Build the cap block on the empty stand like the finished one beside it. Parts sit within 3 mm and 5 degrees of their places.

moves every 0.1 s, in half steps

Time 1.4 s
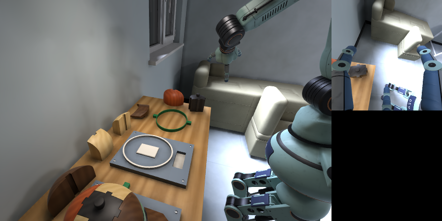C533 R576548438532562572585515450142t500418647i571541647m429541647e627463378

hold
R500494500
R498478501e500480500
R498460501e497460499
R496448502501500502500e499448498
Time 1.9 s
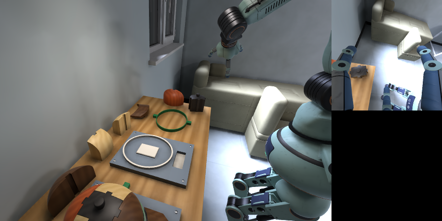C533 R576541438532562572585515450142t500418647i571541647m429541647e627459377

R497450503e499450498
R500456500e496452500
R502468499e489454500
R502484499499500498500e486460502
R502500499
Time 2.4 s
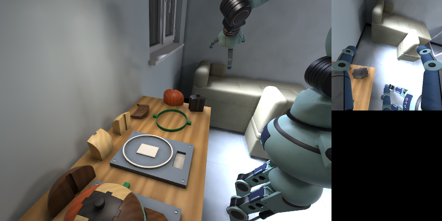C533 R575532438531561572585515450142t500418647i571541647m429541647e626446377

hold
hold
hold
hold
R470516500496508510500t500512500i490494500m510494500
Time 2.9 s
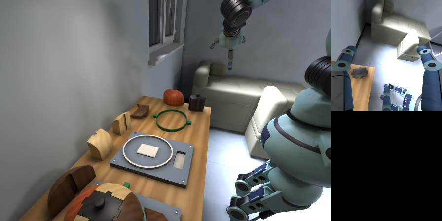C533 R575533438532562572585515449142t500419647i570541647m430541647e626446377

R444532495490518524500
R424544490487524531500t500510499i491495499m509495499
R414550491487528536500t500507499i491495499m509495499
R407554491486530538500t500506500i490495500m510495500
R406554492486530538500t500505500i490494500m510494500
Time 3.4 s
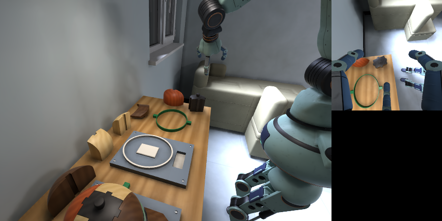C533 R553547435526579556562531428109t500435647i553531647m447531647e609451381

R405552490486532538500t500506500i495497500m505497500
R405554490486534538500t500507500i496497500m504497500
R406552492485534537500t500508500i497498500m503498500
R404552493485534537500t500501501i493496500m507496500
R404552493485534537500t500513500i476486497m524486497
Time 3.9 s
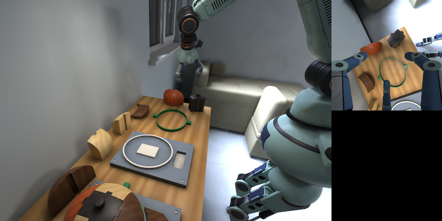C533 R527561432513591539524535410090t500443647i545526647m455526647e593460387

R404552494484536535500t500502500i500501500m500501500
R403552497484538535500i506504500m494504500
R404550499485538532500i512507501
R402552500483538533500t500499500
R403554501483538531500
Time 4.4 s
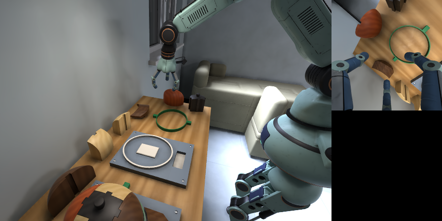C533 R500576431495597523481522404091t500446647i546527647m454527646e578474393

R409556505484540528500
R412562507482540525500m499500500
R416570507482538520500
R425576507482534514500
R445576503485526506500
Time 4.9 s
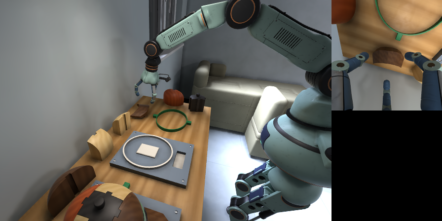C533 R478594432485598511447501415092t500446647i547527647m453527646e564496399

R466570501488518498500
R485546500494510496500
R494526500497504497500
hold
R500502500
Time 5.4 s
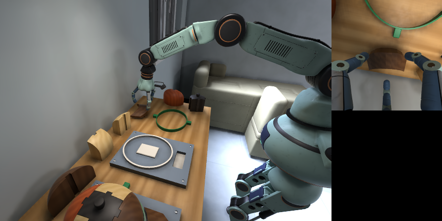C533 R475603432488599507442499419092t500446647i547527647m453527646e558510401

hold
hold
hold
R502512506500502500500
R505526507
R505534507500502500500
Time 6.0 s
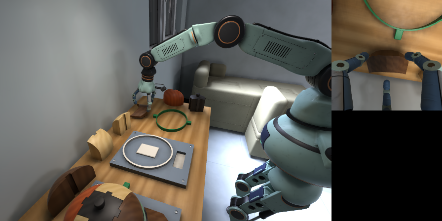C533 R475607433488599507441499419092t500446647i547527647m453527646e558511401

R502532504
R501526502
R500518500t500505500i495497500m505497500
R500510500t500511500i490494500m511494500
Rt500511500i490494500m511494500
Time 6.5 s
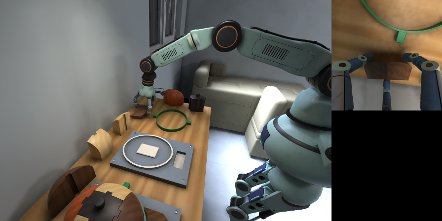C533 R475612434488599507441499419077t500454647i540523647m460523646e557515402

Rt500511500i490494500m509495500
Rt500501499i497498499m503498499
Rt500504498i492496498m508495498
Rt500508498i487493497m514492497
R500500500
Ri488495497
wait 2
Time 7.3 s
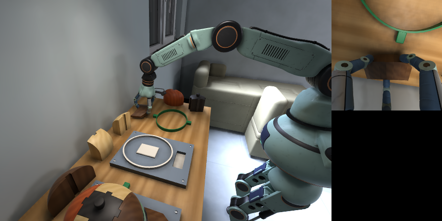C533 R475612434488599507441499419069t500458646i537520646m462521646e557515402

R500488500
R500472500
R500454500i489498498m514493497
R500446500m515492497
R500462500i488499498
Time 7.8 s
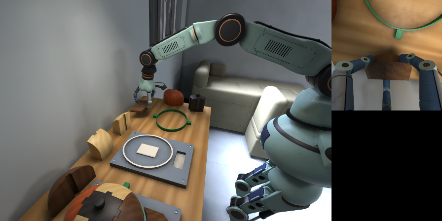C533 R475603434488599507441499419067t500459646i536519646m462521646e559510401

hold
hold
hold
R508480484500502500500
R518464464i488500498
R532462441501504502500
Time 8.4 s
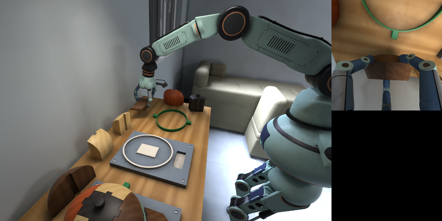C533 R476599431488599507440499420067t500459646i536519646m462521646e560503399

R543472421500506500500
R548478413500506500500m514493497
R548486408500506500500
R548492408500506500500
R549494410501506497500m515492496
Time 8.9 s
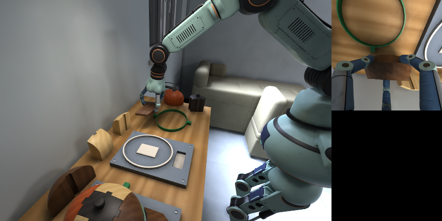C533 R489594407487599509436499423068t500460646i535520646m461521647e568484387

R549496410499506498500
R550498407500506500500m516492496
R549498410500504500500t500505499m515493497
R549498410499504498500
R550502407499506498500
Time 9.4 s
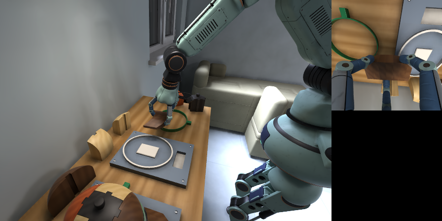C533 R503593382488599510432499427068t500460646i535520646m461521646e575474375

R548504408500506500500
R547508411500506500500i489500499m516493497
R547512411500506500500
R547520411500506500500i488500498
R545528416500506500500
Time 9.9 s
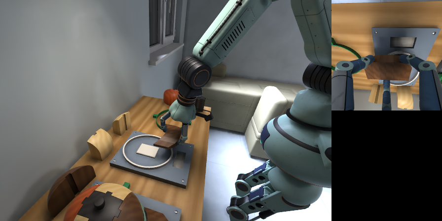C533 R516597357488599512428499431068t500460646i535521646m461522646e579470363

R536538435
R525542455499502498500t500504499m515493497
R513532475
R506516489
R503506497
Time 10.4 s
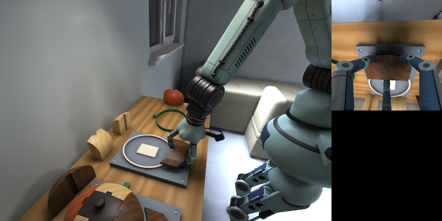C533 R521605347489599512426500433068t500460646i535521646m461522646e576473356

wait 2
Ri489500498
hold
Rm516493496
Rt499503499
Rt499503499
R500500500
R499506498498500501500
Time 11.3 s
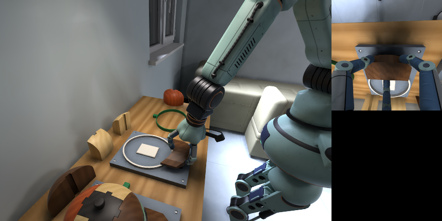C533 R522605346489599512426500432068t500460646i535521646m461522646e576473356

R497514497t499504500
R497514499498500501500
R500512500
R502512499
R502514499t499503499
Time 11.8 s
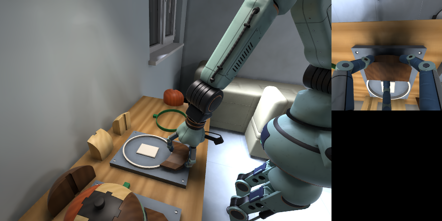C533 R521608346488599510426498433068t500460646i535521646m462522646e574475356

R500514500
R498514501t499504499
Rt499504499
hold
hold
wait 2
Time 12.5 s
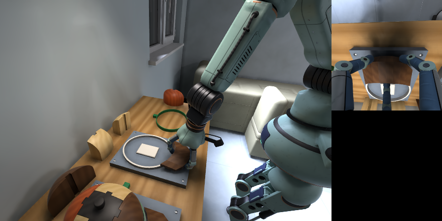C533 R522610346488599510426498433068t500459646i535520646m462522645e574476355

R497492503
R497480503
R499476503502500499500
R503478503
R503486503m514492497
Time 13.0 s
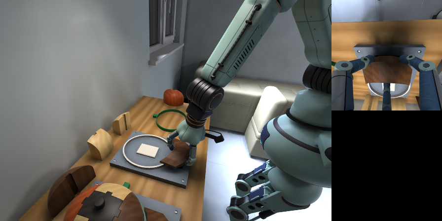C533 R521606346489599511426499433068t500459646i535521646m462522646e576474356

R503494501502500499500
R500498500m515492497
hold
hold
hold
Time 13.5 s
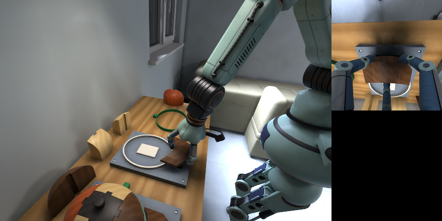C533 R522605346489599512426500433068t500459646i535521646m462522646e576473356

R500476504
R495454513
R488458540
R481480564499500498500
R475492580498500496500
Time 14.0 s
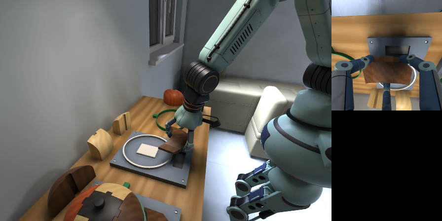C533 R519598356490599511426500433068t500459646i535521646m462522646e579469362

R473498581498500496500
R473500581498500496500
R474500582498500496500
R474498582
R474500582501500497500
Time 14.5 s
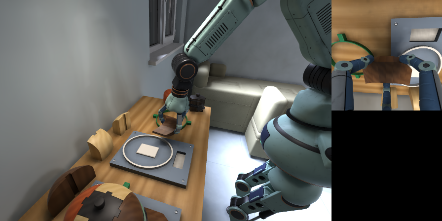C533 R512598379493599509426501432068t500459646i535521646m462522646e576472373

R475500580500500496500
R475500580
R474500582499502498500
R474498582499502498500
R474500582500500496500
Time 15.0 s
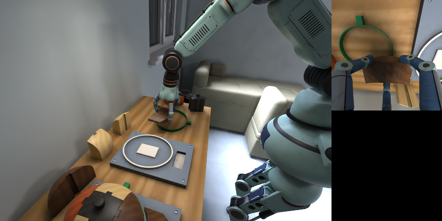C533 R506598399496600508426503433068t500459646i535521646m462522646e572478384

R473500581
R475500580499500498500
R476498582498500496500
R474500582
R475500580499500498500
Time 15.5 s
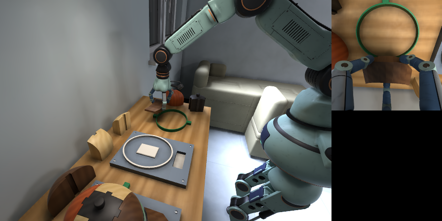C533 R498598423500600507426505433068t500459646i535521646m462522646e568487395

R476500582499500498500
R474500582500500496500
R473500581
R474504578499500498500
R479520563499500498500
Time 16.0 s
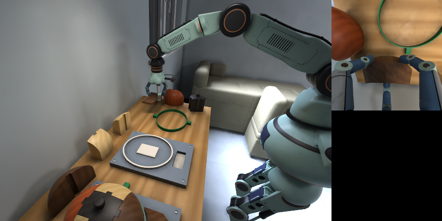C533 R492598443503600506427506432068t500459646i535521646m462522646e563503406

R486540545
R493552525m515491497
R497550508
R500532500
Ri490500498m516492497
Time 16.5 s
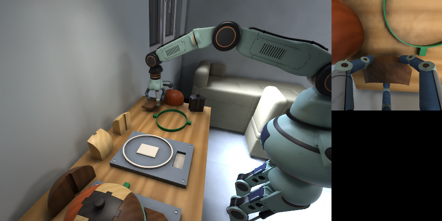C533 R490609449504600506427507432068t500459646i534521646m461522646e560515410

hold
hold
hold
R499506498
R497514499501498502500
R497514499
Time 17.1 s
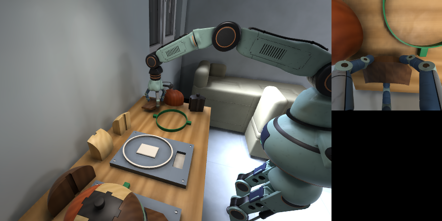C533 R490610449504600506427507432068t500459646i534521646m461522646e560516410

R500510500500498500500
R500508500
R500506500
R500502500
hold
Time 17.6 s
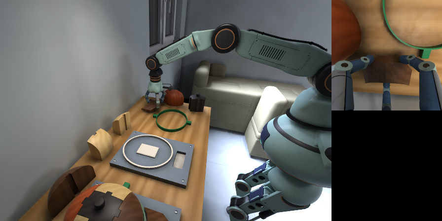C533 R490613449503600506427507431068t500459646i534521646m461522646e560517410

hold
R500500500t500502500i495500499m508496499
Rt500501500i499500500m500500501
Rt500498500i502501500m498501500
Rt500496500i504502500m497502500
Rt500492500i508505500m495503499
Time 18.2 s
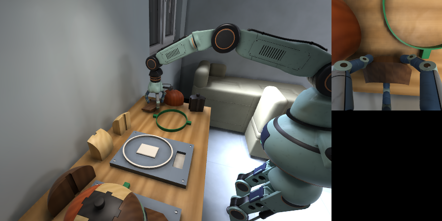C533 R490613449503600506427507431074t500456646i537522646m458523646e560517410

Rm496503500
Ri505502500m499501500
hold
R499488498
R499468498
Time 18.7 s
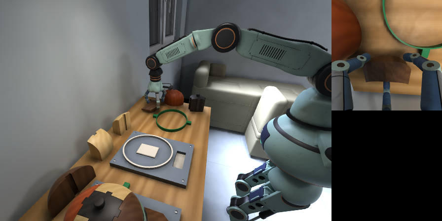C533 R490611449503600506427507431084t500451646i543525646m456525646e560517410

R499454498
R498450496
R498444496499500503500
R499440498500500504500t500499500
R500424500505500511500t500499500
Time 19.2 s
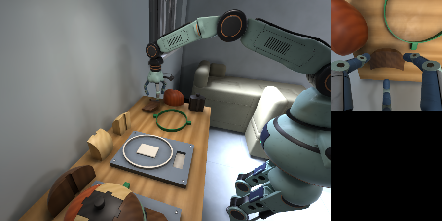C533 R490596448500600506427505431084t500450646i543525646m456525646e563507409

R502410499507500521500t500500501
R504404498509498527500
R504416498508498525500
R502444499505500517500
R500472500
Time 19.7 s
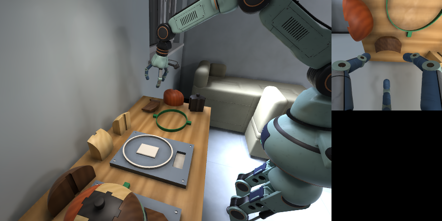C533 R490576448481597513428495431084t500450647i543525646m456525646e574484404

R498494501501500502500
hold
hold
R501528502498500496500t500496500i504502500m497502500
R502558504498500494500
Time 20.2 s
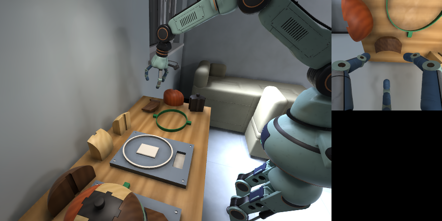C533 R490580448482598513428496431087t500448647i545526646m455526646e573485405

R502582504497500493500
R502590506497500493500m499501500
R502586506497500493500
R502572504497500493500
R501546502
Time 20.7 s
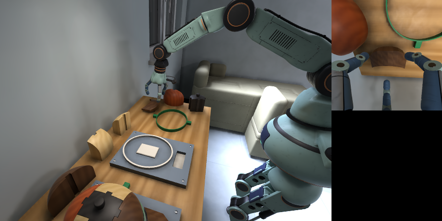C533 R490599449488599510428498431091t500447647i547527646m453527646e566498408

R501524502
R501506502500500500500
R500502500
hold
hold
hold
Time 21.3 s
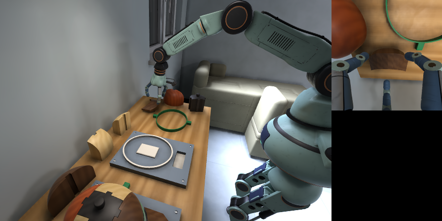C533 R490603449489599510428499431091t500447647i547527646m453527646e566501409

R500514500
R499530498498498501500
R499538498
R500536500
R500526500
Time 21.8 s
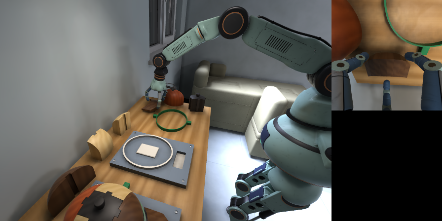C533 R490610449489599509428498430091t500447647i547527646m453527646e564505410

R500516500t500506500i494497500m505497500
R500510500t500512500i489494500m511494500
R500506500t500512500i489494500m511494500
Rt500503500i498499500m502499500
Rt500502499i496498499m504497499
Rt500506498i491495498m510494498
Rt500511498i486492497m515491497
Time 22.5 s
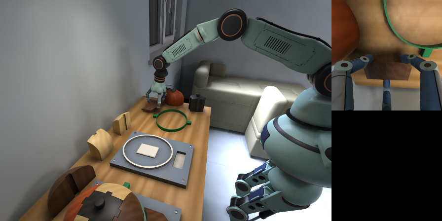C533 R490612449489599509428498430070t500457646i537521646m462522646e564506410

Rm514492497
Ri488494498
Rt500507498i488497498m514492497
Ri488498498
R500498500i488499498
R500488500
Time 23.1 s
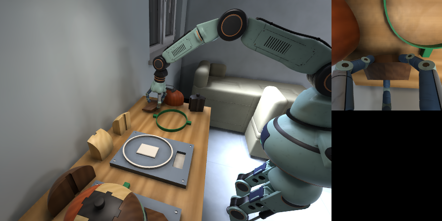C533 R490612449489599509428498430066t500460646i535518646m462522646e564506410

R500474500
R500454500
R500446500t500506499i488500498m514492497
R500462500
R500486500
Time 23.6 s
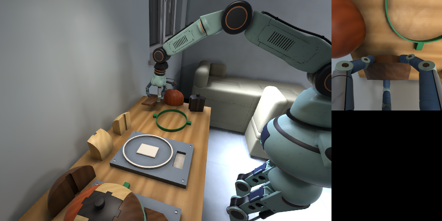C533 R490602449489599509428498430067t500460646i535519646m461522646e566500409

hold
hold
R506482482
R512466462500502500500i488500498
R519464436
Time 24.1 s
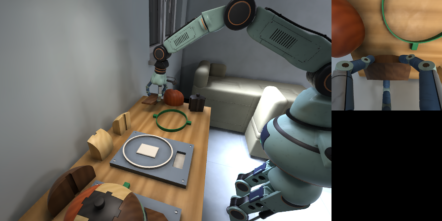C533 R491599445489599509428498431067t500461646i534519646m461522646e567496407

R525476416
R530482405
R532486404
R531492403498502501500
R531494403
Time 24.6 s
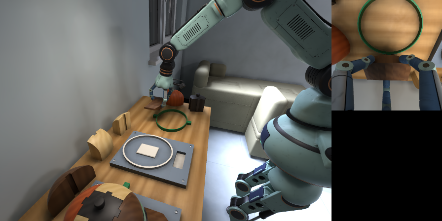C533 R498594423488599509427498431067t500461646i534520646m460522646e572481394

R531496403
R530498401499502498500t500504499i488500498m516493497
R531498403
R529498403
R530500405498502501500
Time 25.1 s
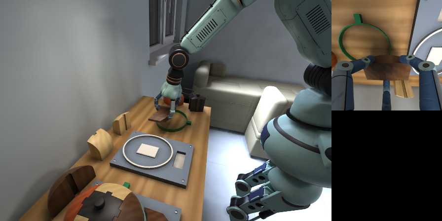C533 R507594394488599509426498432067t500461646i534520646m461522646e576473382

R530500405
R530502401
R529504403
R531508403i488500498
R530512405498502501500
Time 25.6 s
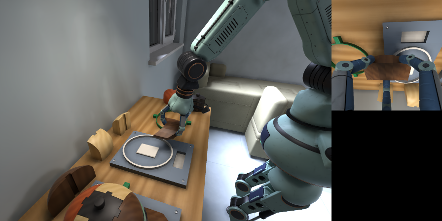C533 R514595370488599509426497433067t500461646i534520646m461522646e579469369

R531520407t499503500m516493497
R528528412
R523538430
R512542452
R508532473t499504499
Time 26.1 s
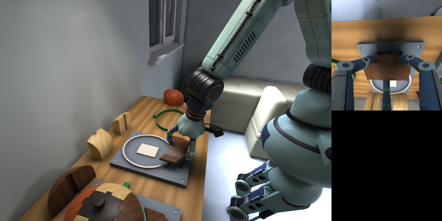C533 R521602348488599508425496434067t500460646i534520646m461522646e577472358

R504516488t499504499m516494497
Rt499504499
hold
hold
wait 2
R500506500
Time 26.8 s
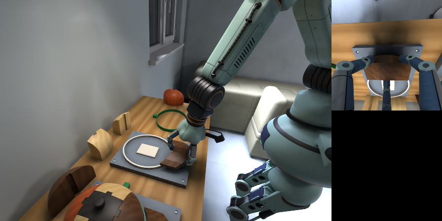C533 R521606346488599508425496434067t500461646i534520646m461522646e576473357

R500510500502500499500
R500510500
R500510500
R500512500
R500512500m517493496
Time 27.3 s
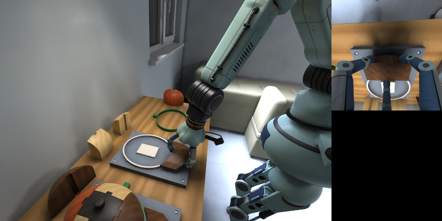C533 R521608345488599509425497434067t500461646i534520646m461523646e575475356

R498514501
R496514502m516493497
R496512502m515494498
hold
hold
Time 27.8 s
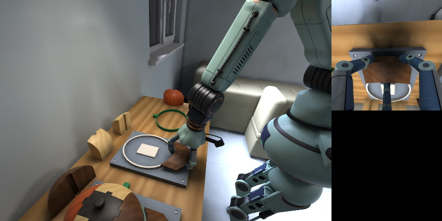C533 R522610345488599509425497434067t500460646i535520646m462522646e574476356

Rm516492497
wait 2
R494494502m515492497
R494484502
R496480502
R501480502498500501500m515492497
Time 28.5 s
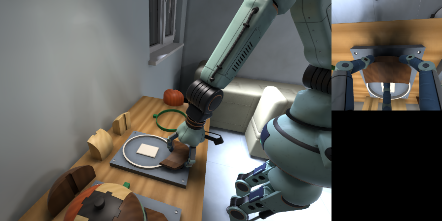C533 R521608346488599509425497434067t500460646i534520646m462523646e575474356

R503486501i489500498
hold
hold
hold
hold
R499474503
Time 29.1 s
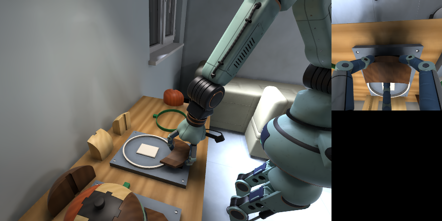C533 R521606346488599508425496434067t500460646i534520646m461523646e576473357

R495454513
R488460540
R481480564501502497500
R474492578
R473498581499500498500
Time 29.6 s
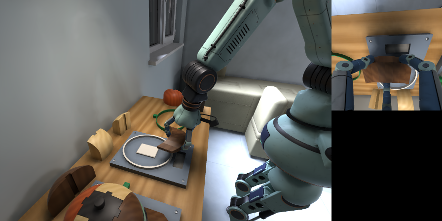C533 R518598358489599508425497434067t500460646i534520646m461523646e579470364

R476498582498498496500
R475498580
R475500580501500497500
R476500582
R474500582501500497500
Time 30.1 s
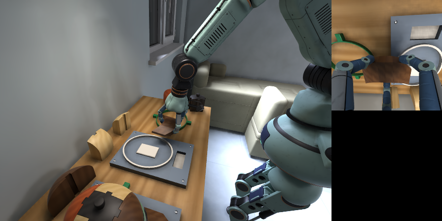C533 R511598380492599507425499434067t500460646i534520646m461523646e575473375

R474500582
R475500580499500498500
R476498582499500498500
R476500582501500497500
R475500580501500497500
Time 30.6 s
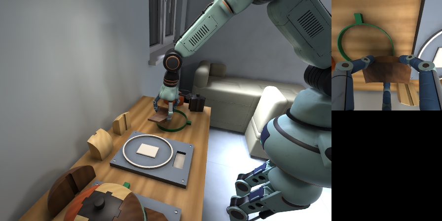C533 R505598400494600506425500434067t500460646i534520646m461523646e572479386

R475500580
R474498582499500498500
R474500582501500497500
R475500580501500497500
R475500580
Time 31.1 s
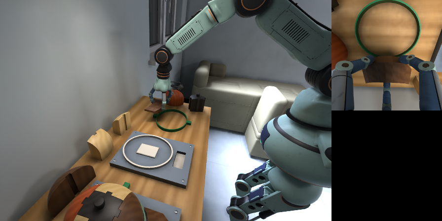C533 R498598424497600506425502434067t500460646i534520646m461523646e568488397

R475500580500500500500
R476500582501500497500
R475502580
R478518568
R484536550500500500500
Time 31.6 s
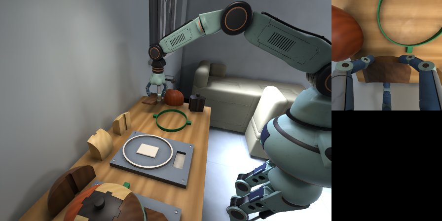C533 R491600445499600506425503434067t500460646i534520646m461523646e564503407

R491548525m515492497
R497550508
R500532500
hold
hold
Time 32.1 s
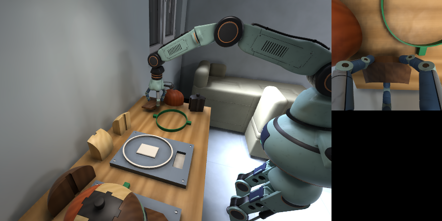C533 R490610449500600506425503434067t500460646i534520646m461522646e562512410

R499498498
hold
hold
hold
R498506501500498500500
R498514501m515491497
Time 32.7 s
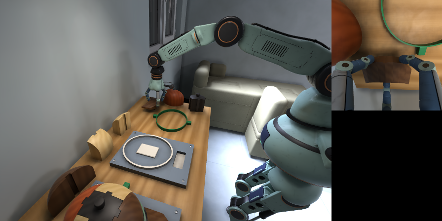C533 R490610448499600506426503433067t500460646i534520646m461522646e561512410

R498514501
R500510500
R500508500
R500508500
Rm516492497
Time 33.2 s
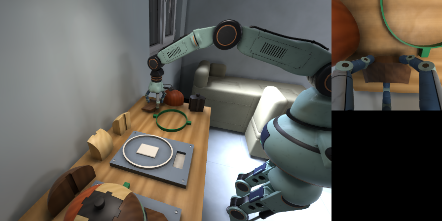C533 R490613449500600506426503433067t500460646i534520646m461522646e561514410

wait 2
Rt500502500i495500499m508496499
Rt500499500i499500500m500499500
Rt500498500i502501500m498501500
Rt500496500i504502500m497502500
Rt500492500i509505500m495504500
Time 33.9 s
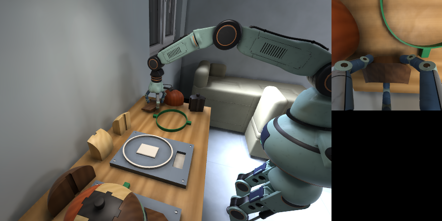C533 R490613449499600506426503433072t500458646i535521646m458523647e561514410

hold
Rm499501500
Rm501499500
R499490498t500499501m502499500
R499470498i501500501
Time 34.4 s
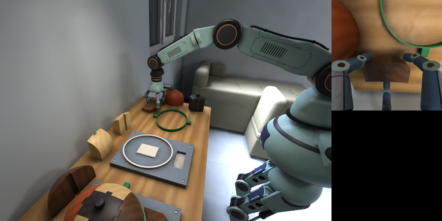C533 R490611448499600506426503433084t500450647i543525646m456525647e561514410

R501454497
R501448497
R499444498
R499438498499500503500
R501426497503498512500
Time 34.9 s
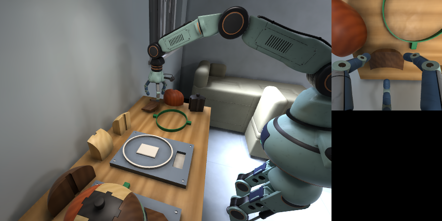C533 R490596448497600506426502433084t500450647i544525647m456525647e564505409

R504410498508498520500
R504406498510500524500
R504416498507500523500
R502442499504500516500
R500474500503500507500
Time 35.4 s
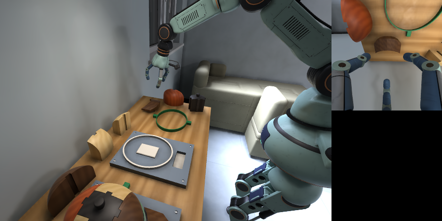C533 R490576448479597513427493432084t500450647i544525647m456525647e575483404

hold
hold
hold
R499528503498500496500t500496500i503501500m497502500
R500556504497500493500
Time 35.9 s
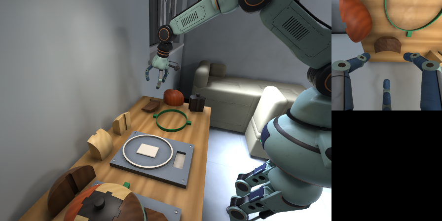C533 R490580448481597512427494432087t500448647i545526647m455526647e574484404

R499580507496498491500
R499590507496498491500
R500588506496500491500
R500572504499500492500
R501546502
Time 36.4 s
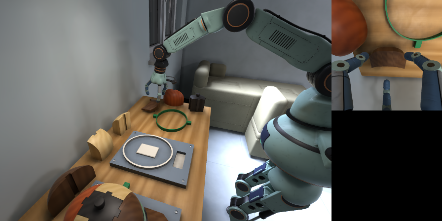C533 R490601449489599509427498432091t500447647i546526647m454527647e566499409

R501522502499500498500
R501506502
R500502500
hold
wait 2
R500514500
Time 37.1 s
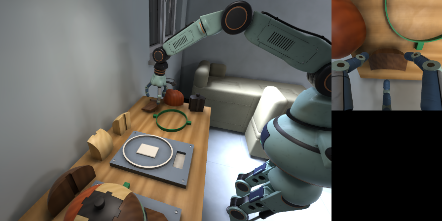C533 R490603449489599509427498432091t500447647i546526647m454527647e566501409

R500530500
R498538501
R498536501500498500500
R500526500
R500516500t500506500i495498500m505497500
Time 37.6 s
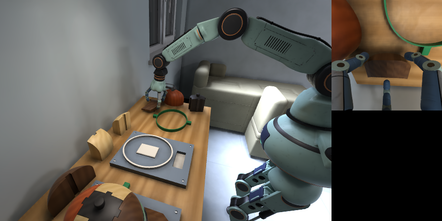C533 R490610449489599509428498431091t500447647i546526647m454527647e564506410

R500508500t500512500i490495500m510494500
R500506500t500512500i490494500m510494500
Rt500506500i494496500m506497500
Rt500502499i497498499m504498499
Rt500506498i492496498m509494498
Rt500510498i487493497m514491497
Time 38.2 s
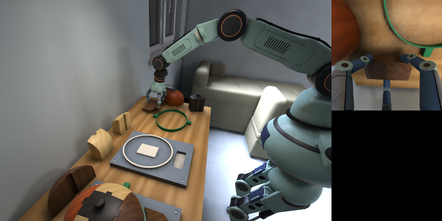C533 R490612449489599509428498431070t500458646i537521646m462522646e563507410

hold
Ri488494497
Rt500508498i489496498m514492497
Ri490500498
R500498500m514491497
R500488500
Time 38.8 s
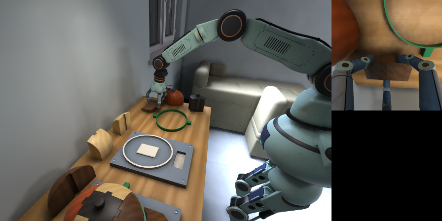C533 R490612449489599509428498431066t500460646i535518646m462522646e563507410

R500474500
R500454500
R500444500i490501499m513490497
R500462500
R499488498
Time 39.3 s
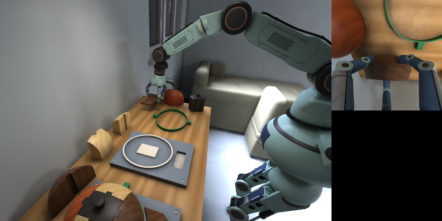C533 R490603450489599509428498431066t500460646i534519646m461522647e565501409

hold
R500498500
R501496497
R506482482
R512468462
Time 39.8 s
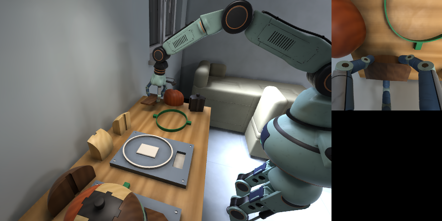C533 R490602449489599509428498431066t500460646i533519646m460522647e566499408

R521466437
R526476418
R530482405
R531488403
R531492403
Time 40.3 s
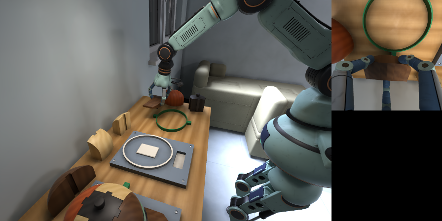C533 R497595426489599509428498431066t500460646i533519646m460522647e571483397

R531494403500498500500i492501499
R531496403
R532498404
R531498403
R531498403
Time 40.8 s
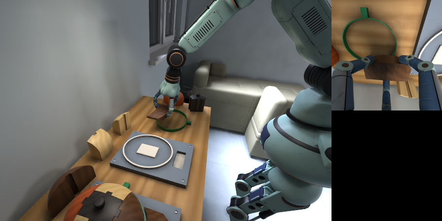C533 R505594403489599510428498431067t500460646i533520646m460522647e575474384

R531500403t499506499i492501498m515491496
R529500403498498501500
R529502403
R530504405
R530508405
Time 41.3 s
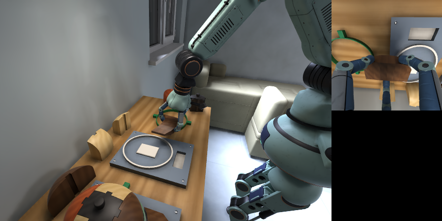C533 R512595376488599509429498430067t500460646i533520646m460522646e579469372

R532512404
R530520405500498500500
R528528410
R523538432
R515542453
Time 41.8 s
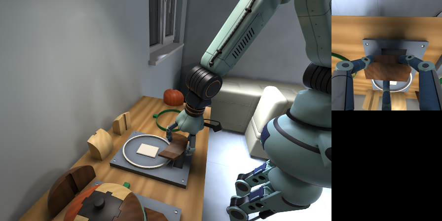C533 R521602350488599509429498430067t500460646i533520646m460522646e578471359

R509532475
R502516490
R501506497
hold
hold
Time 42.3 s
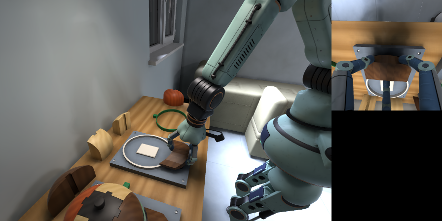C533 R522606346488599509429498429067t500460646i533520646m460522646e576474357

hold
hold
R500502500498498501500
R500506500498496501500
R500510500499496498500
R500510500
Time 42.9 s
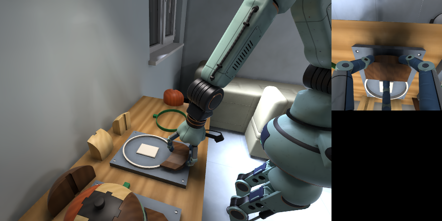C533 R522608346488599508431498428067t500460646i533520646m460522646e575474357

R500510500
R500512500
R500512500
R500508500
R500504500
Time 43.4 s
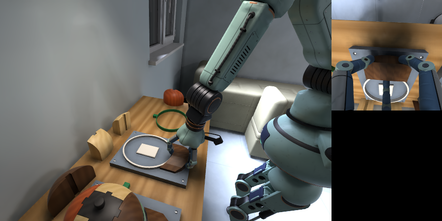C533 R522611346488599508431498428067t500460646i533520646m460522646e573476357

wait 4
Rt500503500i496501500m508495499
Rt500499500i500500501m501500500
Rt500498500i502501500m498501500
Rt500496500i504502500m497502500
Rt500491500i509505500m494504500
Ri508505500
Rm499501500
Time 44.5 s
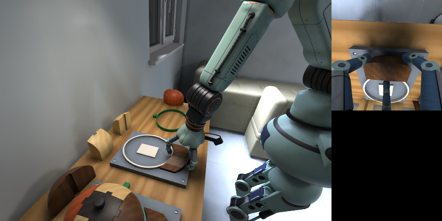C533 R522611346488599508431498428084t500451646i542524646m453526646e573476356

Ri502501500m503499500
hold
hold
R499472503498500501500t500488500i511506500m490506500
R498442512497502503500t500493500i505503500m495503500
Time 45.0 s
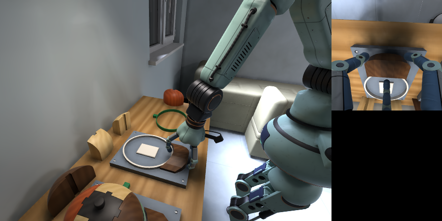C533 R521607346488599507431496428095t500444646i548528647m452528647e575475357

R496428536492508508500t500485500i514508500m487508500
R494430563488514512500t500477500i520511500m481511500
R489450587487518516500t500478501i520512500m480512500
R487472603490522517500t500488500
R486490608493524514500t500496500
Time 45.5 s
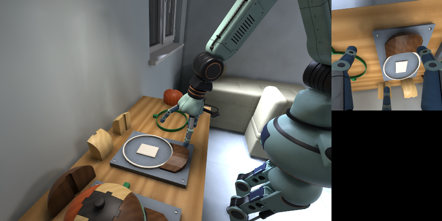C533 R519594364477597500423482439142t500419647i570541647m430541647e585464370

R487496609496526510500i501500500
R485504608500526504500
R485508608501526497500
R484516606499526492500
R484522606498526486500
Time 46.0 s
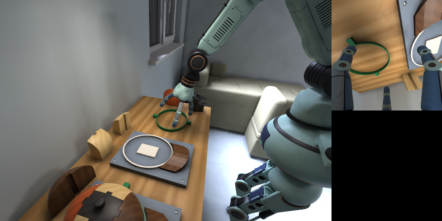C533 R515595394476597504411479459142t500418647i571541647m429541647e583466383

R484536602497524477500
R485548593493522473500
R487558568494516474500
R491562545496510480500
R496544521498506490500
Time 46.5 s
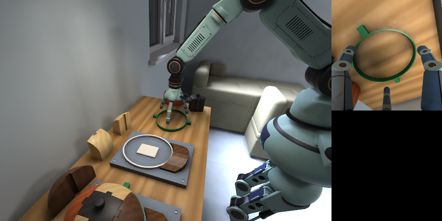C533 R512609416499600500403499476142t500418647i571541647m429541647e571483396

R499524509498502496500
hold
hold
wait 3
Rt500499499i501501499m499500499
Rt500491495i508505496m492504496
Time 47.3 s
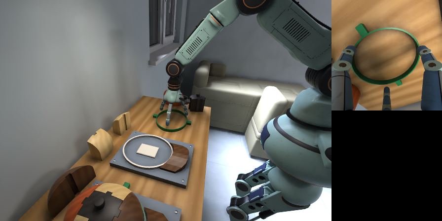C533 R512611416499600500403499477142t500418647i571541646m429541647e569486397

Rt500482488i516510489m484509489
Rt500477483i521512484m479512484
Rt500482485i517510486m483510486
hold
hold
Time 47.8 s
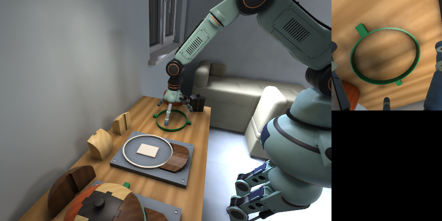C533 R512611416499600500403499477142t500392628i594554630m406554630e569486397

hold
hold
R500516500t500502501i498499501m502499501
R500530500t500504503i494497505m506497505
R500536500499502498500t500502502i498499502m502499502
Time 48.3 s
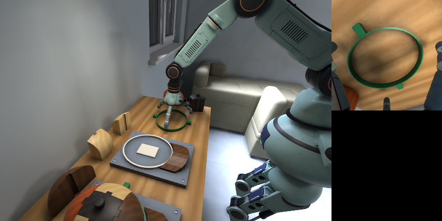C533 R512615416499600500403499477142t500394629i592553632m408553632e568488397

R500534500t500499500i501500499m499501499
R502528499500500500500
R500516500t500506505i496497502m504498502
R500510500t500511509i489494508m510494507
Rt500512510i489494509m510494508
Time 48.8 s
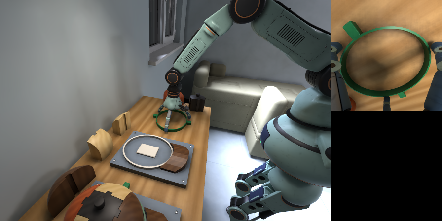C533 R512621416500600500403500477142t500398634i588551634m411552634e566492398

Rt500506504i496498503m508495506
Ri496497503m500500499
Rt500506503i490495506m504498502
Rt500510505i485492508m510495505
Rt500512506i482490509m514492508
Ri484490509
Ri485490508
hold
R500500500m514492508
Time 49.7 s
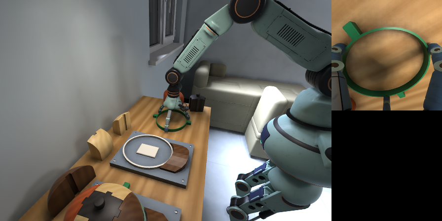C533 R512620416499600499403499477142t500404638i583549637m415549636e566492398

R500490500
R500476500
R500456500
R500446500
R500462500
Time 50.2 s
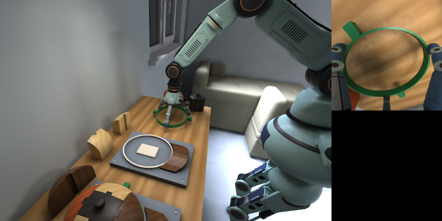C533 R512612416499600500403499477142t500404638i583549638m415549636e569487397

hold
hold
hold
R497472493500506500500
R492448482500514500500
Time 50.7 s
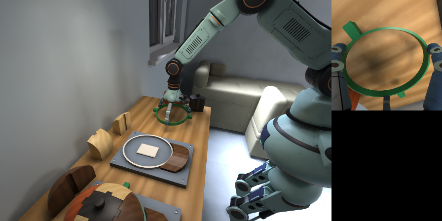C533 R512609416500600500402500479142t500404638i583548638m415549636e570484396

R481438460502530499500t499511505i486491508m515492508
R473448442502544499500
R466460430500552500500
R466474430500554500500
R466484430500554500500
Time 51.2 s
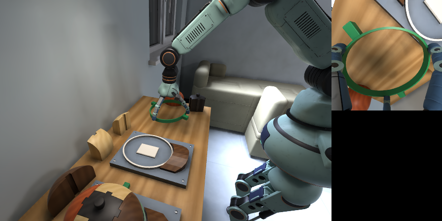C533 R505596400500600501402500519142t500404638i584549637m415549636e571479387

R468492429500554500500
R465496428498554501500
R466498430498554501500
R469502431500554500500
R467504427501556502500
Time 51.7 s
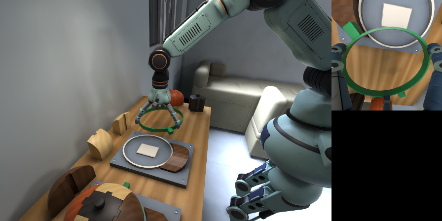C533 R496595381500600500424500565142t500404638i584549637m415549636e567483377

R467510427501554502500
R465516428501554502500
R466530430500554500500
R470540432498552501500t499510505i486492507m515491508
R477550449499540503500
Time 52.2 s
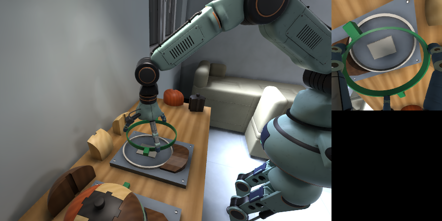C533 R487602362500600501465499594142t500404638i584549637m415549636e560493367

R486552467501526502500
R493538483500512500500
R497520493498504501500
hold
hold
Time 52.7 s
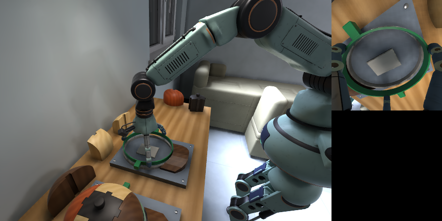C533 R485610357500600500477499597142t500404638i584549637m415549636e557500365

hold
R500500500
hold
Rt499510505m516490509
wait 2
R498504501
R497510499500502500500
R497510499
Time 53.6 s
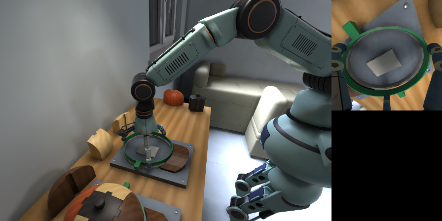C533 R485611357499600500477500597142t500404638i584548637m416549636e557501365

R500506500
R500504500499500503500
R500504500t499510505i486493507
R500500500500500500500t499510505
Rt499510505
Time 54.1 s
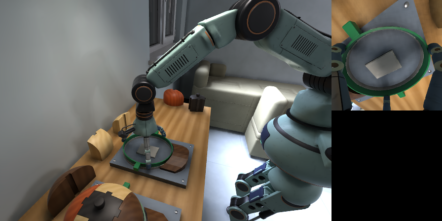C533 R484612357499600500478500597142t500404638i584548637m416549636e556501365

Rt499511505
R500500500t499511505
Rt499510505i487493507
Rt499510505
Rt499510505
Rt499510505
Rt499508504i490495506m512493507
Rt500503501i497498502m504498502
Rt500499499i501500499m499501499
Rt500497498i503502498m497501498
R500500500t500495496i504503497m495502497
Rt500491493i507504495m492504495
Rt500494495i505503496m495503497
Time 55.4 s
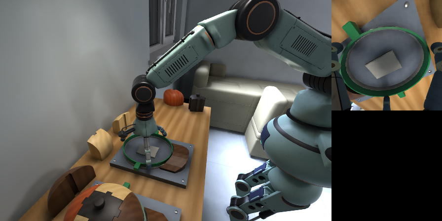C533 R484613357499600500478500597142t500398633i589552634m410552633e556501365

Rm498501499
hold
hold
R500474500m501500500
R500446500500500504500
R500426500499500513500
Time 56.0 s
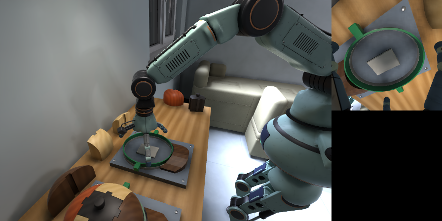C533 R484607357497600500478499597142t500395630i592553631m408553632e558497365

R503414501498500520500
R504406500497500525500
R503408501498500527500
R502422499497500525500
R502436499498500520500
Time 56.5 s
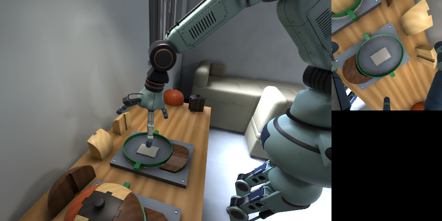C533 R484584357475597498478496597142t500395630i592553631m409553632e572476367

R500464500
R500488500
R498500501500500500500
hold
hold
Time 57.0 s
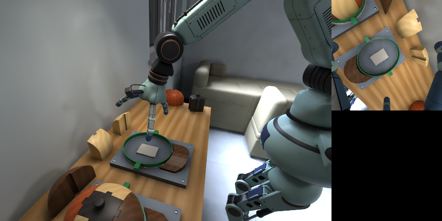C533 R484579357470596498478496598142t500395630i592553631m409553632e575473367

hold
B500502501
B501506504
B502511507
B502516510
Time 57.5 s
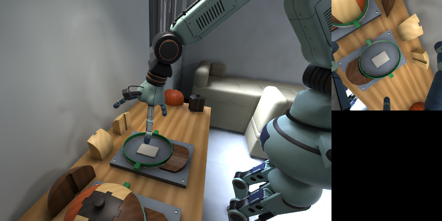C533 R483579352470595497477496597142t500395630i592553631m409553632e574473365

B503521512
B503524514
B504528517
B504530519
B504533520
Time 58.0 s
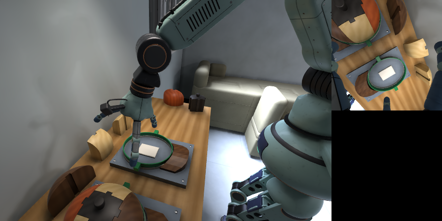C533 R476579334471596496472496596142t500395630i592553631m409553632e566473350

B504535521
B504537522
B505538523
B505538523
B505538523
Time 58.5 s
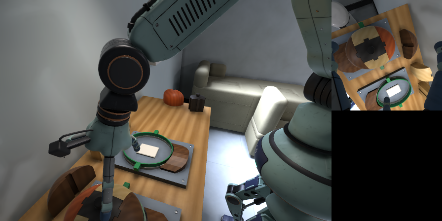C533 R466579301471596493463496593142t500395630i592553631m409553632e555473328

B504536522
R502500499 B504535522
B504533520
B504531519
B504528517
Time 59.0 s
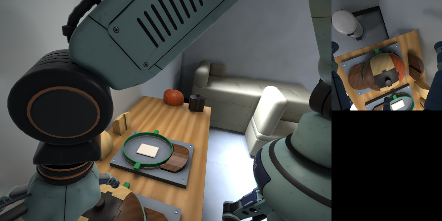C533 R461579274472596491456496590142t500395630i592553631m409553632e547473307

B504525515
B503520512
B502516510
B501512508
B501508505
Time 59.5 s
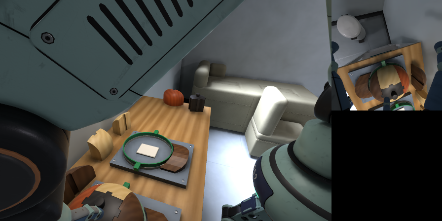C533 R459579259472596490452495588142t500395630i592553631m409553632e543473295

hold
hold
hold
hold
hold
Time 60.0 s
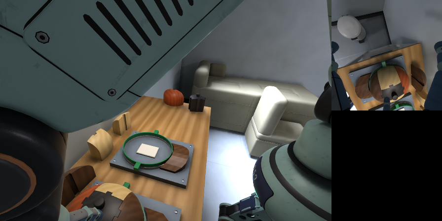C533 R459579259472596490452496588142t500395630i592553631m409553632e543473294

hold
hold
hold
R499476509499500503500t500512510i489493508m511493508
R497454523499502507500
R493448551496504512500t500513510i490494508m510494508
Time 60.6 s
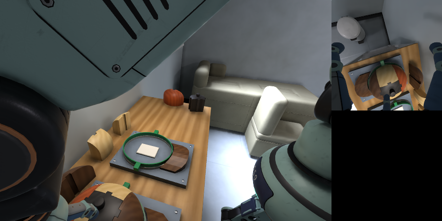C533 R458575260471595489452495588142t500401635i587550635m414550635e546470296

R490458576494506518500t500513508i489494508m511494508
R488472592497508519500t500512507i490494507m510494507
R488486596499508518500t500510505i489494506m511494506
R486494597502508516500t500507502i490494503m510494503
R485498599504510516500t500506500i491495501m509495501
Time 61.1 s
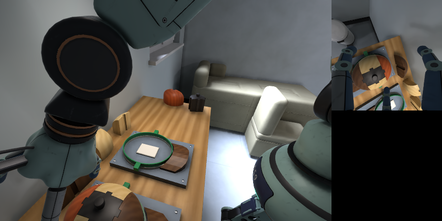C533 R455567285454588490460490591142t500420647i569540646m431540646e552462307

R485500599505510513500t500505499i489494500m511494500
R485500599506510508500t500505500i490494500m510494500
R484500598506510504500t500509500i489494500m510494500
R484502598507510501500t500509500i489494500m510494500
R483504600507508495500t500508500i489494500m510494500
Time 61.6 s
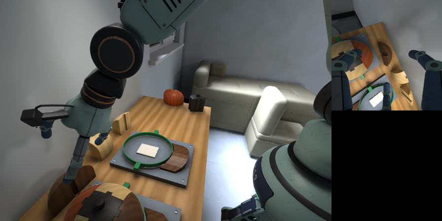C533 R451567312448585499469483594111t500432647i553531647m447531647e552462316

R483506600504508488500t500508500i489494500m510494500
R483512600502510480500t500508500i496497500m504498500
R483518598502508473500t500509500i496497500m504498500
R481528595500508468500t500509500i497498500m504498500
R481538590499508461500t500510500
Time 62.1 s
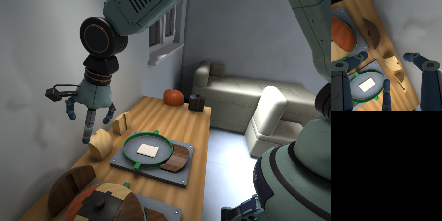C533 R447571339466594503473488595087t500445647i543525646m456525647e542470326

R483554579496506460500t500500499i496498500m504498500
R485566567496504460500t500504500i491495499m510494499
R490570548496504469500t500502500i498499500m502499500
R494564526498502479500t500508499i495497499m506497499
R498544512499502487500t500501500i505503501m495503501
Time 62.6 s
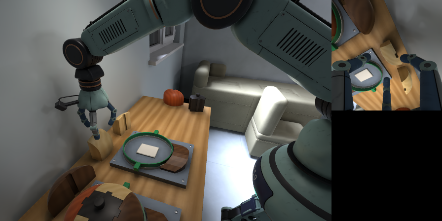C533 R444588354497600500475500597073t500452646i537521646m463522646e525496335

R500522504m495502500
R498506501500500500500
R500502500i502501500m498501500
hold
hold
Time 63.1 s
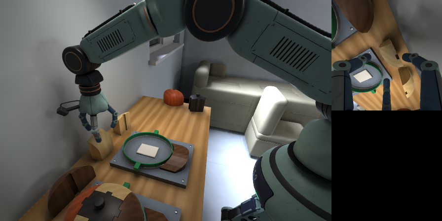C533 R444591355500600500475500597080t500452647i542524647m458524647e524499336

hold
R502518499
R504538500
R503554501
R501560502501500502500
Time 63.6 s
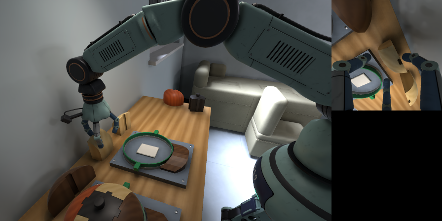C533 R445600355500600500475500597080t500452647i542524647m458524647e523502336

R502560499
R502554499t500506500i495497500m505497500
R500538500t500512500i490494500m510494500
R500522500t500512500i490494500m510494500
R500510500t500512500i489494500m511494500
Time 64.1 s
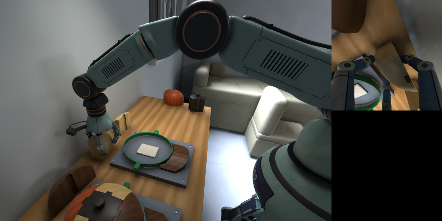C533 R445610355499600500475500597062t500462647i534520647m466519647e520508337

Rt500502499i497498499m503499499
Rt500505499i492496498m507496498
Rt500510497i486492495m513493496
R500500500t500513496i483490494m516491494
hold
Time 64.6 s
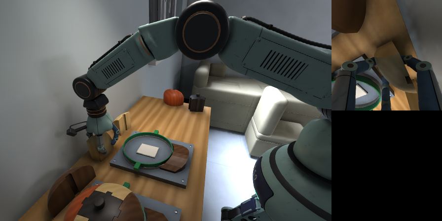C533 R445611355499600500475500597047t500471645i531517646m472513645e520508337

Rt500508497i482490493m515496495
Ri482491494m515499496
Ri483491494
Rm515500496
R500498500
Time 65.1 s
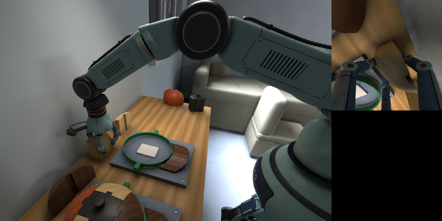C533 R445611355499600500475500597047t500471645i531517646m473513645e520508337

R500488500
R500474500
R500454500m515500496
R500446500
R500460500
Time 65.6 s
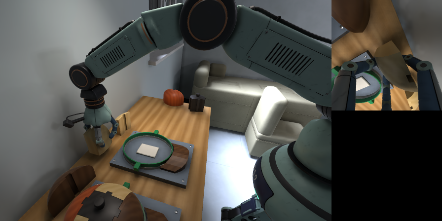C533 R445601355499600500475500597047t500472645i532517647m474514645e522503336

R500486500t500505499i481492494m515500496
hold
Ri480492493
R503494501
R510474502500492500500
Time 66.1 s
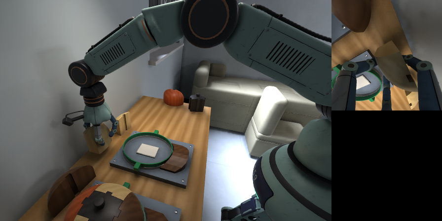C533 R445600355499600500474500597047t500472645i532517647m474515645e523502336

R518452508500480500500
R535448511498466501500i480492493
R548456517498452501500t500504498m515500495
R553468519500446500500
R556478520500446500500
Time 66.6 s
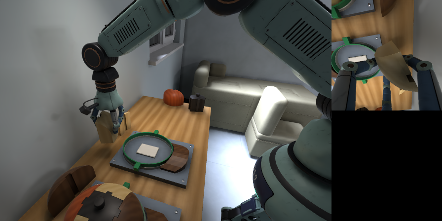C533 R456589359498600499439500580047t500472645i532517647m474515645e530488337

R555486518500446500500t501503499
R556488520498444501500i479493493
R556490520498444501500
R556494520501444502500
R555496518501446502500
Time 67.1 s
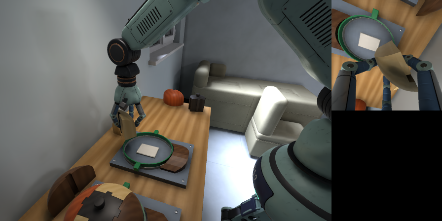C533 R471587364497600498408498539047t500472645i532518647m474515645e540477340

R555498518500446500500
R553504519500444500500m514500496
R553512519499444503500
R553526519499446503500t501503500
R553540517500450500500t501503500i478493493
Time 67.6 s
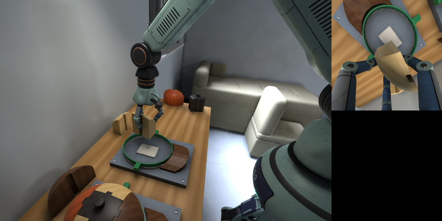C533 R486591369497600497401497489048t500472645i532518647m474515645e546471342

R540554512500462500500i478494493
R525558507500476500500t501503499
R512542504500488500500t501503499
R503518501t501502499
R502506499500498500500t501502499
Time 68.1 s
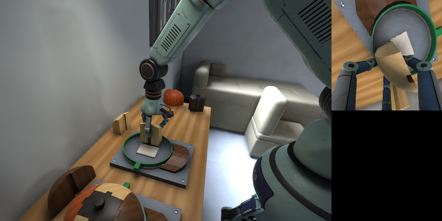C533 R491602371497600496404497473048t500472645i532518647m474515646e544475346

Rt501502499
R500498500t501502499
Rt501502499
Rt501502499
Rt501502499
Rt501502499
Rt501502499i478493492
Rt501502500
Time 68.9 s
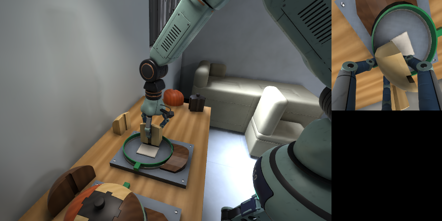C533 R491602371498600496404497473048t500472645i532518647m473515646e544475346

R502504504t501502500
R502510506501500497500t501502500
R503510507t501502499
R500508506t501502499
R502508504t501502499
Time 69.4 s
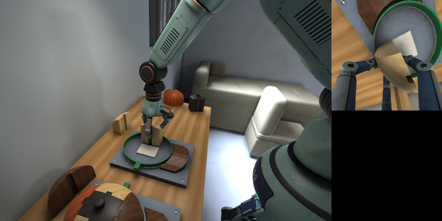C533 R491604372499600497404498473048t500472645i532518646m473515646e543477347

R501510502t501502499
R500510500t501502499i478494492
R500508500t501502499
Rt501502500
Rt501502500
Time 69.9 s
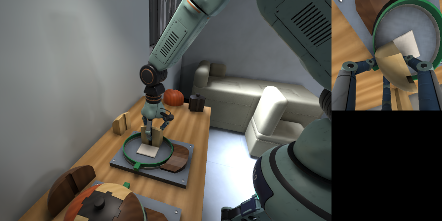C533 R491606372499600497404498473048t500472645i531519646m473515646e542478347

Rt501502500
R500500500t501502499
Rt501502499
Rt501502499
Rt501502500
Rt501502500
Rt501501500i484494495m511498497
Ri494498499m504500499
Rt500499500i501501500m499501500
Rt500497500i502502500m498502500
Rt500495500i504502500m496503500
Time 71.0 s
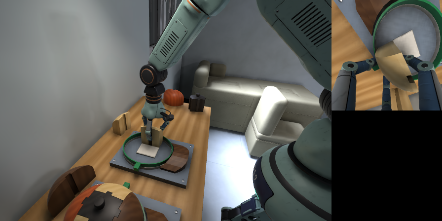C533 R491606372499600497404498473051t500470645i533520647m471516646e542478347

Rt500486501i509505500m490507501
Ri510505500
Ri505502500
Ri498499500
Rt500498500
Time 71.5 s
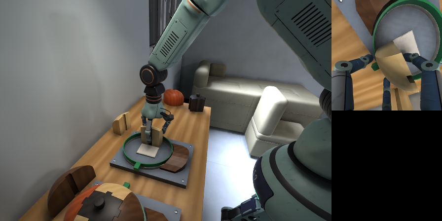C533 R491606372499600497404498473074t500457646i541524647m462522647e542478347

hold
hold
R500470500
R500438500t500497500i503501500m497502500
R497412503502502506500
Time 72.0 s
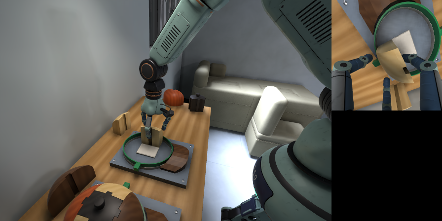C533 R491602372498600497404498473073t500455646i539523647m462522647e545474346

R490406506505506511500
R473416513512514523500
R455434523517522534500
R441454531516530539500
R429472538512536538500
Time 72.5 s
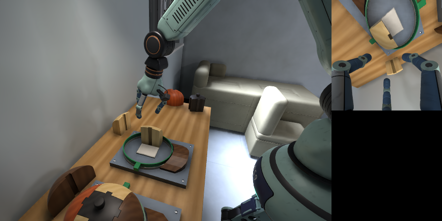C533 R482580377476596510404477487079t500453646i541524647m459524647e555463340

R418488543503538533500
R411498546495540524500
R410506549484540509500
R413514547476536495500
R426524542472530486500
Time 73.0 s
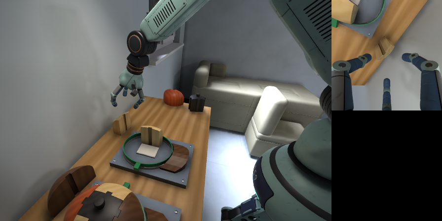C533 R459579390467594513410465524079t500453646i541524647m459524647e544475347

R440532534473524481500
R457540522476518480500
R471542514482510484500
R484532509489506489500
R493518505494502496500
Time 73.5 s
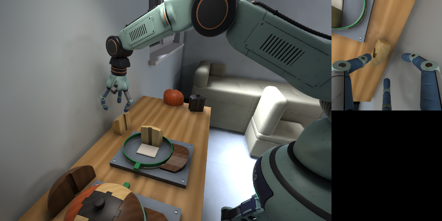C533 R449588395483599499410485542079t500453646i541524647m459524647e531500356

R498508501497500499500
hold
hold
hold
hold
R501522502
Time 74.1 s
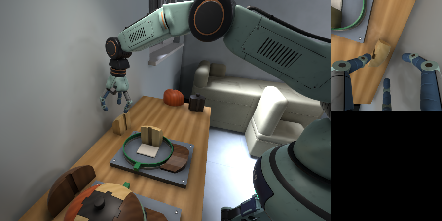C533 R449589395485599497410487543079t500453646i541524647m459524647e530502357

R503546501
R503562501
R500562500
R500562500
R500556500t500506500i495497500m505497500
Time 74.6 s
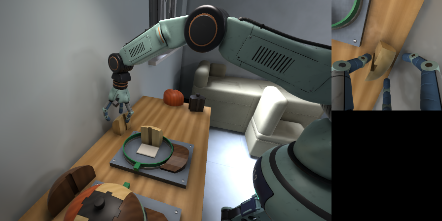C533 R449604395485599497410488543079t500453646i541524647m459524647e528509358

R500538500t500512500i489494500m510494500
R500520500t500512500m510494500
R500508500t500512500i489494500m510494500
R500506500t500501500i497499499m502498499
Rt500505499i493495498m507496498
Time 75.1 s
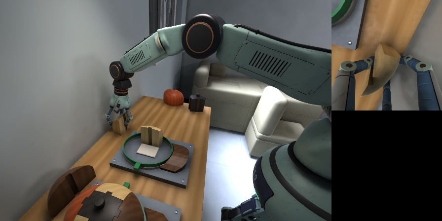C533 R449610395484599497410487543054t500466647i530518647m470518647e527512358

Rt500510497i487491495m512492496
Rt500514496i485489494m515491495
Ri488490495m511492496
Rt500516495i490489496m509490496
Ri492488496
Rt500515496m507489497
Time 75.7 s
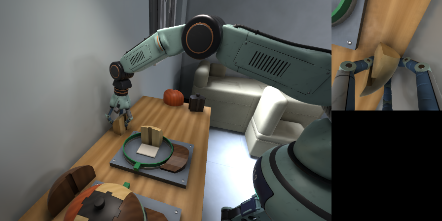C533 R449610396485599497410487543046t500465646i524517645m476516645e527513359

Ri493487497m506489497
R499498498
R499488498i494486496m506489496
R500476500
R500454500t500517495m505489497
R500444500
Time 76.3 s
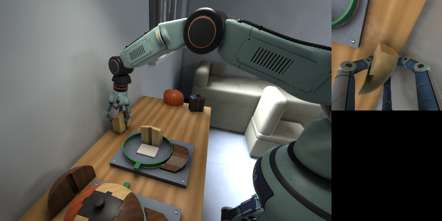C533 R449604395484599497410487543046t500464647i524515645m477515645e528509358

R500460500i495487496m503490497
hold
hold
Ri496487497m502489498
R500494500
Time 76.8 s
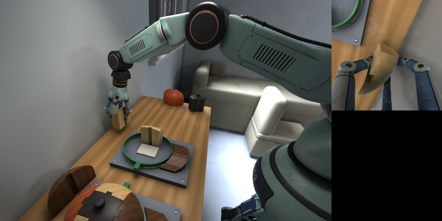C533 R449600395485599497410487543046t500464647i525515645m476515645e529507357

R502470499502498499500
R504444494502494499500
R511420480501484497500
R521414467501472497500
R529424455503458497500
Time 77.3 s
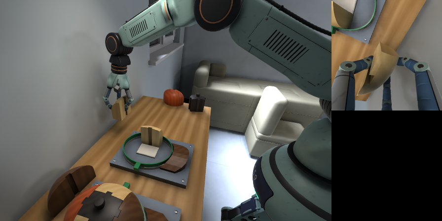C533 R452583390486599497405487528046t500464647i525515646m476514645e532496354

R534440447504450494500
R536458441502446495500
R536470441502446495500
R536480441500446496500
R535488444500446494500
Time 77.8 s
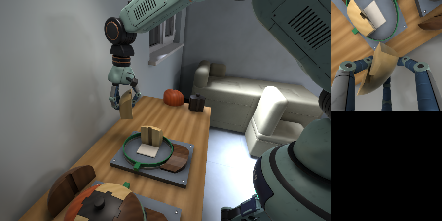C533 R462575375492600494403491478046t500464647i525515646m476514645e539480346

R536494441500446494500
R536498441498446496500
R535500444498446496500
R537506443498446496500
R537512443497448497500
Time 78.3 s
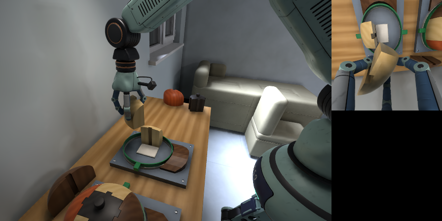C533 R471575361499600492422494437046t500464647i525515646m476514645e543473339

R535518444495448498500
R535532444495446498500t500518494i496488497m502489498
R535546444495448498500
R531564450495454498500
R524576460497462499500
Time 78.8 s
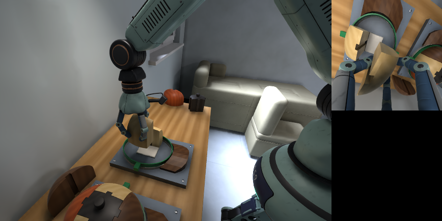C533 R480586346505599488460491409046t500464647i524515646m476514646e543471334

R517578473497474499500
R511570485497486499500
R506546493
R502520499500498500500
hold
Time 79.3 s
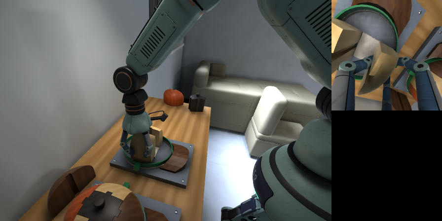C533 R483601342507599488473490404046t500464647i524515646m476514646e537478334

R500500500
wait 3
R499502498501500502500
R498506496
R500508496
R498508496
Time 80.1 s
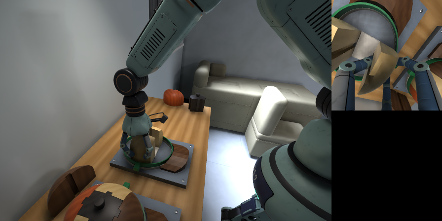C533 R483603341507599488473490404046t500463647i524515646m476514646e537478333

R498508496
R498508496
R501508497
R500508500
R500506500
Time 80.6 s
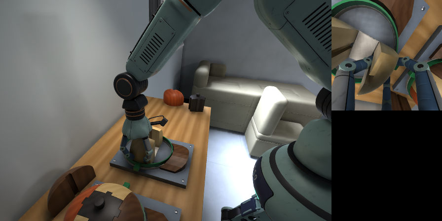C533 R483605340507599488473490404046t500463647i524515646m476514646e535480333

hold
hold
R500498500
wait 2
R500500500t500510498i498495499m501495499
Rt500499500i499500500m501500500
Rt500498500i502501500m498501500
Rt500496500i504502500m496502500
Rt500491499i513506500m487507500
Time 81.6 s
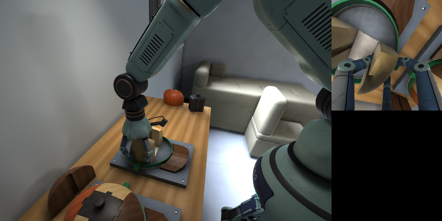C533 R482605340507599488473490404049t500461647i525516646m475515646e535480333

Rt500490499i513506500m487507500
Rt500495499i509504500m491505500
Rt500501500i504502501
Rt500504500
Rt500503500
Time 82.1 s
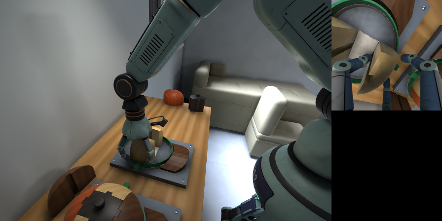C533 R483605340507599488473490404073t500453647i538522646m463522646e535480333

Rm499500501
hold
hold
R501472502501500502500
R502442504502500504500
R505418513503500507500
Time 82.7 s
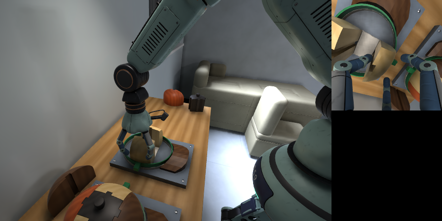C533 R482599341505599489473491404073t500455647i538522647m461522647e539476333

R510410528507502512500t500497500i503502500m497502500
R514414548512502519500
R518424564516502524500
R522438580518504527500
R525454587520504528500
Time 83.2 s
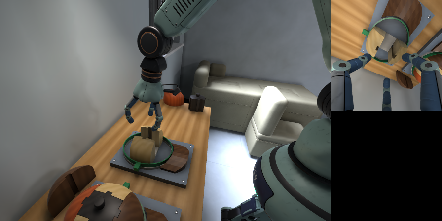C533 R487577358483599502471497404079t500453646i541524647m459524647e557460333

R527468595522504526500
R527480597520504522500
R526488600518506518500
R527494601517506515500
R525498602517504510500
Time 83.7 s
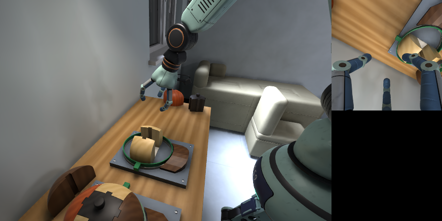C533 R493572382467593518467507406079t500453646i541524647m459524647e568455337

R525500602516504506500
R525500602512506504500
R525502602512506502500
R525502602510506498500
R525500602506506493500
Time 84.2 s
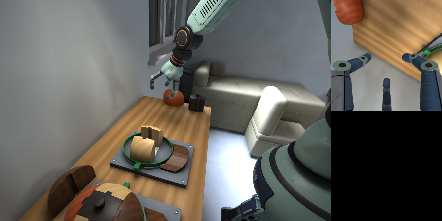C533 R501572413467589530463517409079t500453646i541524647m459524647e568458347

R526500604502506490500
R525504602501506487500
R524508603498504484500
R524510603495506483500
R524516603492506480500
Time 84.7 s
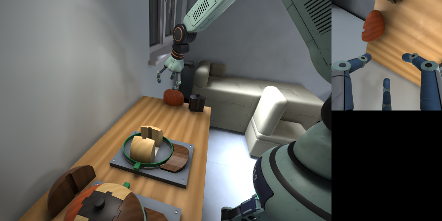C533 R508574440481594529461519410079t500453646i541524647m459524647e565468362

R523524601488506477500
R520536594486504476500
R517548586483504475500
R511556563485504480500
R508558540489504485500
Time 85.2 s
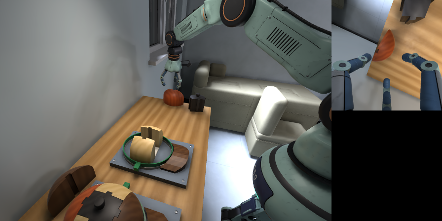C533 R513586461502599514461514409079t500453646i541524647m459524647e558494382

R504540520496502491500
R499520509498500496500
hold
hold
hold
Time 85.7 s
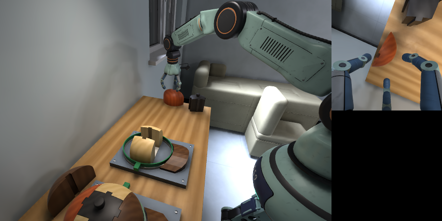C533 R514590463505599513461514409079t500453646i541524647m459524647e556502386

hold
hold
R500520500
R501542497502498499500
R501558497
R500558500
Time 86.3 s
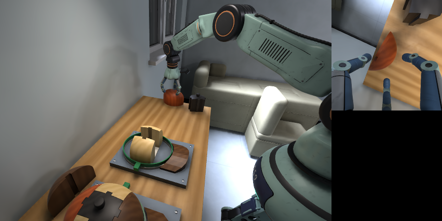C533 R514597463506599513462514409079t500453646i541524647m459524647e555505387

R500558500
R500552500t500506500i495497500m505497500
R498536501t500512500i490494500m510494500
R500520500t500512500i490494500m510494500
R500508500t500512500i489494500m511494500
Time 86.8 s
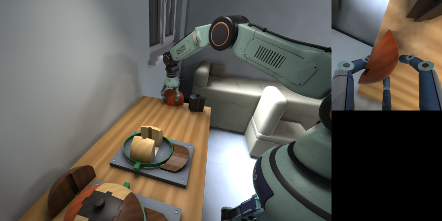C533 R514609463506599513462514409061t500463647i533520647m466519647e554512389

R500504500t500502499i497498499m503498499
Rt500505498i493496497m507496497
Rt500510496i489493495m512492495
Rt500513496i487492495m514491495
Rm512491496
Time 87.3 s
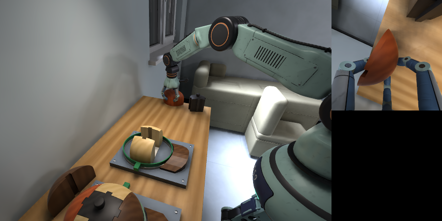C533 R514610463505599513462514409048t500465646i525516645m473517645e554512389

Rt500515496i491492497m511490496
Ri492491497m510489496
Rm509489496
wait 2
R500492500t500515496i493490497m508488496
R500478500
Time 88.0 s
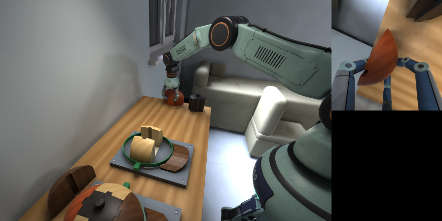C533 R514609463506599513462514409047t500465646i524516645m474517645e554512389

R500450500
R500428500i494490496m508487496
R500424500
R500436500
R500462500i495490497m507488496
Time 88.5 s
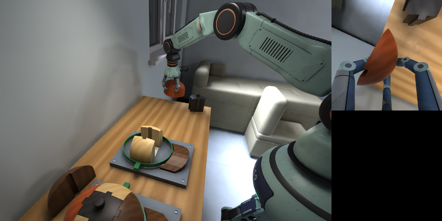C533 R514593463505599513462514409047t500464647i523515645m474516646e555503386

hold
hold
R499470498500502500500i496489497m507487496
R496440491500504500500
R488418477500510500500
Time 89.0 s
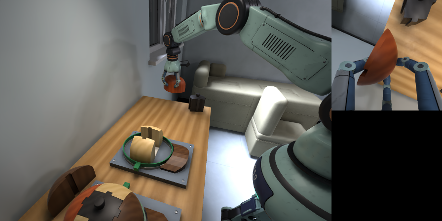C533 R513584462505599513460514410047t500464647i524514645m474516646e556499385

R481414460500516500500
R474418444499524503500t500516495i497490497m505487496
R468434429499530503500
R462450419498534501500
R459462413498536501500
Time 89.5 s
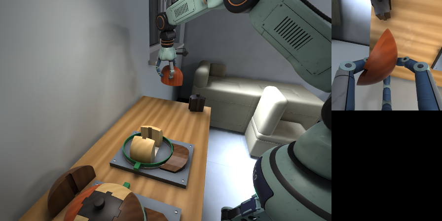C533 R506567446507599511440513421047t500464647i524514645m474515646e555485374

R458474409498538501500
R459482407498538501500
R459490407498538501500
R456494406499540503500
R456496406499540503500
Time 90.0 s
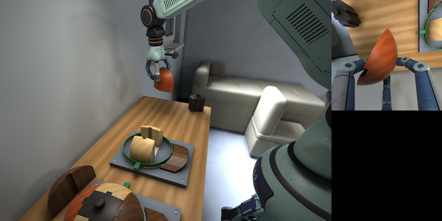C533 R493563419508599507414511450047t500464647i524514645m474515646e551477361

R456498406498540501500
R457500403497542499500
R457498407498540501500
R456498406498540501500
R456498406499540498500
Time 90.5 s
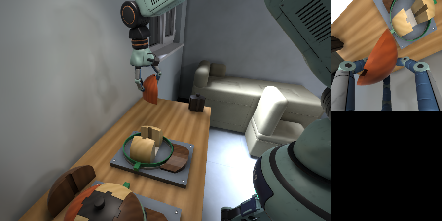C533 R481563392510599503401510486047t500464647i524514645m474515646e547474350

R456500406499540498500t500517495i498489498m505488497
R457504407499538498500
R459514407499538498500
R462526414500538500500
R465548428500532500500
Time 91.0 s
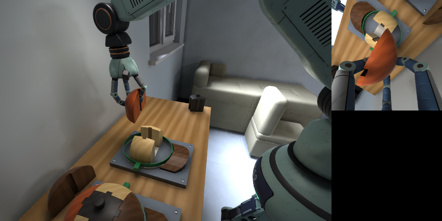C533 R471566370511599500402511519047t500464647i525514646m474515646e540477340

R476572447499522498500
R485590469499514498500
R495596487
R500588496
R502574499
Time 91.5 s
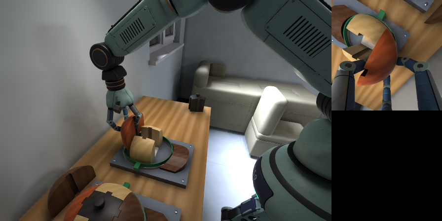C533 R467589362512599498405513530047t500464647i525514646m474515646e532487339

R500546500
R500520500
R500504500
hold
hold
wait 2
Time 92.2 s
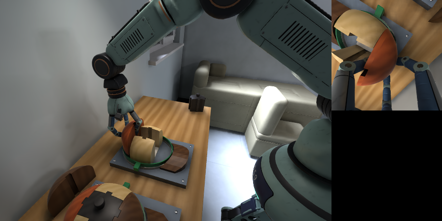C533 R467596362512599498405512529047t500464647i525514646m474515646e530490340

R506500500499502503500
R511502500
R509502501501502502500
R504504500
R502508499
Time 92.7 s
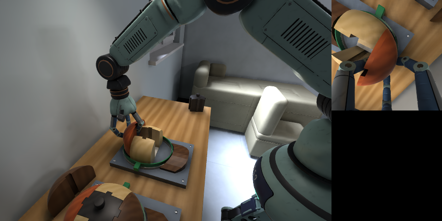C533 R469597362510599498405510531047t500464647i525514646m474515646e531488340

R502514499
R502518499
R500518500
R500516500
R500512500
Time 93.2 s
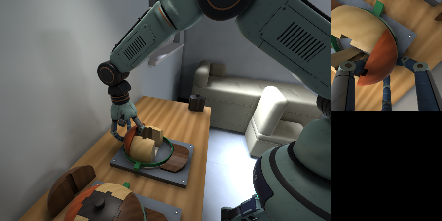C533 R469602362510599498405511531047t500464647i525514646m474515646e530490340

R500510500
R500510500
R500510500
R501510502
hold
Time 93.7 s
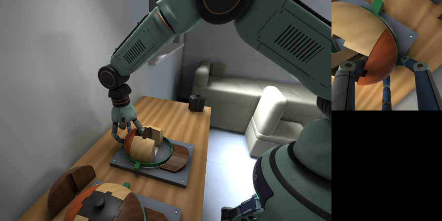C533 R469604362510599498405511531047t500464647i525513646m473515646e529492341

hold
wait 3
R500502500t500509498i498495499m503495499
Rt500499500i499500500m501500500
Rt500498500i502501500m498501500
Rt500496500i504502500m496502500
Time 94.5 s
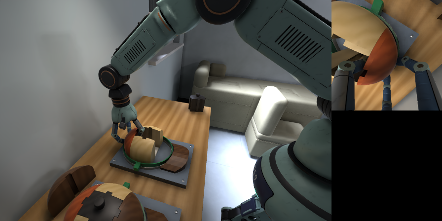C533 R469604362510599498405510531050t500462647i525515646m473516646e529492341

Rt500491500i513507501m488506500
Rt500490499i513507500m489506500
Rt500494499i509506500m492504500
Rt500501500
Rm499500500
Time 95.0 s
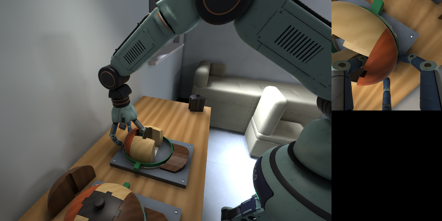C533 R469605362510599498405511531074t500453646i538522646m462522646e529492341

hold
hold
Ri500500501
hold
R500486500
R500458500
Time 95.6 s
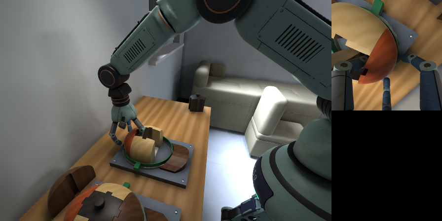C533 R469604362510599498405511531073t500455647i538522647m461522646e529492341

R498430496500496504500t500497500i503501500m497502500
R497410493503492512500
R492414486506486519500
R486434478508476529500i501501500
R480454472510466535500
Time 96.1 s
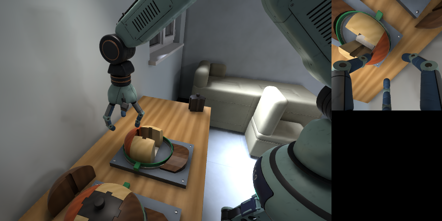C533 R466582359492600503402492517079t500452647i541523647m459524646e540476336

R478470468515462535500
R475480465516460532500
R472486464516458528500
R469492463517456525500
R469496461518454523500
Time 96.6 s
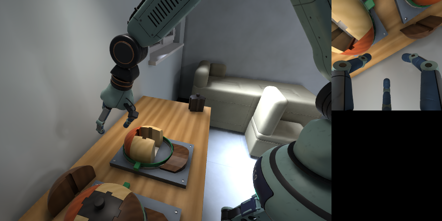C533 R458578350465593509408468479079t500452647i541524647m459524646e547467329

R468498459520452518500
R465500458521452515500
R464504456522452510500
R462504455521452504500
R462504455521452498500
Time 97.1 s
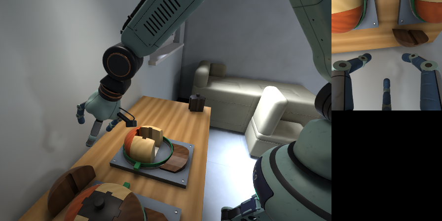C533 R447578337451587507434469432079t500452647i541524647m459524646e545468325

R462504455521450493500
R461506458521450489500
R461508458520452485500
R463510457518454482500
R463512459517456478500
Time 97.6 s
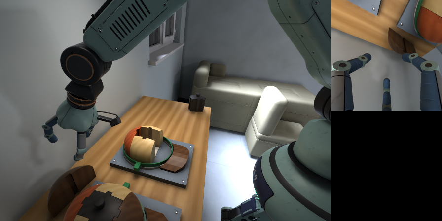C533 R437580326462592504469491405079t500452647i541524647m459524646e536476321

R464516461515456474500
R463522463514456470500
R468528470512462471500
R477534475509472475500
R484530483505480481500
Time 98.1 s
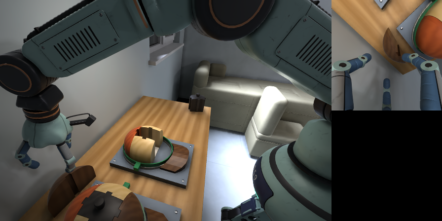C533 R430587317485599505502505400079t500452647i541524647m459524646e523497316

R492522490502488488500
R496512495500496494500
hold
R500500500500500500500
hold
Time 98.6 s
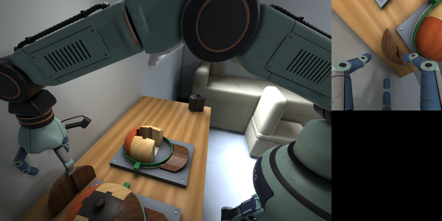C533 R429590316489599504506505400079t500452647i541524647m459524646e519504315

hold
hold
R499520503
R499542503
R499560503502498499500
R499566503
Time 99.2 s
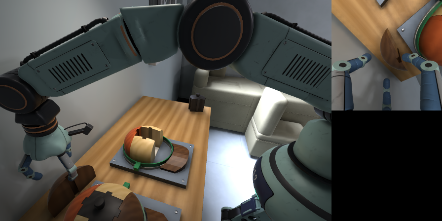C533 R429597317490599505507506400079t500452647i541524647m459524646e518508315

R500566500
R500560500t500506500i495497500m505497500
R500540500t500512500i490494500m510494500
R500522500t500512500i490494500m510494501
R502510499t500512500i489494500m510494501
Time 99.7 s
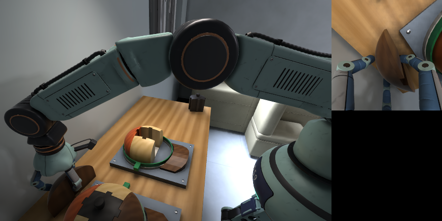C533 R429610317490599505507506400064t500461647i535520647m465520646e516516315

R502506499t500506500i495497500m505497500
Rt500500499i499499500m505497500
Rt500504498i495496498m504498498
Rt500510497i488492495m510495496
Rt500515496i482489493m516492494
Rt500515496i481488493m516492494
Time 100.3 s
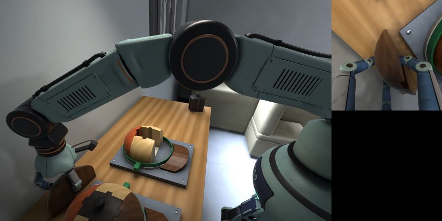C533 R429611317490599505507506400049t500468646i529518647m473514646e516516315

Rm515494495
Ri483487493m515496495
Ri483486493m515497495
R500498500t500512496
R500490500
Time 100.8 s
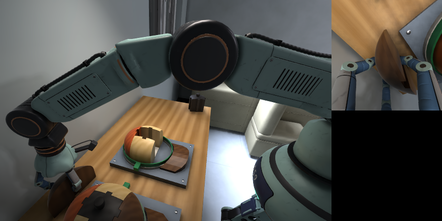C533 R429611317490599505507506400047t500469646i530519647m474513646e516516315

R500476500m514498496
R500448500
R500428500
R500422500
R500436500
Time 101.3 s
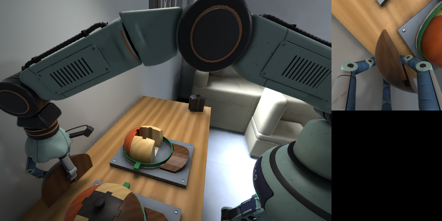C533 R429596317489599505507506400047t500469646i531518647m475514646e518508315

R498462501
R500488500i481486492m513499496
R500498500
hold
R500492500
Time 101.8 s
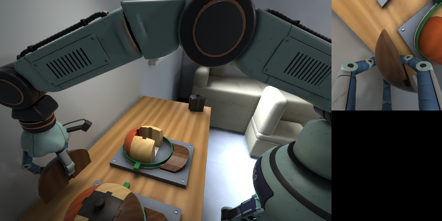C533 R429593317489599505507506400047t500470646i532518647m476514646e519506315

R502468499500502500500
R503440501498504501500
R513416505497514499500
R526406511497528499500
R537414517496542500500
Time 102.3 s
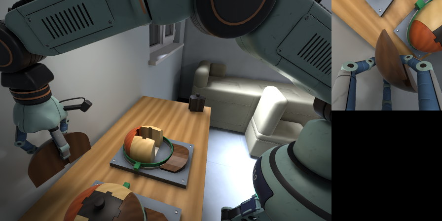C533 R433574319490599505492504400047t500470646i532518647m476515646e523496316

R546430522495550498500
R550446522494556496500t501511496m511499497
R550458522495558498500
R552470521495558498500
R552476521495556498500
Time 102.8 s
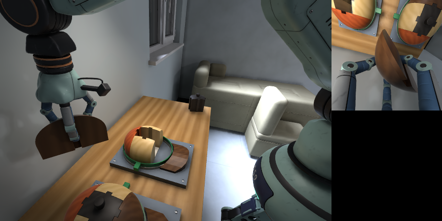C533 R447562324493600504443499418047t500470646i532518647m476515646e533480319

R550480522495556498500
R550484522495556498500
R550488522496556495500
R550490522496556495500
R549492523497556497500
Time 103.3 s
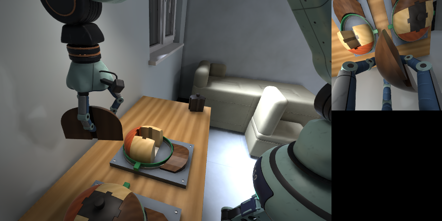C533 R460559330497600502409498458047t500470646i532518647m476515646e543470322

R550492522498558496500
R552494521498556496500
R550496522498556496500
R550498522498556496500
R550498522498556496500
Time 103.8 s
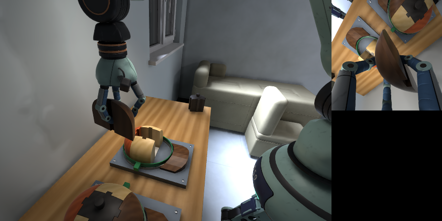C533 R474559336500600501401500510047t500470646i532518647m476515646e552462324

R550498522498556496500
R550498520500556496500
R550498522500558496500t501510497i479487491m511500497
R550498522501556497500
R550500522501556497500
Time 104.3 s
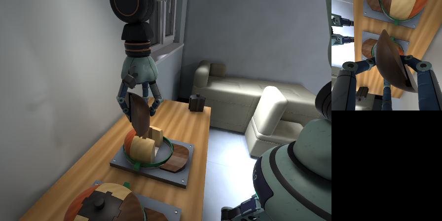C533 R488559342503600500420503560047t500470646i532519647m476515646e560457326

R550502522502556495500
R550506522502556495500
R550512522503556497500
R550524522503556497500
R548538521502554495500
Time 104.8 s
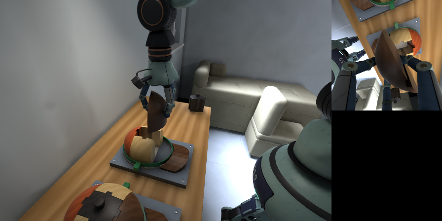C533 R501562348506600499457504590047t500470646i532519647m476515646e567454327

R537562517502544495500
R526584511501530497500
R515600505502516499500
R505600502
R502594499
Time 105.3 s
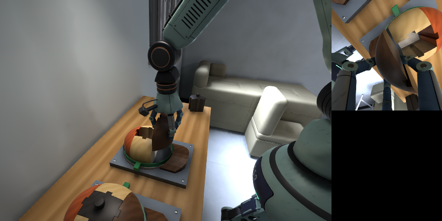C533 R507585350509600498480504598047t500470646i532519647m476515646e557460332

R502580499
R500550500
R500522500
R500504500
hold
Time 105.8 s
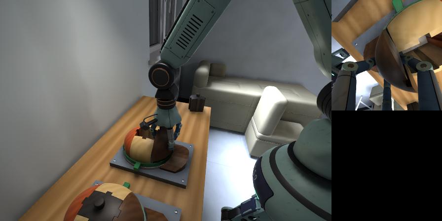C533 R507598350509600498480503598047t500470646i532519647m476515646e550466334

hold
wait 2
R497500499501504502500
R495502498502506504500
R496504500
R496504502
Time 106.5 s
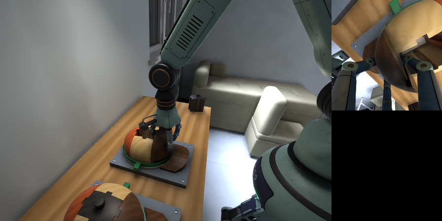C533 R506598350507600499482502598047t500470646i532519647m476515646e550466334

R498508501
R500514500
R500518500
R500518500
R500514500
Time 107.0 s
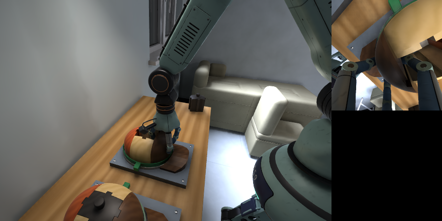C533 R506602350507600499482502598047t500470646i532519647m476516646e547468335

R500512500
R500512500
R500510500
R500508500
R500506500
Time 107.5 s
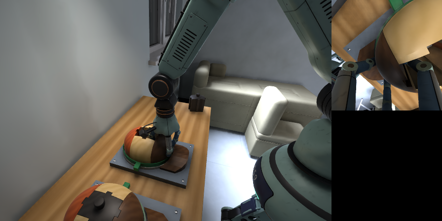C533 R506605350507600499482502598047t500470646i532519647m476515646e545470336

R500504500
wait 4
R502500499t500505499i489493497m506499499
Rt500500499i499500500m501500500
Rt500498500i502501500m498501500
Rt500496500i503502500m496502500
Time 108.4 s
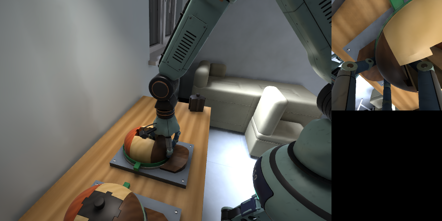C533 R506606350507600499482502598050t500469646i534520647m475516646e545470336

Rt500488500i508504499m488507500
Rt500488500i509505499m488506500
Ri507503499
Rt500497501i499499500
Rt500499501
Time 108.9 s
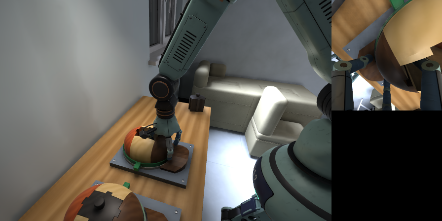C533 R506606350507600499482502598074t500456646i542524646m463522646e545470336

hold
hold
hold
R500472500
R498440501
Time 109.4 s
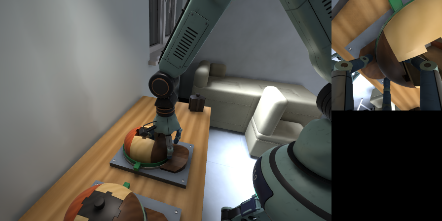C533 R506602350507600499482502598072t500456647i539522647m462522646e546469335

R501414502
R504404505501502502500t500506500i495497500m505497501
R511406521505506511500t500512500i489494500m510494501
R521418541508512520500t500512500i489494500
R533440562513518525500t500512500i489494500m511493500
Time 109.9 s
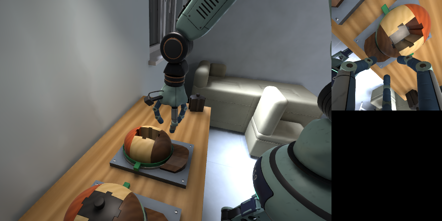C533 R509579357496600503489496599050t500468647i529517647m471517647e565455331

R539460579514522529500t500503499i496498499m504497499
R543480588513524527500t500507498i491495497m510494497
R545492592514526522500t500502499i497498499m503498499
R543498593512526519500t500507499i492495498m508496498
R544500594511526515500t500500501i501500501m498501501
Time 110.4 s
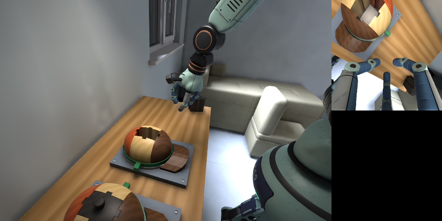C533 R520574381477596518514485598031t500476645i520512645m480511645e579450333

R544502594509526511500t500502499i497498499m504498499
R544502594508526508500t500497501i503502502m497502502
R543502593504526505500t500498501
R542502595503528503500
R542502595502526499500m498501500
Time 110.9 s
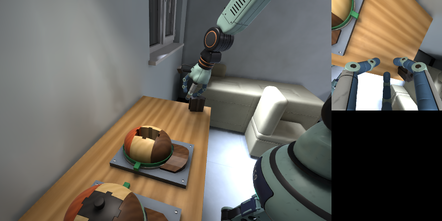C533 R532575407477593528538483591036t500474647i523513647m478513647e580452341

R544502594499526498500
R544502594499528498500
R542502595497528497500
R542502595494526496500
R542506595493526494500
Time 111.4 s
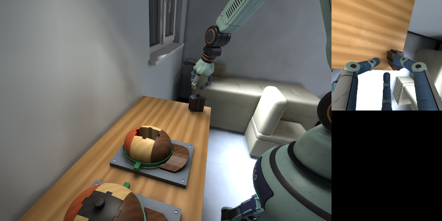C533 R544575432486595528559485579037t500474647i523513647m477514646e580457355

R540518591491526495500
R535532585489522494500
R528546566490518496500
R518550542492512497500
R510536520497506497500
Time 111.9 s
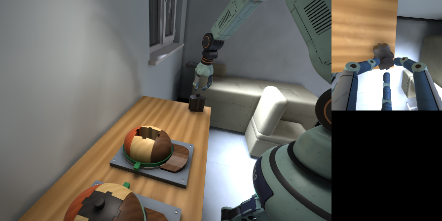C533 R552585450494598520571490570037t500474647i523513647m477514646e578469372

R505520507499502498500
hold
hold
hold
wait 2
R499510498
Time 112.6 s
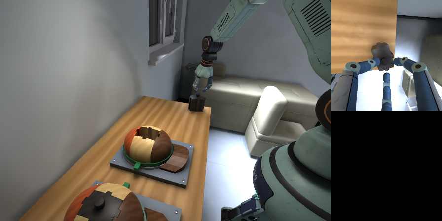C533 R552587450495598521571489569037t500474647i523513647m477514646e578470374

R498520496
R498526496
R499524498
R500520500
R500516500t500506500i494497500m505497500
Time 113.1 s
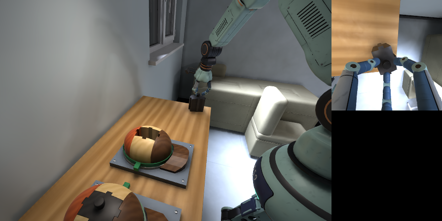C533 R552592450495598521571489569037t500474647i523513647m477514646e576473376

R500510500t500512500i490494500m510494500
R500506500t500509500i493496500m508495500
Rt500506498i492495496m508495497
Rt500512494i483490490m516491491
Rt500518490i475486484m524486484
Rt500516491i478488486m522488486
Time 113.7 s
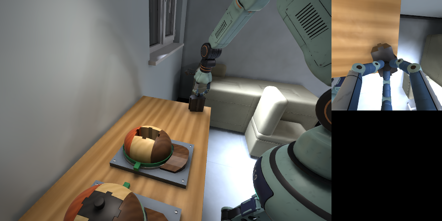C533 R552594450495598521571489569015t500485645i514507646m485508646e576474377

Rt500512494i483491490m518491490
hold
hold
R500488500
R500472500
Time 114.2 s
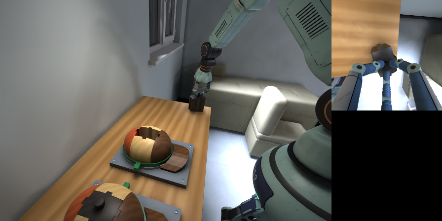C533 R552592450495598521571489569012t500487645i512506645m486507645e576473377

R500454500t500513493i482491489m519490488
R500446500t500510495m515492491
R500464500t500507496i488494493m511494493
R500488500498500501500t500492504i508505505m492505505
Rt500499501i499500500m501500500
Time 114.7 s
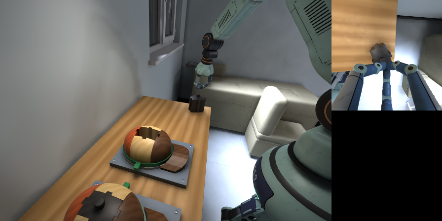C533 R552584449494598520571490569003t500489644i508504643m492505643e578469373

Rt500507497i490495494m510494494
R500496500t500499501i501500501m500500501
R502478499t500502499i495497498m505498498
R502462499500504500500t500494503i506504504m494504504
R506472498500508500500
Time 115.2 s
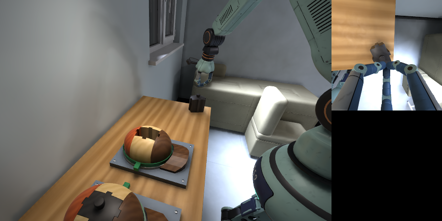C533 R552579449494598520573490568005t500488645i508504644m491505645e579467371

R504490498500508500500
hold
R500502500
R500504500t500493500i507504500m493504500
R499514498495494498500t500490500i509505500m491505500
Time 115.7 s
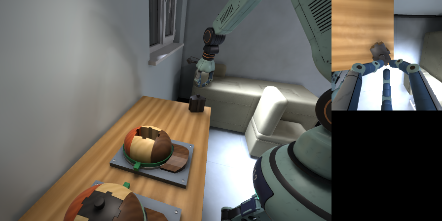C533 R553579449495598520574490567019t500482646i515508646m485509646e579467370

R497526497490488496500t500494500i506504500m494503500
R494534496488486496500t500494500i506504500m494504500
R496532495488488496500
R498524496490492498500
R499516498493494499500
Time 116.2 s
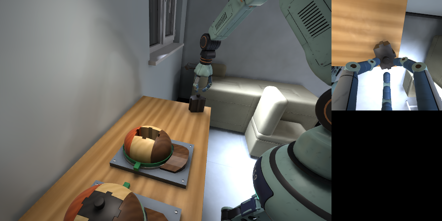C533 R552586448497599509567495575036t500474646i522513646m477513646e577472376

hold
hold
hold
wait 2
R499510503500498500500
R499520503
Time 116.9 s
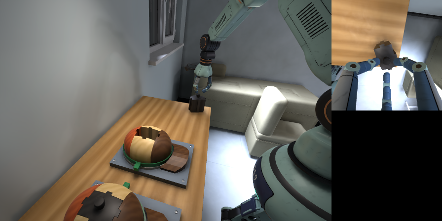C533 R552588448497600508565496576037t500474646i523513646m477513646e577474377

R501526502500498500500
R502524499
R500520500
R500514500t500506500i496497500m505497500
R500510500t500512500i490494500m510494500
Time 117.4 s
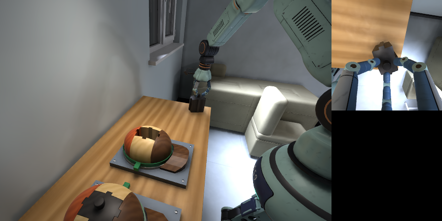C533 R552593448497600508565496576036t500474646i522513646m477513646e576476380

Rt500509500i493496500m507496500
R500502500t500505498i493496497m507496497
Rt500511494i485491491m516491491
Rt500514493i482490490m519489489
hold
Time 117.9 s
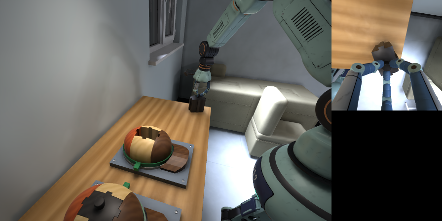C533 R552594448497600508565496576016t500485645i514508645m486508645e576477380

Rm517490490
hold
hold
R500486500
R500472500
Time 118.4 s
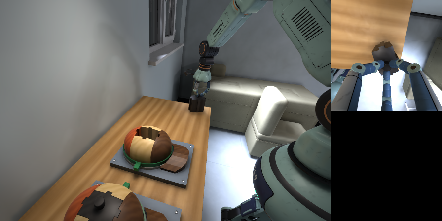C533 R552593448497600508565496576016t500485645i514508645m485508645e576476380

R500454500
R500444500t500513493i483490490m518490489
R500460500500498500500t500515491i480489487m521488487
Rt500517490i478488485m523487485
R500498500500500500500t500518490i477487484m524486484
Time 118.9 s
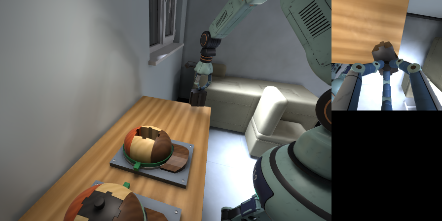C533 R552584448496600509564496577015t500485645i514508645m486508645e578472376

R500500500
R500494500
R498468494
R491440489500502500500
R479424470500504500500
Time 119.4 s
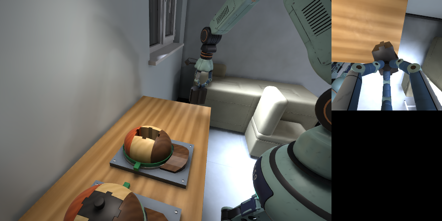C533 R552580448496600509564496576015t500485645i513507645m486508645e578469373

R466420449500506500500
R454432432500508500500
R445450421500508500500
R439466417498510501500
R438476413498510501500
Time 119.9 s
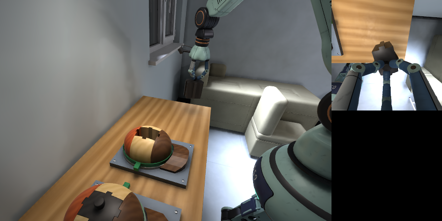C533 R538562429497600509570496571015t500485645i513507645m486508645e577459357

R439484411497510499500
R439490411497510499500
R437496411498510501500
R436496410498510501500
R438498409498510501500
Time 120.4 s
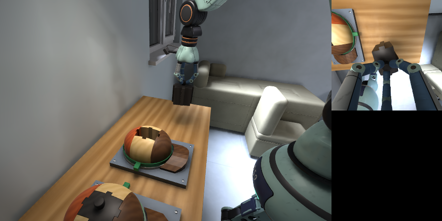C533 R521560405498600509577496564015t500485645i513507645m486508645e574455344

R438498409498512501500
R438500409500512500500
R436498410500510500500
R437500411498510501500
R436500410499510503500
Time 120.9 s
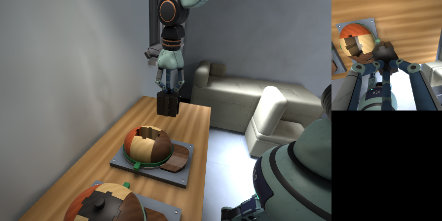C533 R504560380499600509583496556015t500485645i513507645m486508645e569455336

R439502411499510503500
R440504413498510501500
R447510425498510501500
R457512438498508501500
R473508461
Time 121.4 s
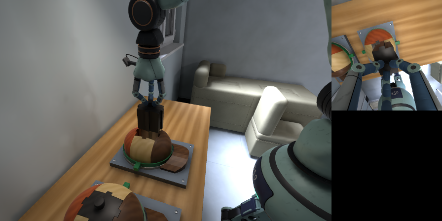C533 R489562359499600509588496548015t500485645i513507645m486508645e561457330

R489502483
R498502494
R500500500
hold
hold
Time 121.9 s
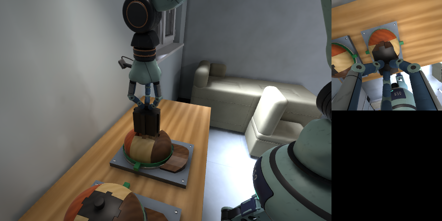C533 R487563356499600508588497548015t500485645i513507645m486508645e560458330

hold
R502504499
R502510499497498499500
R500512500
R500512500
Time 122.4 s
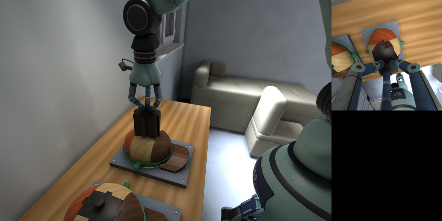C533 R487565356499600507587497549015t500485645i513507645m486508645e559459330

R500512500
R502514499
hold
R500502500
hold
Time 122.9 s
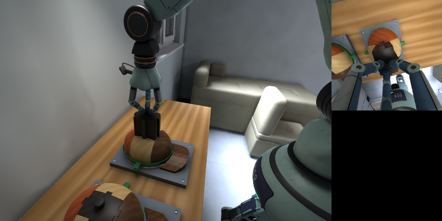C533 R487568356499600507587497549015t500485645i513507645m486508645e558459330

hold
hold
R500516500
R499534498
R499548498
R500552500i477488485
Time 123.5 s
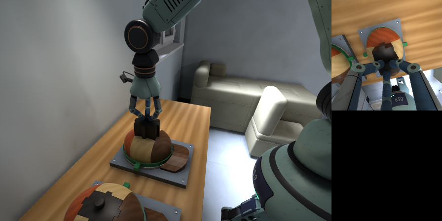C533 R487576356500600507587497549015t500485645i513507645m486508645e555461331

R500554500
R500548500
R500536500
R502526499
R502516499
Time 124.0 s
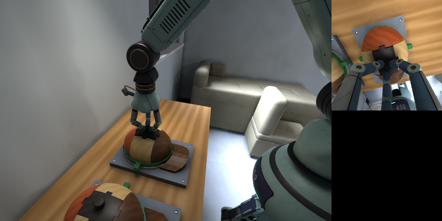C533 R487587356500600507587497549015t500485645i513508645m486508645e549466333

R500510500
R500506500
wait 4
Rt500509496i488493494m513492493
Rt500499500i499500500m501500500
Rt500498500i502501500m498501500
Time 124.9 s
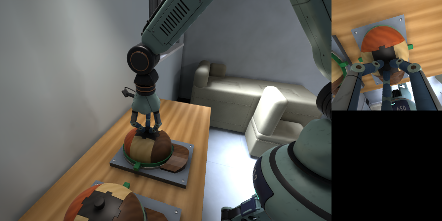C533 R487588356499600507587497549017t500484646i514508646m485508646e548467333

Rt500496500i503502500m497502500
Rt500493500i506504500m493504500
R500502500t500492500i507505500
Rt500494501i506504501m495503501
R500500500i503502501
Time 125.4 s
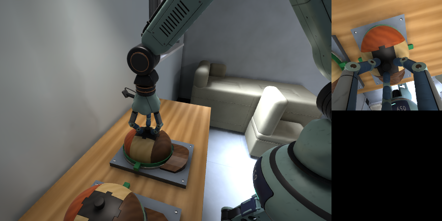C533 R487588356499600507587497549034t500475646i522513646m478512646e548467333

R500490500
R500474500
R513454495502500506500t500494500i505503500m494503500
R536436487503500518500
R556426483505500528500t500489500i509505500m491506500
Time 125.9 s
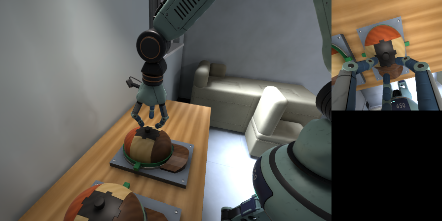C533 R492577354490599509587504549047t500469646i527516647m473515647e557460331

R568428480507500532500t500490500i508505500m492505500
R571434477505498533500t500490500i509505500m492505500
R571438477506498534500t500490500i510506500m490506500
R565442479507500532500t500491500i509505500m491505500
R559448480505500528500t500490500i510505500m490506500
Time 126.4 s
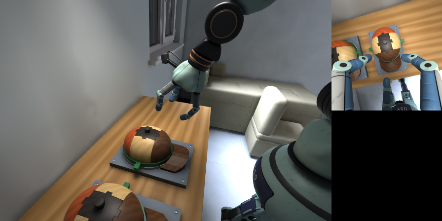C533 R510559349460591515582528551078t500453647i541524647m459523647e592445320

R542462487504500520500
R519484494501500508500i504502500
hold
hold
R498500501
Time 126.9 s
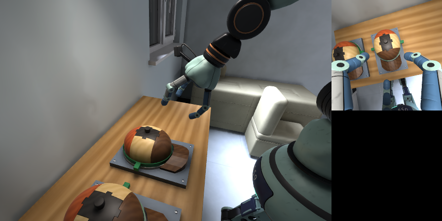C533 R513556347454588516580532551089t500447647i546526647m454526647e604444317

hold
hold
hold
hold
hold
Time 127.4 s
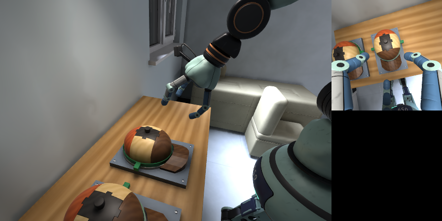C533 R513556347455588516580532551089t500447647i546526647m454527647e604444317

hold
hold
hold
hold
hold
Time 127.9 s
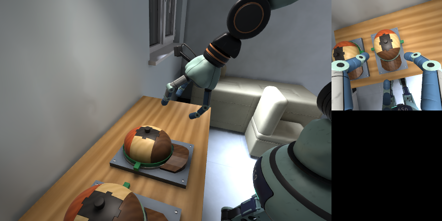C533 R513556347455588516580532551089t500447647i546526647m454527647e604444317

done
